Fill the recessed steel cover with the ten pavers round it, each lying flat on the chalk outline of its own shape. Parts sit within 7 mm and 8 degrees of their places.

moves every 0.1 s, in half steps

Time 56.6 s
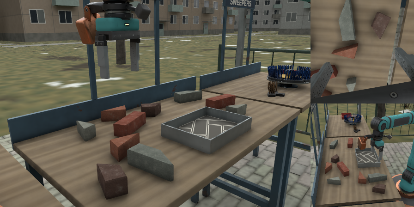C516 R477524403500600500449500414110

R502498499500500500468
R503502497500502500500
R500508491500508500500
R496526482500518500500
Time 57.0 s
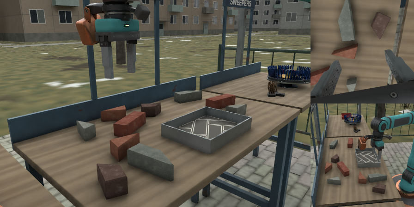C516 R477525403500600500447500415078

R491552469500530500500
R488584457500540500500
R485612450500546500500
R485636446500550500500
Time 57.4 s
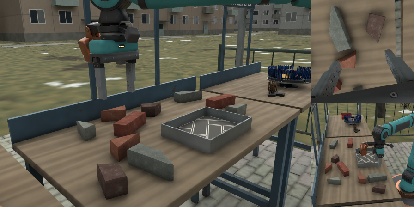C516 R475538396500600500431500428078

R484652444501552502500
R485658446501552502500
R486658447501550502500
R488636457498542501500
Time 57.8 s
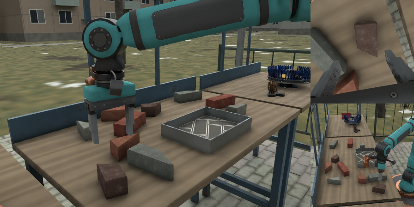C516 R472563388500600501413500450078

R492604466498530501500
R496564480498518501500
R500530489
R501510497500504500500
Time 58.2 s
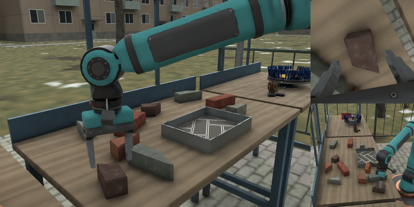C516 R471575384500600500408500460078

R502500499
hold
hold
R503520501
R503544501
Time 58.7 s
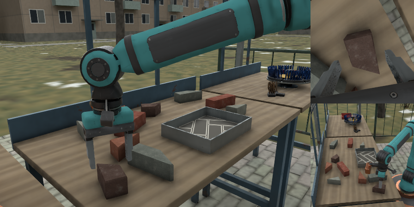C516 R471575384500600500408500460078

R503562501
R503562501
R503544501
R503524501501500502500
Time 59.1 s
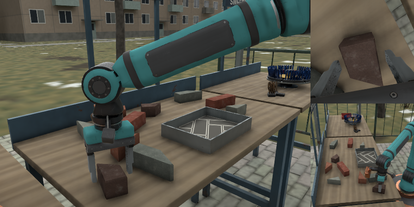C516 R471585384501600500408500460078

hold
R502498499
hold
hold
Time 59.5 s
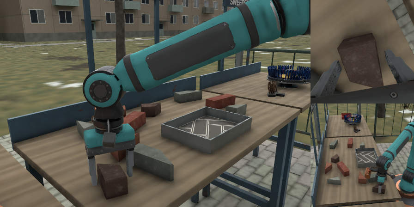C516 R471586384500600500408500460078

hold
hold
R503496501
hold
hold
R503496501500500500464
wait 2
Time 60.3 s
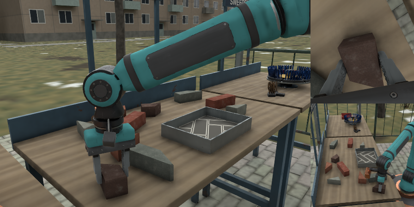C516 R471586384500600500408500460056

hold
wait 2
R510478513500496500500
R522454530500490500500
R541420563500480500500
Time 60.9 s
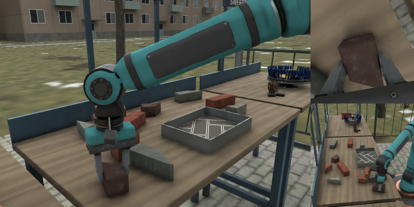C516 R472584386500600500409500459054

R561394593500470500500
R577390621500462500500
R586404637500458500500
R592434645501456502500
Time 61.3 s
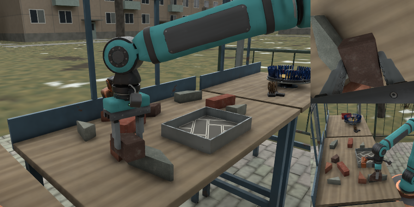C516 R482568402500600500418500443054

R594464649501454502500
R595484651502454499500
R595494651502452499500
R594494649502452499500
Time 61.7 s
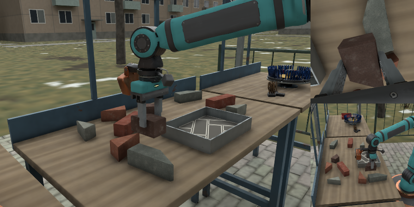C516 R497564426500600500435500424054

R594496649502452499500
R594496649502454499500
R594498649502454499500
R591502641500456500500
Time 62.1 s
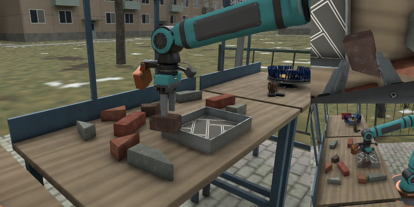C516 R511564450500600500457499410042

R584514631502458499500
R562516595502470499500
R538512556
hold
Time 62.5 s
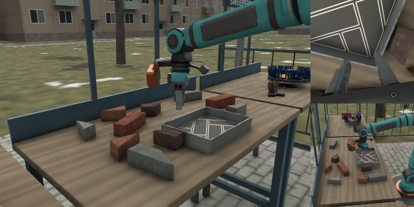C516 R521566466499600499473499404042

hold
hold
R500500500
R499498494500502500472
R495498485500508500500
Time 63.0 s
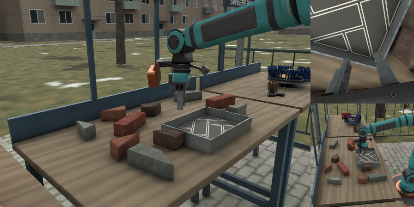C516 R522566468500600500475500403032

R487498464500520500500
R473502438500536500500
R461512417500548500500
R452530401500556500500
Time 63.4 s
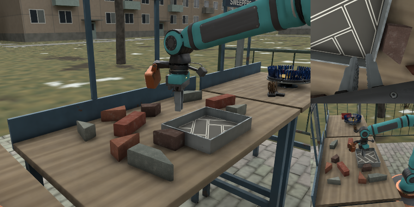C516 R519567462500600500463500407014

R455542404500554500500
R464546422500544500500
R477534447501532502500
R487520471
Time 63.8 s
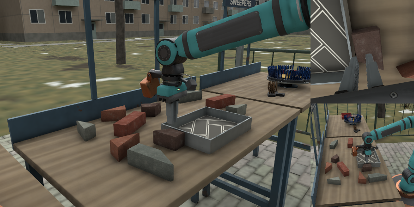C516 R512574447501600500437501422014

R496508486
hold
hold
hold
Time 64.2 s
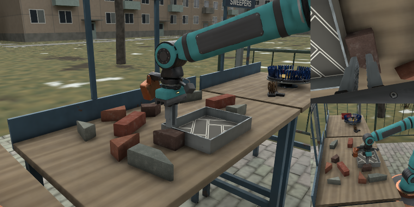C516 R512575445500600501435500424014

R502516499
R502532499
R502540499
R500534500
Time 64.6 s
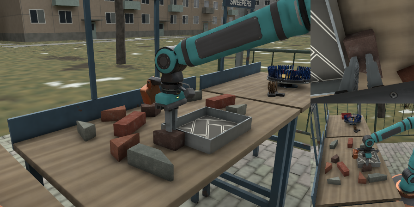C516 R512580446500600500435500424014

hold
R501508497
R498508495499500498500
R494508492
R487508486
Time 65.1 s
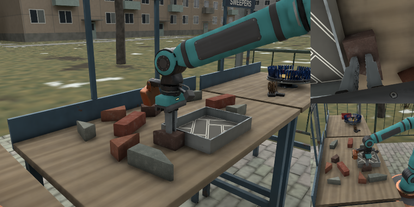C516 R511580445500600500435500424013

R483508481
R480510478
R481508478
R482508479
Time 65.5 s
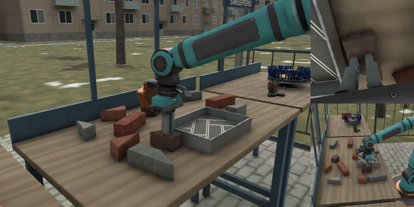C516 R508580443500600500435500424013

R486508482
hold
hold
R498498495
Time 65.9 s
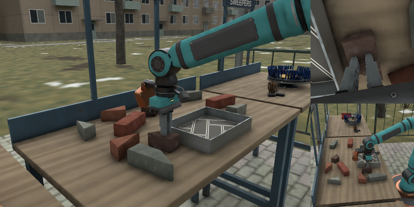C516 R507580441501600500435501424013

R498486495498500501500
R499472494
R501460497498500501540
R504464498500500500540
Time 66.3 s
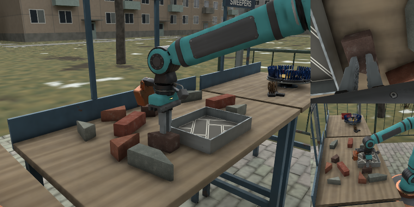C516 R506578440500600500435500424017

R502478499500500500540
R501490497500500500539
hold
hold
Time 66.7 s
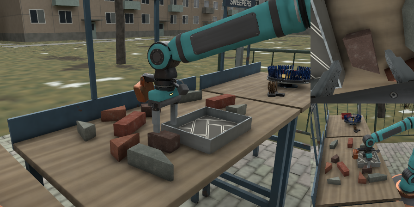C516 R506575440500600500435500424078

R502498499
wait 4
R501498497
hold
hold
hold
R502498499501498502500
hold
hold
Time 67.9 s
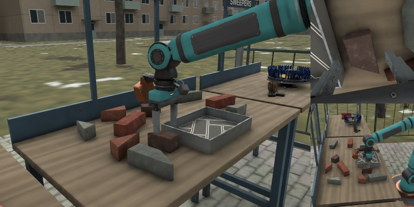C516 R506575440500600500435500424078

R504498498500498500500
hold
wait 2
R502520499
R502544499
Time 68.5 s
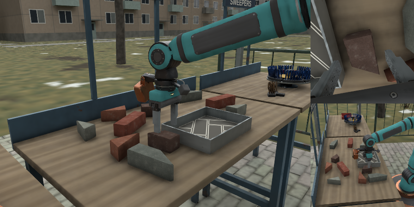C516 R507575440500600500436500423078

R502562499
R500560500
R502542499
hold
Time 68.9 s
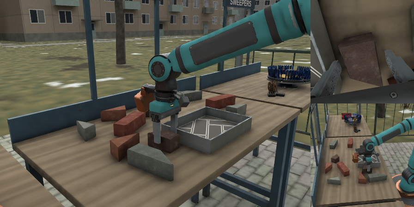C516 R507585440500600500436500423078

hold
hold
hold
R499500498500500500464
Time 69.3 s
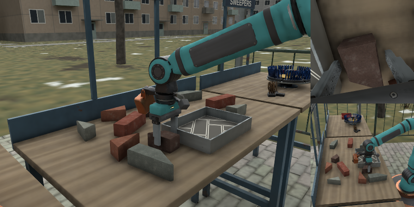C516 R507586440500600500436500423078

hold
hold
R502498499
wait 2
R502478499
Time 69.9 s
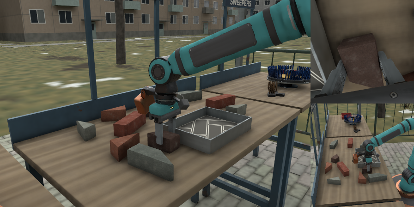C516 R507586440500600499436499423054

R503456501
R504420505502498499500
R511396515500494500500
R523392538500482500500
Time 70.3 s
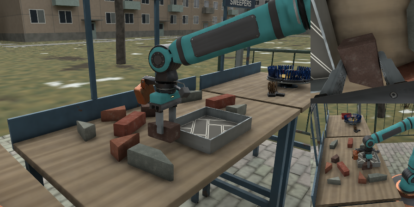C516 R507575442500600500437500422054

R536406563500472500500
R552436589500460500500
R562466606500452500500
R566492611500448500500
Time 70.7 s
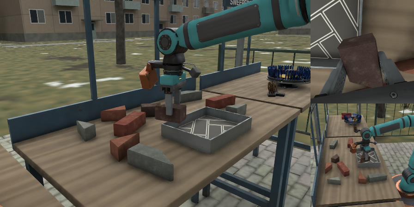C516 R515565455500600499455499410054

R563506608501450502500
R551512587503460501500
R536514563502472499500
R522510534502484499500
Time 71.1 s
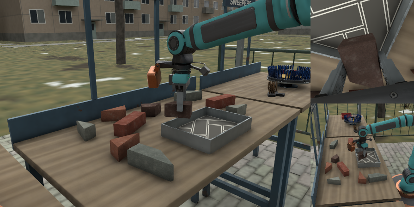C516 R523568469500600500476500403054

hold
hold
hold
hold
R501504497
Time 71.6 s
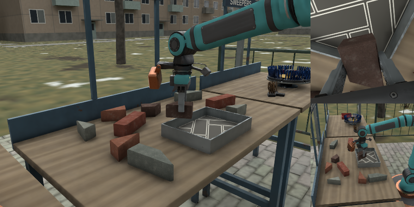C516 R523568470500600500478500403054

R502516499
R502532499
R502544499
R501554497
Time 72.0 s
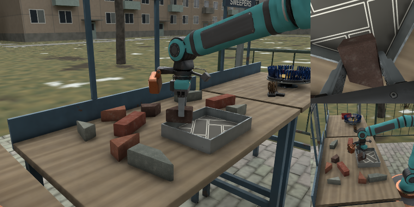C516 R524574470500600500478500403054

R501556497
R501548497
R501536497
R501520497
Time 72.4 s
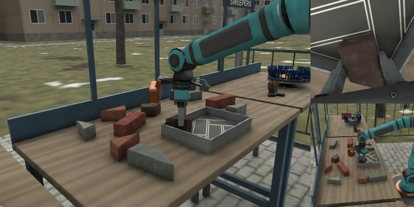C516 R523582470500600500478500403054

hold
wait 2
R502500499500498500510
hold
hold
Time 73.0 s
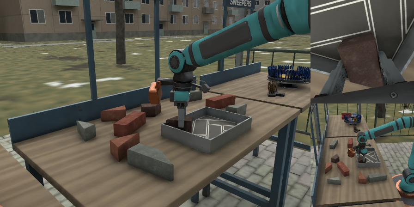C516 R523583470500600500478500402054

R502500499500500500500
hold
hold
hold
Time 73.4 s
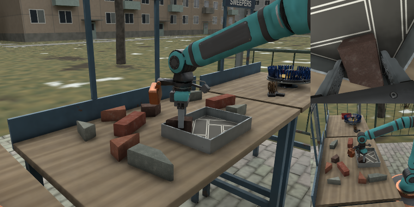C516 R524583470500600500478500402064

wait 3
R501478497
R501458497
R500434500
R497424503
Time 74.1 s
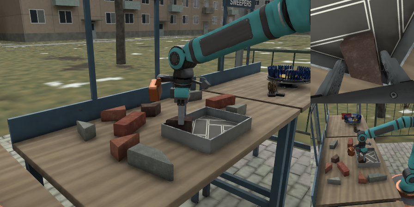C516 R524579470500600500478500402064

R487440521500496500500
R475462544500492500500
R454486579500486500500
R437494611500480500514
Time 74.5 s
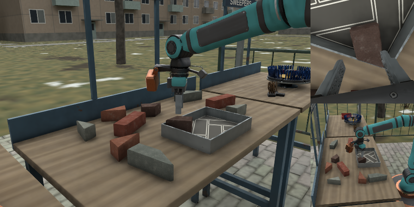C516 R520571476500600500481500402064

R424498634500476500500
R418498646500472500500
R415498649502472499500
R416500651503472501500
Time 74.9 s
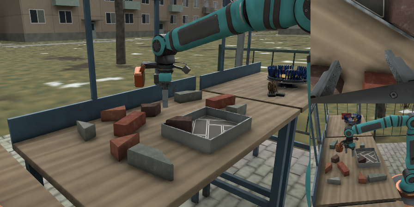C516 R507571498500600499495499400078

R419508645503474501500
R425516633501476502500
R440520603500480500500
R458520573500486500500
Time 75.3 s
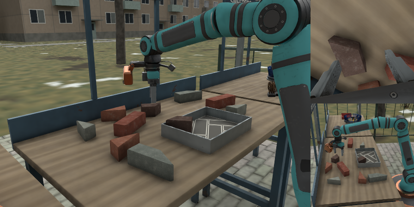C516 R496573518500600499508499400078

R478512538
R490504517503496501500
hold
hold
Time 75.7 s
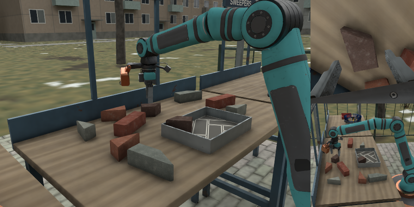C516 R492575525500600500513500401078

hold
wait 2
R498496496
hold
hold
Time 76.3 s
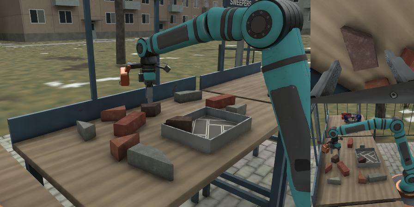C516 R492575525500600500513500401078

hold
hold
R501520497
R503544497
R503562497
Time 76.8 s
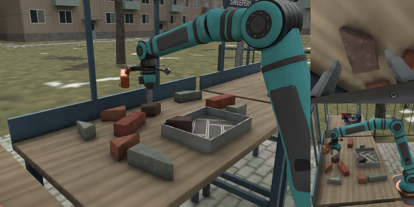C516 R492579525500600500513500401078

R503560497
R501540497
R501520497
hold
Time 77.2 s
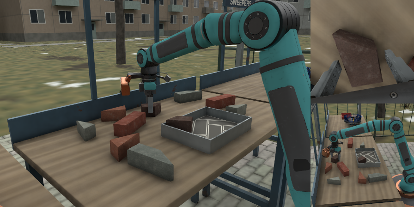C516 R492586525500600500513500401078

hold
hold
R501498497500500500464
hold
hold
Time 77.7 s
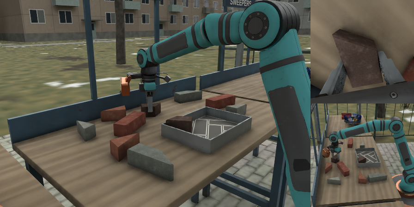C516 R492586525500600500513500401054

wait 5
R513478490500502500500
R528454479500504500500
R560420458500508500500
R588394442500512500500
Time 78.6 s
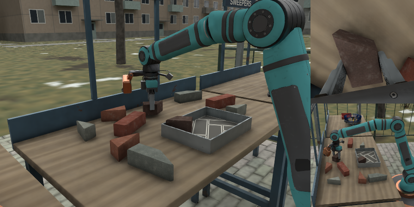C516 R495581523500600500511500401054

R614390426500514500500
R629402415500516500500
R637436409500516500500
R640464406500518500500
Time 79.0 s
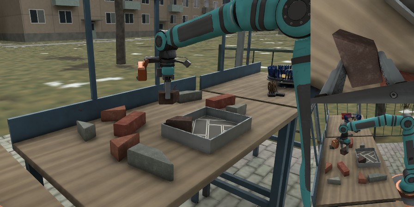C516 R514567511500600500503500400054

R640484406500518500500
R640492406499518498500
R641494408501518497500
R641496408501518497500
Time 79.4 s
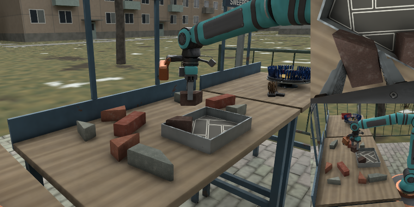C516 R536565496500600500493500400054

R641496408502518499500
R638496406500518500500
R633502411500516500500
R623508417499516498500
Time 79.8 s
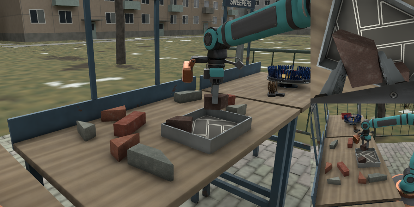C516 R558565482499600500483500401054

R598514435499512498500
R571514453499508498500
R541508473
R519502487500502500500
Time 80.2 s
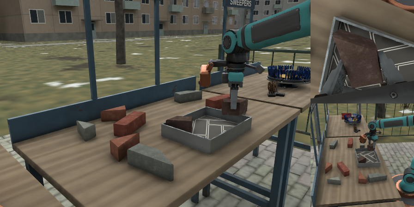C516 R572568474500600500478500402054

hold
hold
hold
R502504499
R502516499
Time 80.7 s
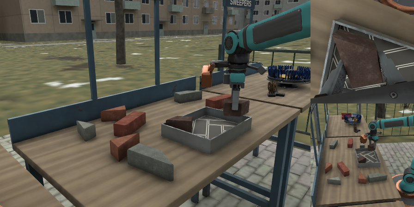C516 R572568473500600500478500403054

R502532499
R501546497
R501554497
R501556497
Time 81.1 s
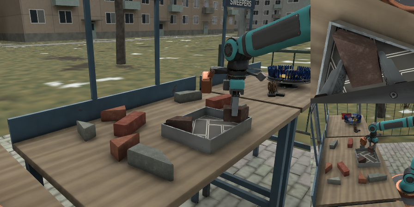C516 R572575473500600500478500403054

R502548499
R501536497
R502520499
hold
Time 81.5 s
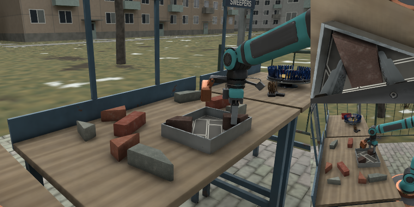C516 R572583473500600500478500403054

hold
hold
hold
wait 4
R501498497500500500510
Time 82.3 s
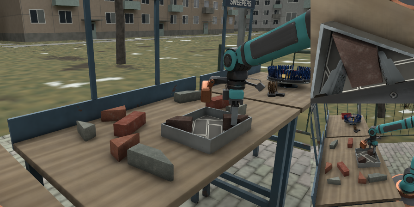C516 R572583473500600500478500403054

hold
hold
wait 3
R502480499
R499458498
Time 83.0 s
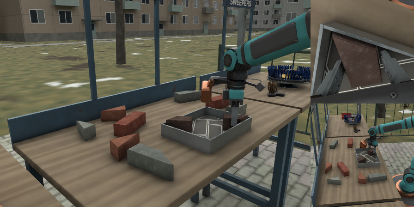C516 R572583473500600500478500403064

R500436500
R499426503500502500500
R494440520500514500500
R487464545500530500500
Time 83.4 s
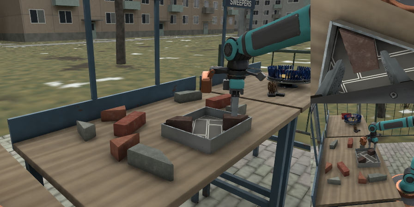C516 R572573474500600500476500403064

R473486584500554500500
R464496616500574500514
R456498639500588500500
R453498652500596500500
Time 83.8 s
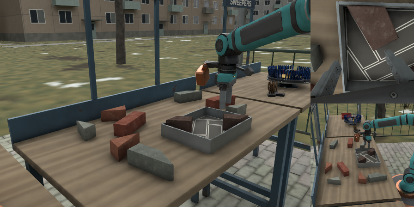C516 R567571490500600500444500417078

R450498655500600500500
R449498658502602499500
R449498658502602499500
R449498658502602499500
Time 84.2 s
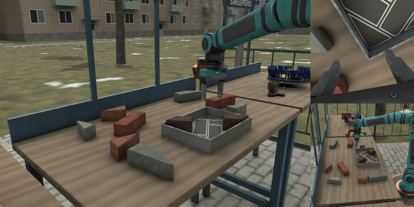C516 R560571512500600499412500453078

R449498658502602499500
R449498658502602499500
R449498658502600499500
R449498658503600501500
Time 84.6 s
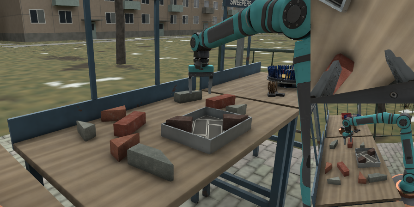C516 R551571540500600499401500514078

R449498658503602501500
R450500655500602500500
R452506650500598500500
R456514638500588500500
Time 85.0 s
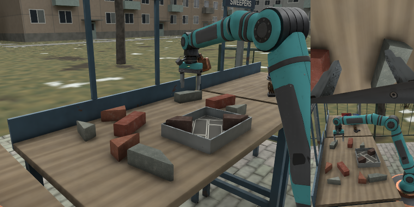C516 R542571566500600499423500564078

R464520607502570499500
R474518575502550499500
R487512541502528499500
R495504518
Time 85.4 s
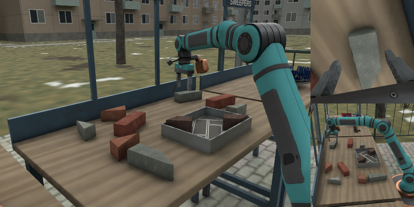C516 R537575581500600500449501586078

hold
hold
hold
R501520497
R501542497
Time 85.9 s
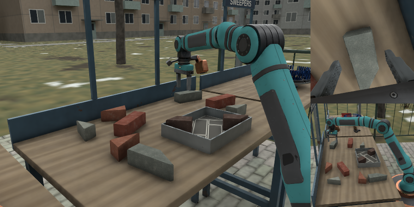C516 R537575581500600500450500587078

R501560497
R501560497
R501542497
hold
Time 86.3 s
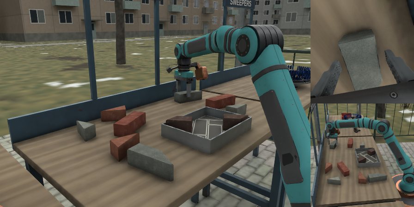C516 R537585581500600500450500587078

hold
hold
hold
R501498497501500502464
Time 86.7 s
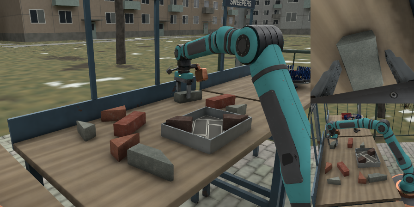C516 R537586581500600500450500587078

hold
R501496497
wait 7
R501494497
hold
hold
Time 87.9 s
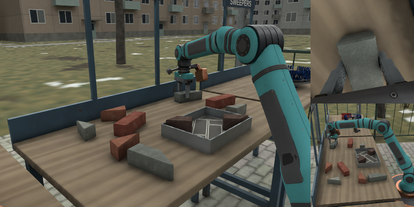C516 R537586581500600500450500586054

R499474483500492500500
R498452461500482500500
R497416423500462500500
R497390388502442499500
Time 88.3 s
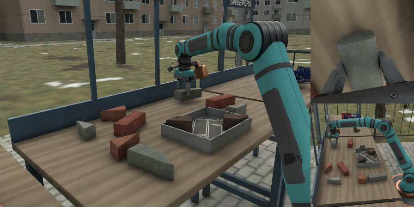C516 R537580575499600499440500580054

R496384357502424499500
R494400339502414499500
R494434328502410499500
R495464325502408499500
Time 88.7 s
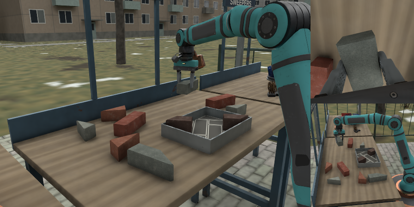C516 R536566550499600500410499544054

R495482325500408500500
R495490325500408500500
R494492323500408500500
R494494323502408499500
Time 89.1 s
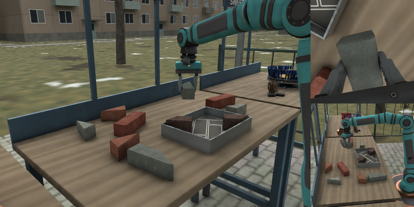C516 R535565522500600500400499494054

R494492323502408499500
R495492325502408499500
R493492326500406500500
R493494326500406500500
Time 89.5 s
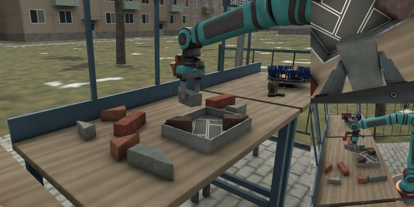C516 R534565495500600500416500445054

R493494324500406500500
R493494326501408502500
R494498332501412502500
R496504347501420502500
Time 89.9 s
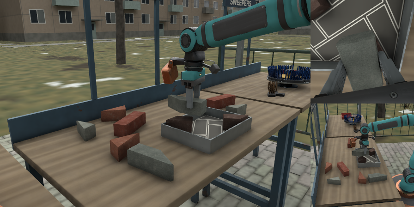C516 R533566468500600500454501411054

R495510380498438501500
R497512414498456501500
R496508451498476501500
R498502477
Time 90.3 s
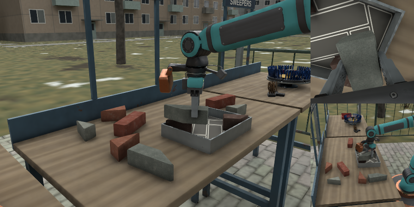C516 R533568454501600500477500403054

R499496492501496502500
hold
hold
R502492499
R502498499
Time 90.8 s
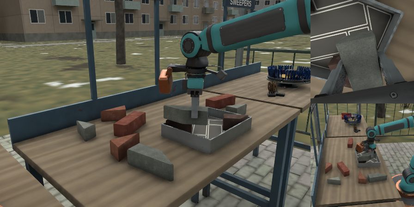C516 R533568453500600500478500402054

R502506499501500502500
R500520500
R500536500
R499548498
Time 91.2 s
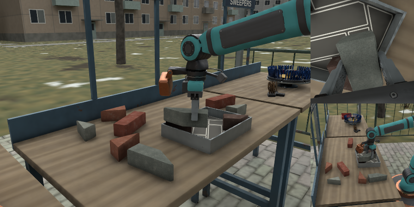C516 R533572454500600500478500402054

R501554497
R501550497
R502542499
R502526499
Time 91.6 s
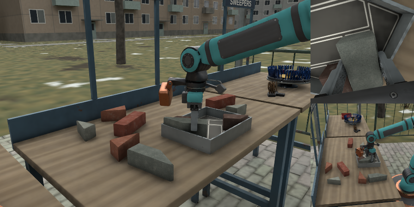C516 R533581454500600500478500402054

R502512499
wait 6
R500496500
hold
hold
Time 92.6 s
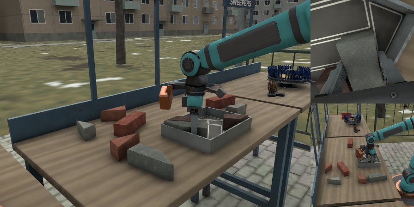C516 R533583454500600500478500402054

R502494499501500502500
hold
hold
R502498499500500500510
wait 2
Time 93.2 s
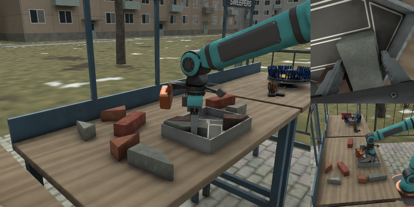C516 R533583454500600500478500402064

hold
hold
hold
R501480497
R501458497
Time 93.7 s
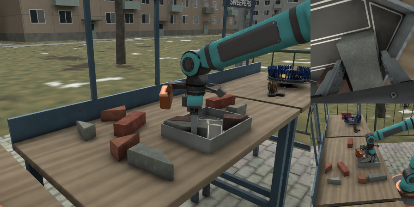C516 R533582454500600500478500402064

R499434498
R498426495
R484442483500504500500
R465464465500510500500
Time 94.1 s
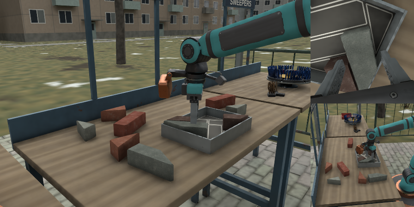C516 R532572453500600500477500403064

R438484440500518500500
R414494418500526500514
R397498399500530500500
R385498389500534500500
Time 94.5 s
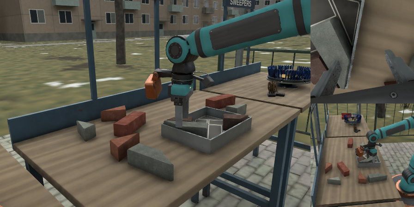C516 R518571440501600500464501407078

R382498386498534501500
R381500384499536503500
R385508389499534503500
R396516397499532503500
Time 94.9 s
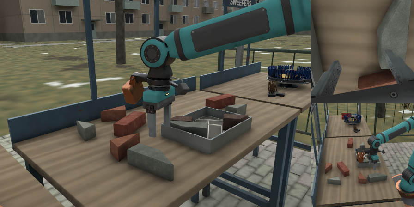C516 R500572422500600501447501415078

R418522418498524501500
R442520443498518501500
R468514466
hold
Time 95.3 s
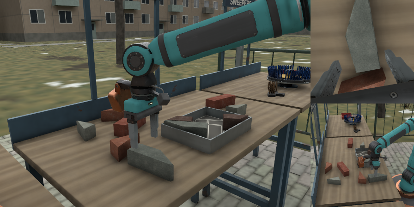C516 R490575413500600500439500421078

hold
hold
hold
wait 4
R503522501
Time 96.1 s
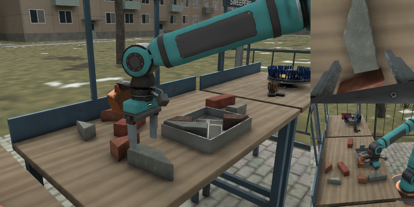C516 R490575413500600500439500421078

R501544502
R500562500
R500562500
R502542499
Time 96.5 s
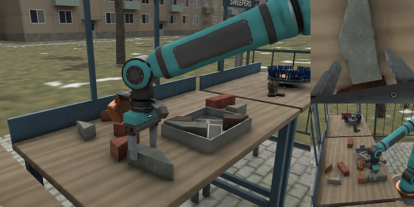C516 R490584413500600500439500421078

R502522499
hold
R502500499
hold
hold
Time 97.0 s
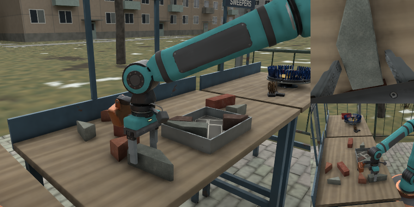C516 R490586413500600500439500421078

R502498499500500500464
hold
hold
hold
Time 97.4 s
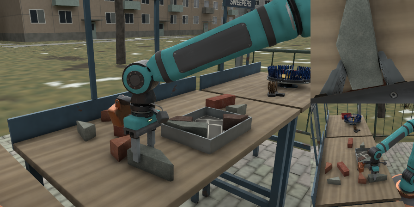C516 R490586413500600500439500421054

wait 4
R511478510
R526456524500496500500
R550420550500492500500
R573390573500488500500
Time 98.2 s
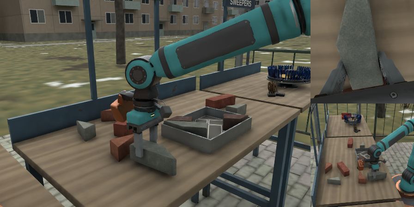C516 R492583415500600500440500420054

R594388594500486500500
R606402606500484500500
R611436613500482500500
R614464616500480500500
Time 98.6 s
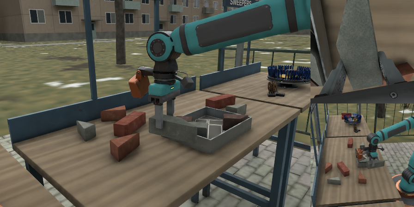C516 R508567432499600500447499415054

R615482618501480497500
R615490618501482497500
R615492618501482497500
R614494616499482498500
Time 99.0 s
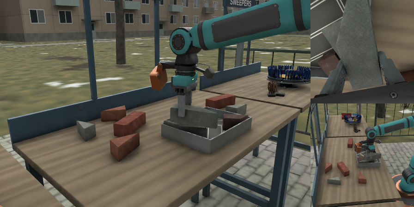C516 R525565451499600500457500410054

R617494617500482500500
R617494617500482500500
R617494617502482499500
R614496616501480497500
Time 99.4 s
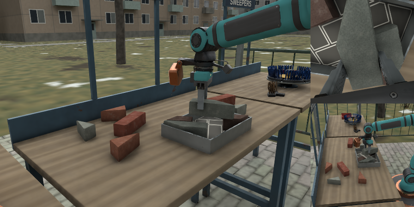C516 R543565469499600500466499406054

R610500611501482497500
R602506602501484497500
R582510582501488497500
R560512557501490497500
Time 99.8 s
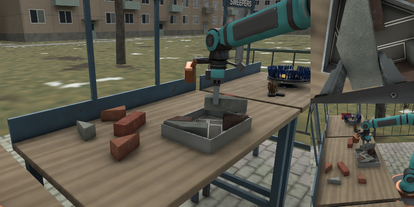C516 R559567486499600500475500403054

R533508531
hold
hold
hold
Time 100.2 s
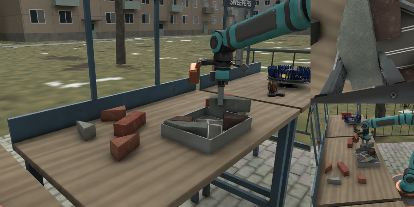C516 R563568490500600500478500403054

R502494499
hold
R501498497499500498500
R501506497
R501522497
R501536497
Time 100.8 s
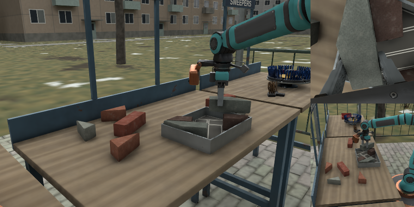C516 R563570490500600500478500403054

R501548497
R501552497
R501550497
R501540497
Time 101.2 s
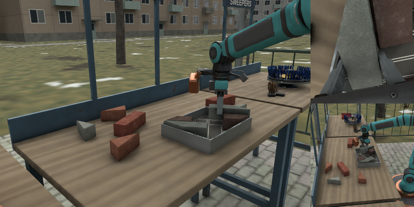C516 R563579490500600500478500403054

R501526497
hold
R501500497
hold
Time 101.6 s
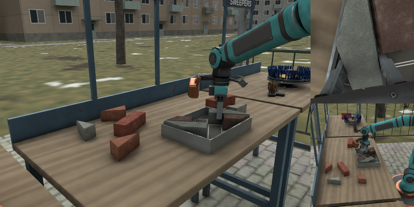C516 R563583490500600500478500403054

hold
hold
R501500497500500500510
hold
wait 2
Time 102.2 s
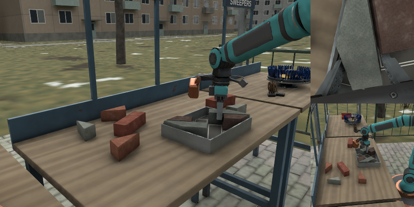C516 R563583490500600500478500403064

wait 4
R498496496
hold
hold
hold
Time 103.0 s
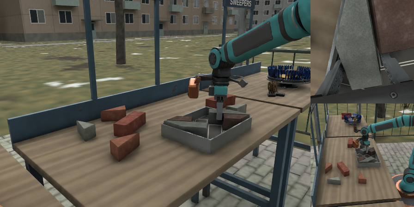C516 R563583490500600500478500403064

R501498497
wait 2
R501478497
R499458498
R486434502500510500500
R466424506500522500500
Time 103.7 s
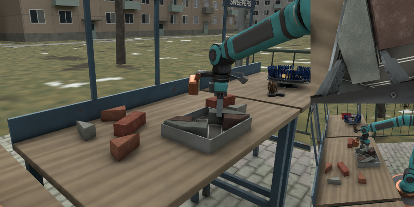C516 R563579490500600500477500403064

R428440516500546500500
R391462526500566500514
R359484536500586500500
R339494540500598500500
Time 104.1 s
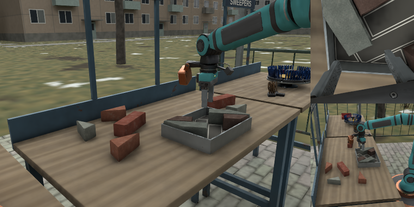C516 R548571494500600500448500414078

R330498540501606502500
R326498542501610502500
R324498542501610502500
R324498542501610502500
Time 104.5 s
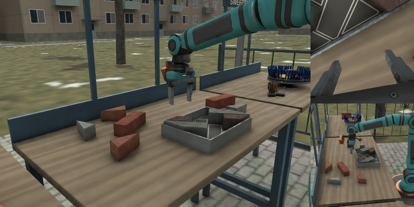C516 R521571501500600500409500458078

R324498542501610502500
R326498542501610502500
R324498542500610500500
R326500542500608500500
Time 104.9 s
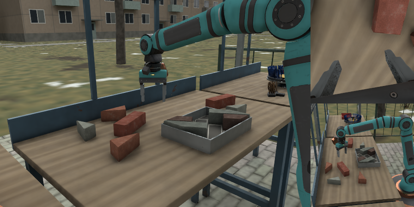C516 R493571508500600500401500517078

R334506540500604500500
R348514536501596502500
R381518528501576502500
R414520518501554502500
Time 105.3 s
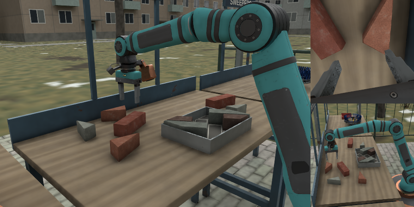C516 R468573514500600500424500565078

R452512510500530500500
hold
hold
hold
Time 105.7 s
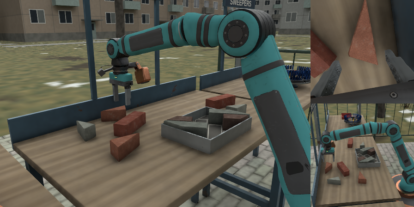C516 R462575516500600500433500574078

hold
R501516497
R501532497
R501544497
R501544497
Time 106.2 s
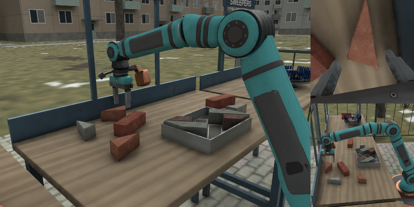C516 R462579516500600500433500574078

R501530497
hold
hold
hold
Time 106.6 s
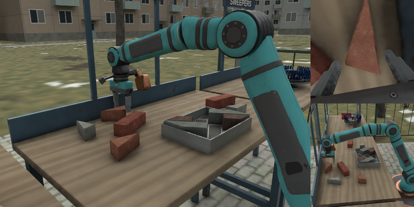C516 R462583516500600500433500574078

hold
R501498497500500500464
hold
hold
hold
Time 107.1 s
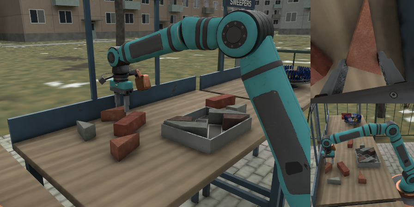C516 R462583515500600500433500574054

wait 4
R507478497500496500500
R518454496500488500500
R545420493500470500500
R574394489501450502500
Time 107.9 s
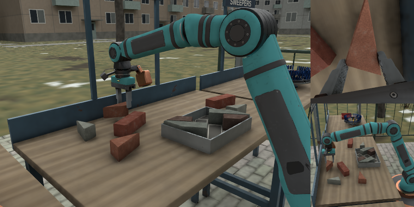C516 R466577515501600499427501568054

R604390487501430502500
R624402485501416502500
R638436485501406502500
R641464484500402500500
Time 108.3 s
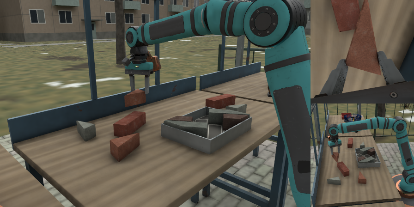C516 R485563513500600500404500528054

R643484483500402500500
R641492482500402500500
R641494482500402500500
R643496483500400500500
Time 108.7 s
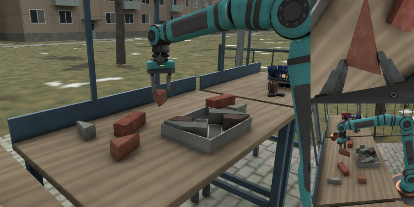C516 R508562511500600500403500474054

R643494483500400500500
R643494483500400500500
R641494482500402500500
R641496482500402500500
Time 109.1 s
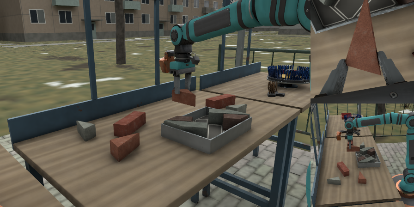C516 R530562509500600500431500428054

R634502482500406500500
R624506485500414500500
R599510487500432500500
R570512491499452498500
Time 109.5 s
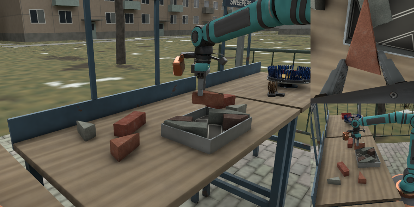C516 R549564507499600500470500405054

R541508493499472498500
hold
hold
hold
hold
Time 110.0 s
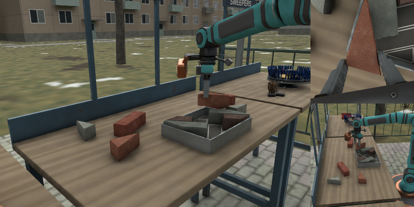C516 R553565507500600500478500402054

R501504497
R501514497
R501532497
R501544497
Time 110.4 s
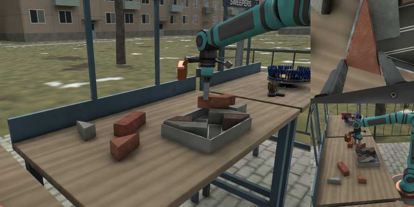C516 R553569507500600500478500402054

R501554497
R501556497
R501548497
R501536497
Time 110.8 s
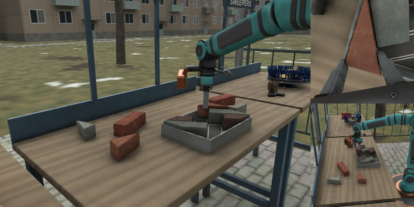C516 R553578507500600500478500402054

R501520497
hold
hold
hold
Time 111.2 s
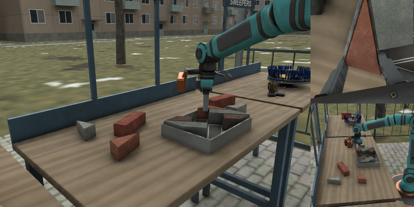C516 R553580507500600500478500402054

R501498497500498500510
hold
hold
hold
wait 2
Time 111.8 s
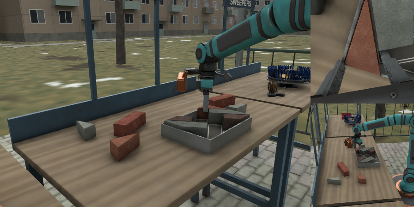C516 R553580507500600500479500402064

R499478498
R499460498
R498444495500502500500
R493444490500506500500
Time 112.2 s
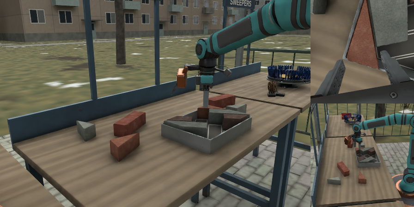C516 R552575507500600500479500402064

R475460474500516500500
R451478454500530500500
R422490427500546500500
R402496406500560500514
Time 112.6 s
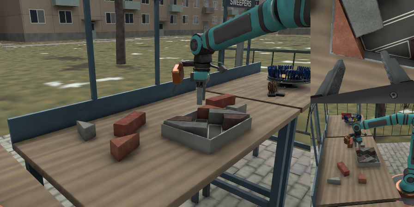C516 R544571499500600500462500407064

R389496392500570500500
R382498386500574500500
R379498385500576500500
R377498384501574502500
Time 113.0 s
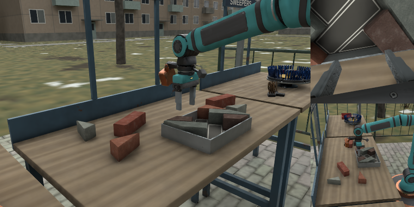C516 R526571482501600500429501430078

R379498383501574502500
R379496383499574503500
R379498383499576503500
R377498384498576501500
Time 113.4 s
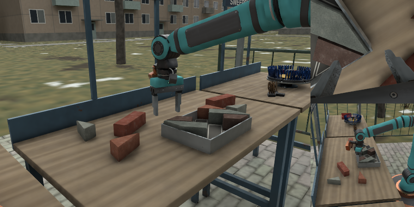C516 R507571464500600501407500464078

R377498384498576501500
R377498384498576501500
R379498383499576503500
R379500385499574503500
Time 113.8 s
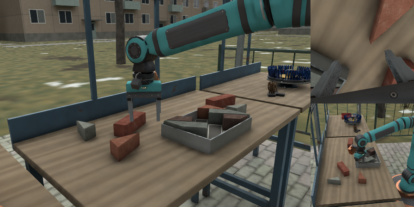C516 R487571445500600500400500505078

R384506390498570501500
R394514398498566501500
R414520420498552501500
R439520441498538501500
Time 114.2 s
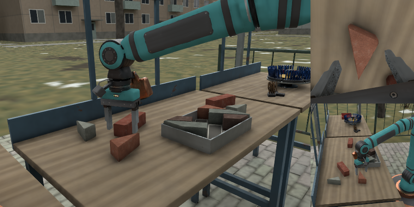C516 R471573430500600500408500539078

R466514467
R485508485500510500500
hold
hold
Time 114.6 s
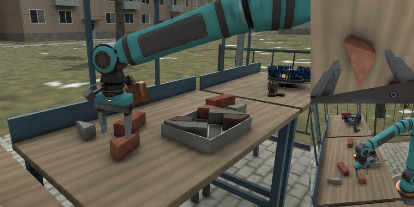C516 R468575427501600500411500545078

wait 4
R503496501
hold
hold
R503514501
R503532501
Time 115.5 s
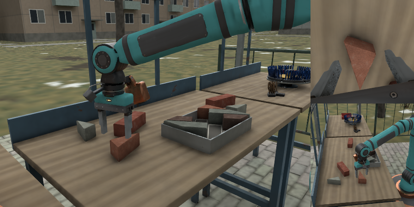C516 R468576427500600500411500545078

R503544501
R502544499
R502530499
hold
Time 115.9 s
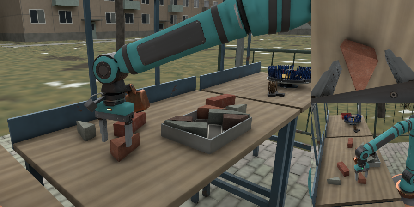C516 R468582427500600500411500545078

hold
hold
hold
R502498499500500500464
hold
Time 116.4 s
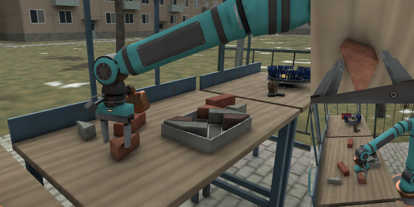C516 R468583427500600500411500545057

hold
hold
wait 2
R516478502498490501500
R532456503498478501500
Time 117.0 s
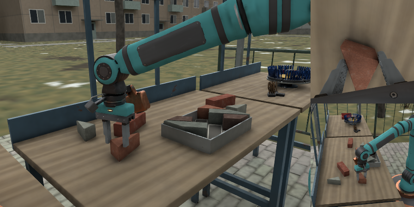C516 R468583427500600500410500544054

R565420509500456500500
R597392512503436501500
R625390515503418501500
R642404516500406500500
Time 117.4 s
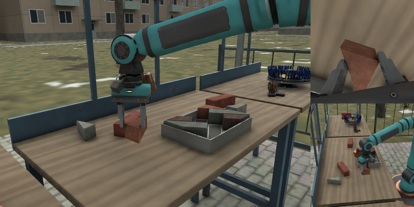C516 R484567429500600500400500509054

R650438517500400500500
R652466518501396497500
R652486518502396499500
R652494518502394499500
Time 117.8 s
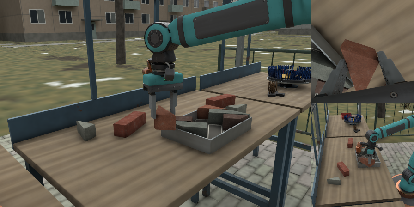C516 R507562433500600500411500454054

R652496518500396500500
R652498518502396499500
R645502517502400499500
R634508516502408499500
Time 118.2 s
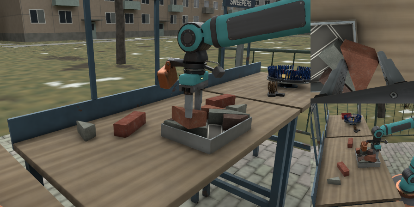C516 R531562436500600500450500414054

R606512512502428499500
R576514508500448500500
R544510505500470500500
hold
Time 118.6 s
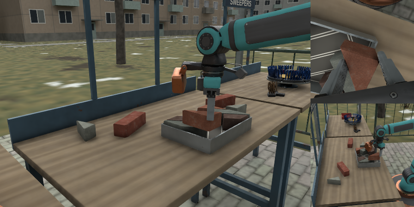C516 R542565437500600500475500403054

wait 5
R501496497
hold
hold
R501504497
R500516500501498502500
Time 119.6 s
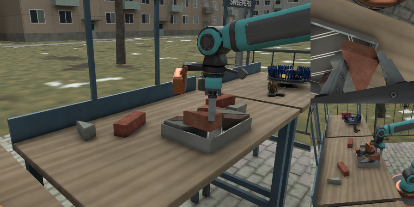C516 R543565437500600500477500403054

R500532500
R500546500
R502554499
R503556497
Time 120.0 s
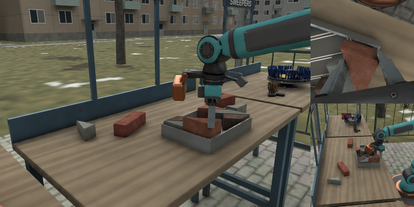C516 R543572437500600500478500402054

R502548499
R502536499
R502520499
hold
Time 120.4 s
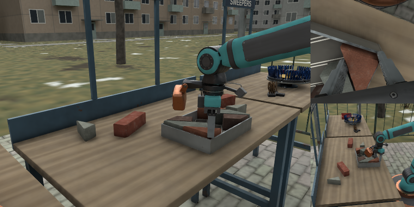C516 R543579437500600500478500402054

hold
hold
R500498500500500500510
hold
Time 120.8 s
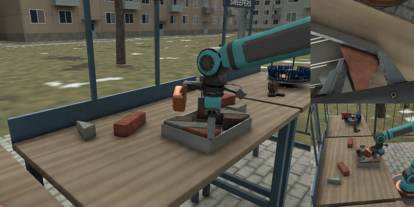C516 R543580437500600500478500402064

hold
hold
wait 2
R502480499
R502462499
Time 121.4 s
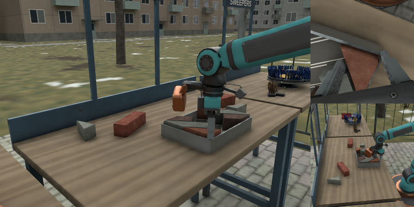C516 R543580437500600500478500402064

R497448499
R489448500500502500500
R464462507500504500500
R435478516500506500500
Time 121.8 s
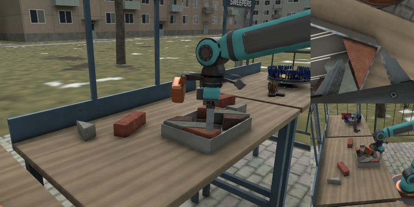C516 R541572437500600500477500403064

R393490525500508500500
R362498534500510500514
R341498537500512500500
R332500539501512502500
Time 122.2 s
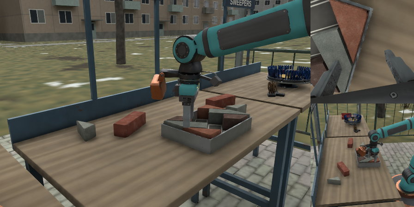C516 R522571442500600500472500404078

R330498540501512502500
R330498540501512502500
R330498540500514500500
R330498540500514500500
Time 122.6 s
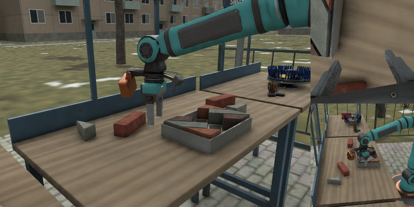C516 R495571449500600500466500406078

R328498541501514502500
R328498541499512503500
R330498540499512503500
R332500539501512502500
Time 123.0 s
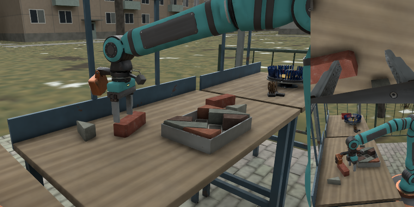C516 R471571454500600500460500408078

R337508537501512502500
R351516535501512502500
R383520527
R417520519500506500500
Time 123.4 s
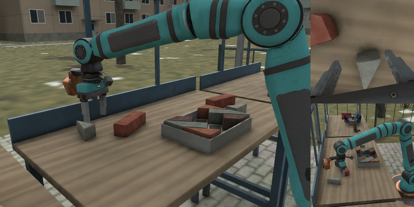C516 R443573461500600500453500412078

R455512511
hold
hold
hold
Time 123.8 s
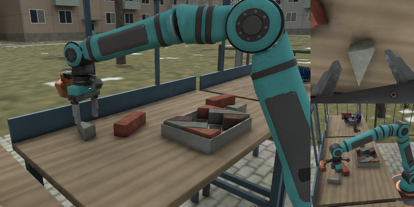C516 R437575462500600500452500412078

hold
R502516499
R502532499
R502544499
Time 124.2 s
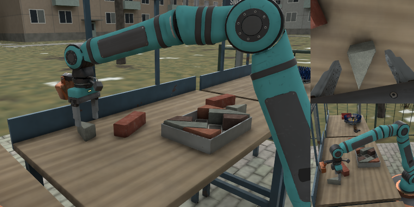C516 R437578462500600500452500412078

R500542500
R502530499
R502516499501500502500
hold
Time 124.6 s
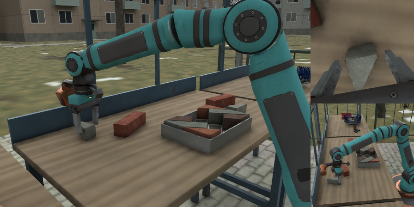C516 R437583462500600500452500412078

hold
hold
hold
R502496499500500500464
hold
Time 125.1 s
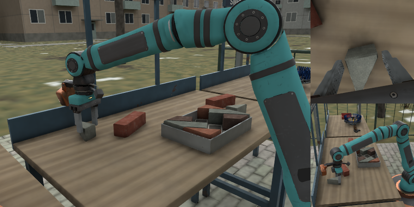C516 R437583462500600500452500412057

hold
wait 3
R509478500500498500500
R522456499500492500500
R553420501500480500500
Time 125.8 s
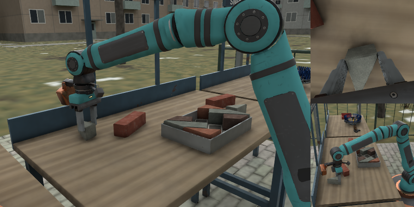C516 R438581462500600500453500412054

R587396499501466502500
R623392501501452502500
R646406499500442500500
R658438501500436500500
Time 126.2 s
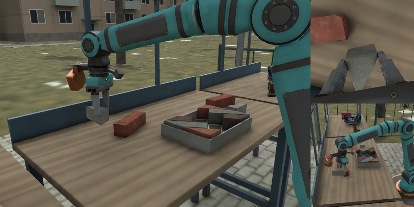C516 R451568462499600500470500405054

R663466503500434500500
R665486502500434500500
R667494501500434500500
R667496501502434499500
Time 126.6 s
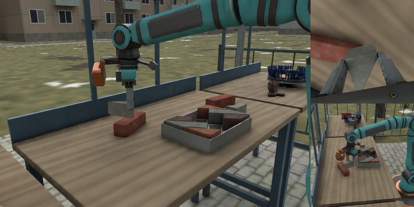C516 R480562463499600500510500401054

R667496501502434499500
R666496499501434497500
R666496499499434498500
R666498499499434498500
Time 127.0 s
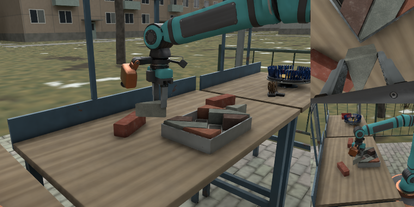C516 R502562463499600500541500409054

R667498501500434500500
R668498500502434499500
R668496500502434499500
R666496499501434497500
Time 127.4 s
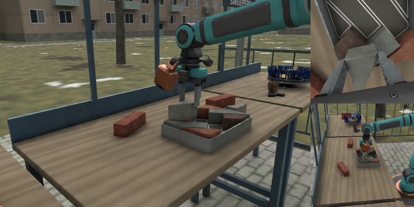C516 R532562464499600500574501433054

R664498500499434498500
R658504501499436498500
R647510501500442500500
R616514499502454499500
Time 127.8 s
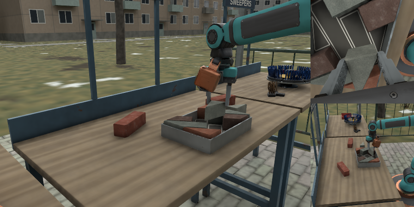C516 R554563464499600500592501460054

R583512501502468499500
R546510500501482497500
R522504501
hold
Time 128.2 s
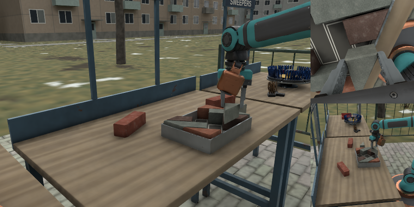C516 R567565464500600500597500477054

hold
hold
hold
R501504497498500501500
R501516497
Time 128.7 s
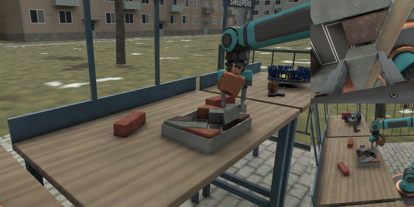C516 R568566464500600500597500478054

R501532497
R501546497
R501554497
R501556497
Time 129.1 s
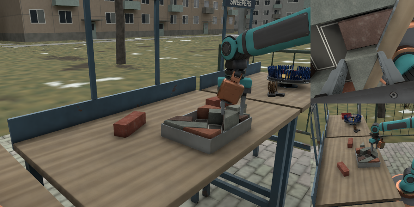C516 R568573464500600500597500478054

R501548497
R502536499
R502522499
hold
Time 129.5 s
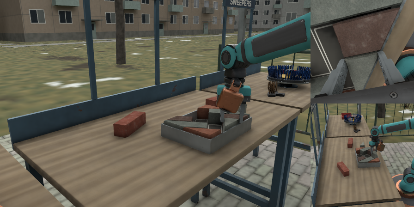C516 R568580464500600500597500478054

hold
hold
R501498497500500500510
hold
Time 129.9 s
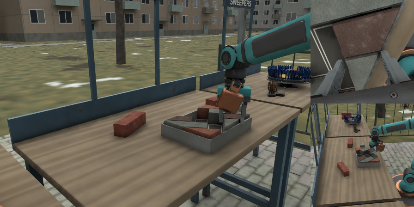C516 R568580464500600500597500478064

hold
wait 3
R500480500
R500460500
R502446504
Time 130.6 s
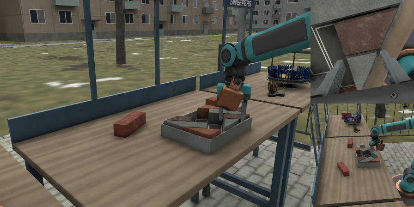C516 R568577464500600500597500478064

R502446510500502500500
R506462534500508500500
R511478565500514500500
R518492606500524500500
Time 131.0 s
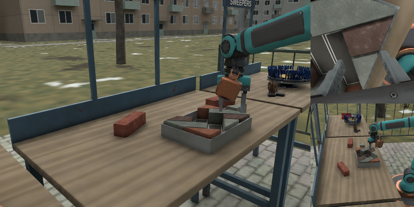C516 R568571470500600500596500473064

R524498638500530500514
R527500656500536500500
R529500666500536500500
R530498668502538499500
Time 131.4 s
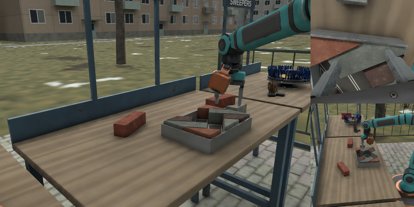C516 R572571494500600499590500456078

R531498670502538499500
R528498669502538499500
R528498669502538499500
R528498669502538499500
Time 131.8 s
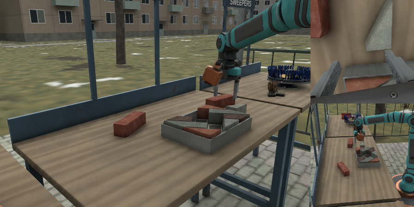C516 R577571522500600499578500438078

R528500667502538499500
R526508659502536499500
R523516647502532499500
R520520616502526499500
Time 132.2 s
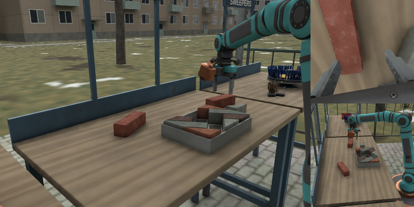C516 R580573547500600499565499424078

R514518581502518499500
R508512542
R504504518
hold
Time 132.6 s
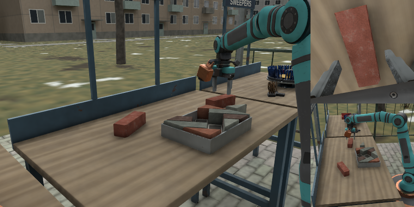C516 R582575555500600499560499420078

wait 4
R500496496
hold
hold
R500520496
R501542497
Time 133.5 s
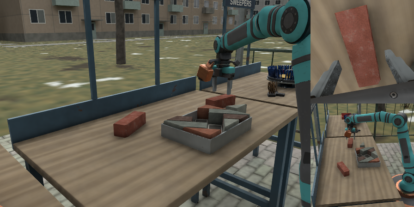C516 R582575555500600499560500420078

R501560497
R499560498
R501542497
hold
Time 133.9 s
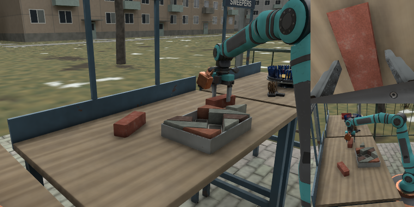C516 R582585555500600499560499420078

hold
hold
hold
R499496498503500501464
hold
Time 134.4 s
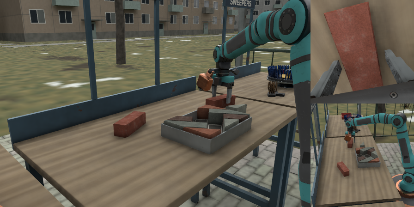C516 R582586555500600500560500420077

hold
R501498497500500500500
hold
hold
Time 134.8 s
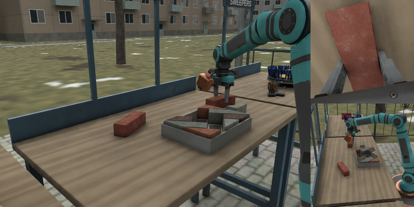C516 R582586555500600500560500420054

hold
hold
R496478486500510500500
R489456474500522500500
R476420450500546500500
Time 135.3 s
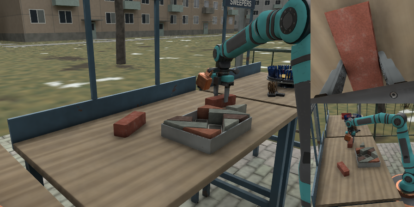C516 R581585554500600500557500418054

R463390425500566500500
R451380404502584499500
R444396392502596499500
R442428388500602500500
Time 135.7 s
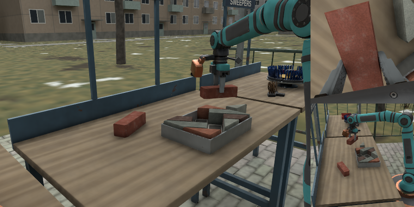C516 R574569541500600500519500402054

R441460386501606502500
R441480386501606502500
R442488383500606500500
R441490382500606500500
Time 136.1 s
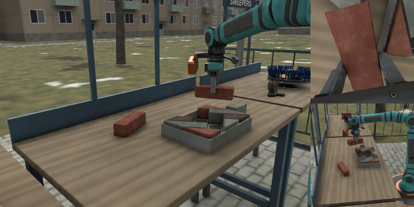C516 R564565521500600500454500411054

R442490383500606500500
R440492384500606500500
R440492384500606500500
R440492384500606500500
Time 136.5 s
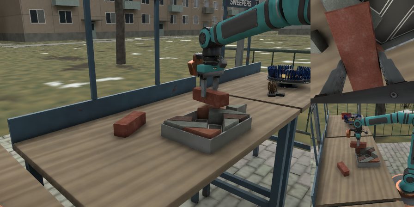C516 R554565503500600500412500452054

R440492384500604500500
R445496389500600500500
R449502398500592500500
R460508419500574500500
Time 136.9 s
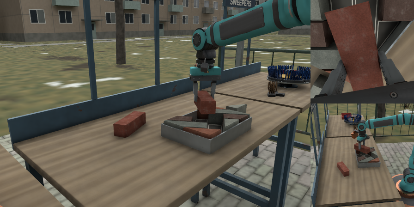C516 R546566486500600500400500505054

R471510443500552500500
R484504468500530500500
R493498484
hold
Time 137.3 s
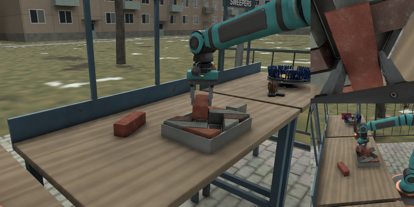C516 R543568480500600500403500522054

hold
hold
R502502499
R501512497
R501530497
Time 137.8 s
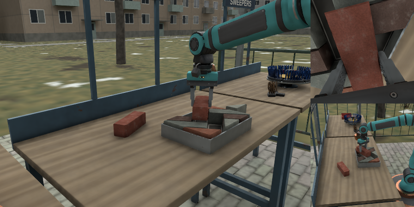C516 R543570480500600500403500523054

R501542497
R501550497
R502552499
R501544497
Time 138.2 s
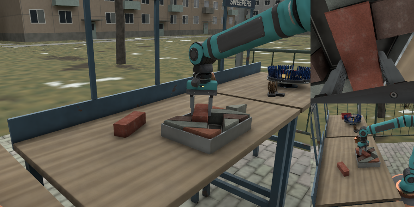C516 R543579480500600500403500523054

R501532497
R501516497
hold
hold
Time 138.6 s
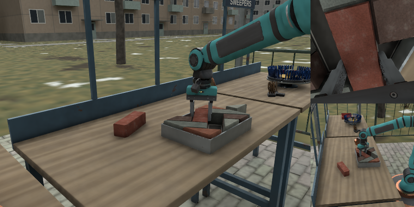C516 R543583480500600500403500523054

hold
R501498497500500500510
hold
hold
hold
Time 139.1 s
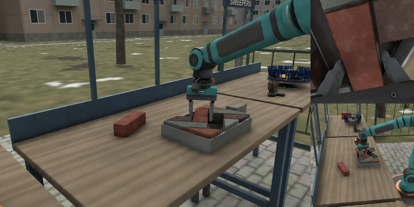C516 R543583480500600500403500523064

hold
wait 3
R501478497
R501458497
R502434499
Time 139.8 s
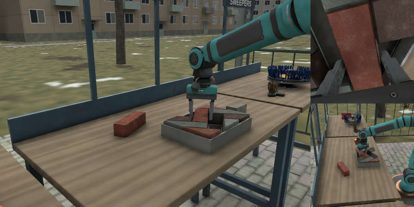C516 R543581480500600500403500523064

R504426500
R516442512500506500500
R533464525500512500500
R560486548500524500500
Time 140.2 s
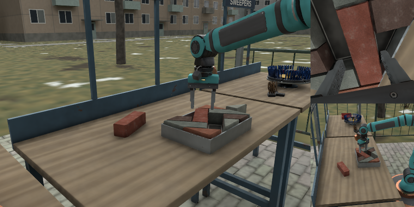C516 R545571482500600500403500525064

R583494564500532500514
R602498578500538500500
R611498584500540500500
R616498589502542499500
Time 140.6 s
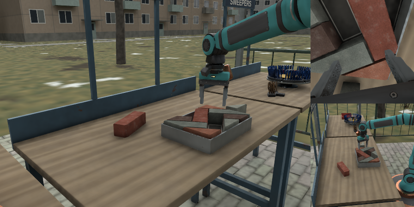C516 R556571491500600500408500540078

R616500591502542499500
R610508587502542499500
R603514579501538497500
R582520562499530498500
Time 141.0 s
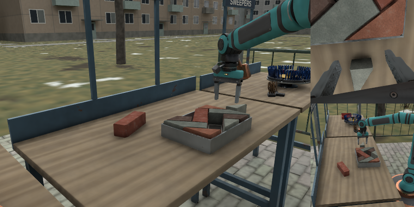C516 R576572507499600500422499562078

R559520544501522497500
R533514525
hold
hold
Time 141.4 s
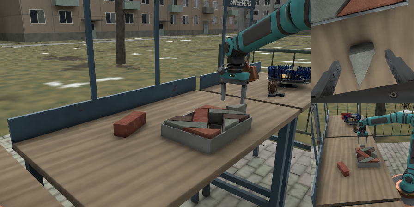C516 R583575513500600500428500569078

R503498497500500500500
R501498497
hold
R501506497
R501520497
R501532497
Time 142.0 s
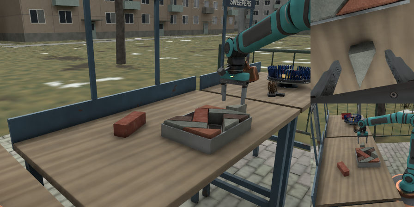C516 R584576513500600500428500569078

R501538497
R501532497
hold
hold
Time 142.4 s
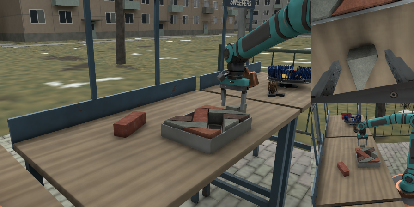C516 R584581513500600500428500569078

hold
hold
R501498497500500500464
hold
hold
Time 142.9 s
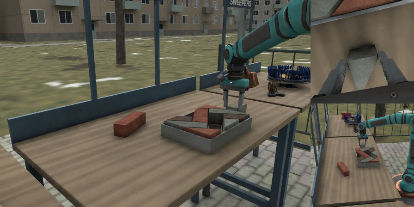C516 R584582513500600500428500569054

hold
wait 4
R499478498
R496456495
R478420484502494499500
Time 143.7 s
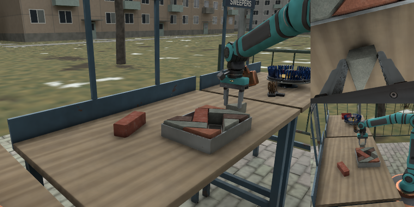C516 R583579513500600500428500569054

R456396469502488499500
R418392449502476499500
R388406429500468500500
R364438414500462500500
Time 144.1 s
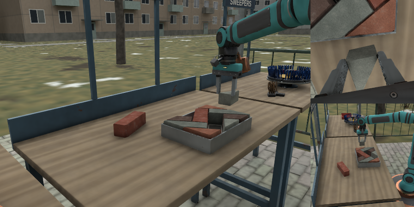C516 R571563505501600500420500560054

R351466406500460500500
R345486402499458503500
R345496402499458503500
R351502406499458503500
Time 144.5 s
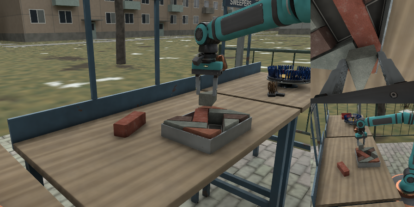C516 R546561490500600500408500540054

R364508414501462502500
R392514429500470500500
R423516449500478500500
R456512469
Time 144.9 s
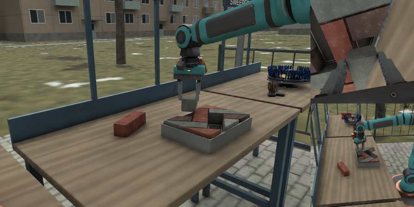C516 R530563480501600500403500524054

hold
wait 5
R502496499
hold
hold
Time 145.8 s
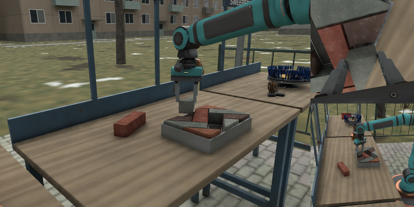C516 R528564479500600500403500523054

R502504499
R502514499
R502530499
R502540499
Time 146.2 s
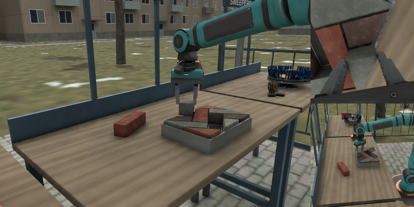C516 R528567479500600500403500523054

R501548497
R501550497
R501542497
R501532497
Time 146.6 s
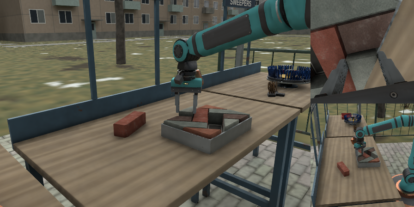C516 R528575479500600500403500523054

R502518499
hold
hold
hold
R501496497500500500510
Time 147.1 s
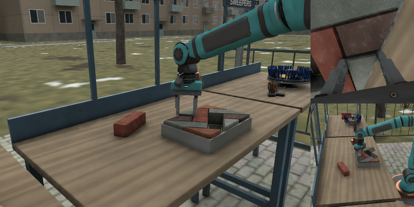C516 R528577479500600500403500523054

R501498497
hold
hold
hold
hold
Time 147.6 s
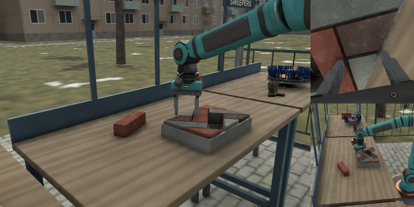C516 R528577479500600500403500523064

R499482498
R496466500
R478458501500502500500
R457462501500504500500
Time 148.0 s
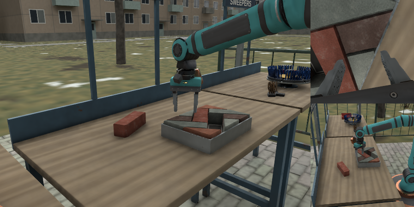C516 R527573479500600500403500524064

R421476504500508500500
R391488506500510500514
R368494508500512500500
R356498511501514502500
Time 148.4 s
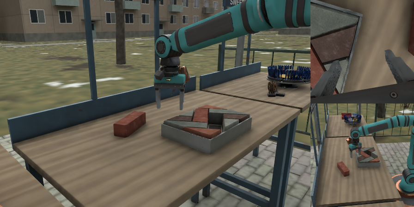C516 R510571480501600500404501529078

R352498511501514502500
R352500511501514502500
R355506509501514502500
R368514508501514502500
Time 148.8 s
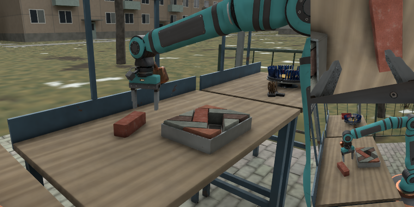C516 R486572482501600500407500536078

R396520507
R427520504499508503500
R460514502
hold
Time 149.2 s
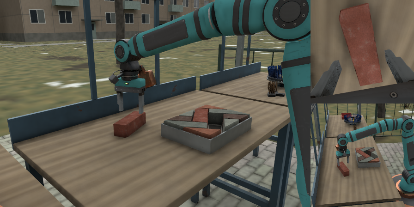C516 R474575483500600500408500540078

R495500498500500500500
R499498498
hold
hold
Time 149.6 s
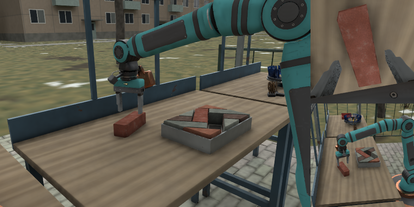C516 R474575483500600500408500540078

R501512497
R501526497
R501538497
R502538499
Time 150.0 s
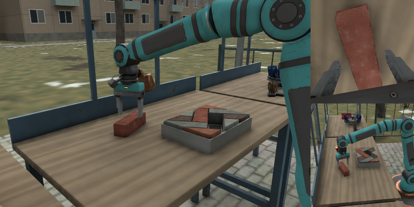C516 R474578483500600500408500540078

R502524499
hold
hold
hold
hold
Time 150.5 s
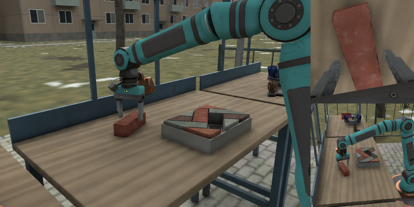C516 R474582483500600500408500540078

R501498497500500500464
hold
hold
hold
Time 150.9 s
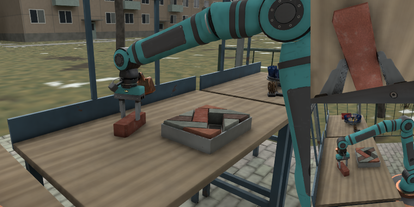C516 R474582483500600500408500540054

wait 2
R515478495
R533456490500498500500
R569420483500496500500
R602392473500492500500
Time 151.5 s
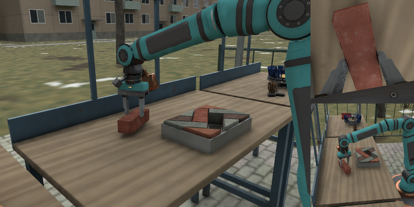C516 R478578482500600500408500539054

R632382466501492502500
R649396461500490500500
R657428459500490500500
R660460460500490500500
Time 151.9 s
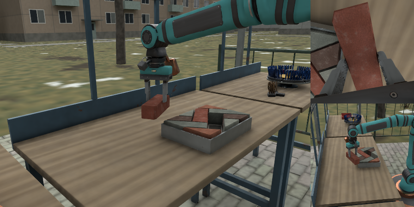C516 R503562476500600500406500534054

R661482460500490500500
R661490458500488500500
R661492458502488499500
R659494459502488499500
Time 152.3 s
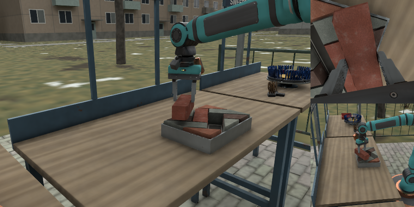C516 R528561470500600500404500528054

R653498461502490499500
R641504464500492500500
R612508471500494500500
R580510478
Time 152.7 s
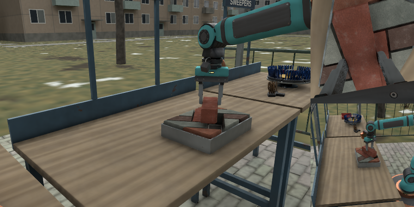C516 R549563465500600500403500523054

R545506487
R522500495500498500500
hold
R504492498
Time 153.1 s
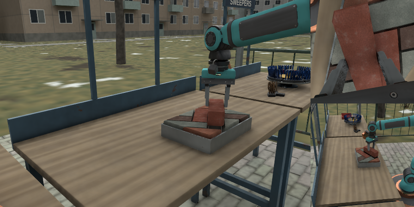C516 R553564464500600500403500522054

hold
hold
R501500497
R501510497
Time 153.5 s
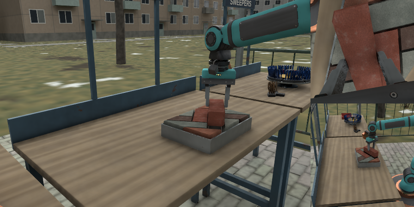C516 R553565464500600500403500522054

R502526499
R502536499
R502544499
R501544497
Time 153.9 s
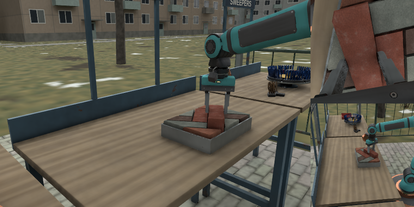C516 R553570464500600500403500522054

R501540497
R501530497
hold
hold
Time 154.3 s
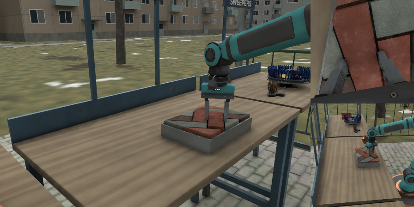C516 R553577464500600500403500522054

hold
hold
R502492499502500499510
R502498499
hold
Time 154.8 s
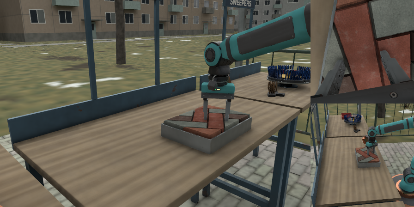C516 R553577464500600500403500522063

hold
hold
hold
R501496497
R501478497
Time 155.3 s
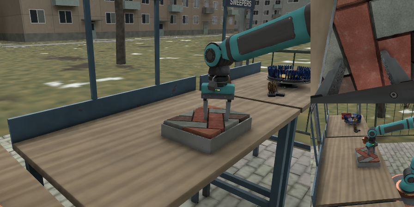C516 R553577464500600500403500522064

R501454497
R504418494
R508388488500500500540
R514364478500500500540
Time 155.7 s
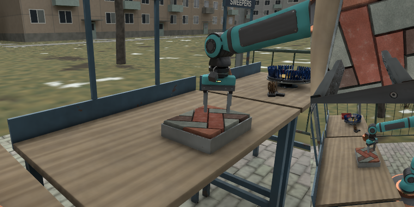C516 R554567463500600501403500522078

R519354470500500500532
R521360469
R519378470
R514416478
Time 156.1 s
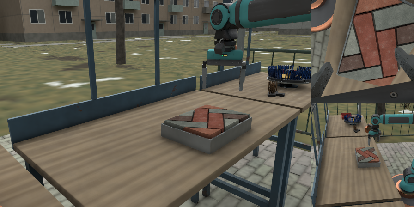C516 R557545459500600501403500522110

hold
hold
hold
hold
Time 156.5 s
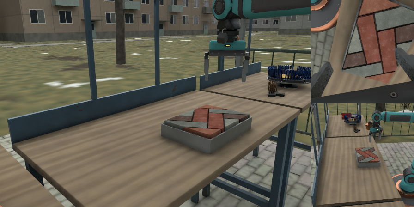C516 R557540457500600501403500522110

hold
hold
hold
hold
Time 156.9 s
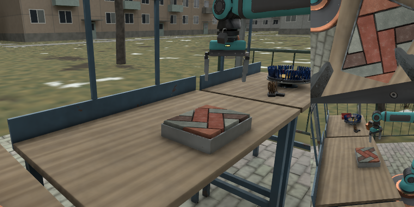C516 R558540457500600500403500522110

hold
hold
hold
hold
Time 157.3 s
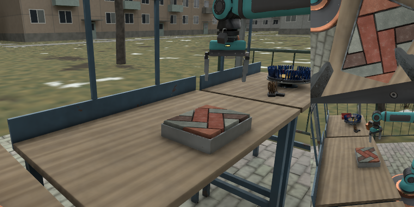C516 R558540457500600500403500522110

done
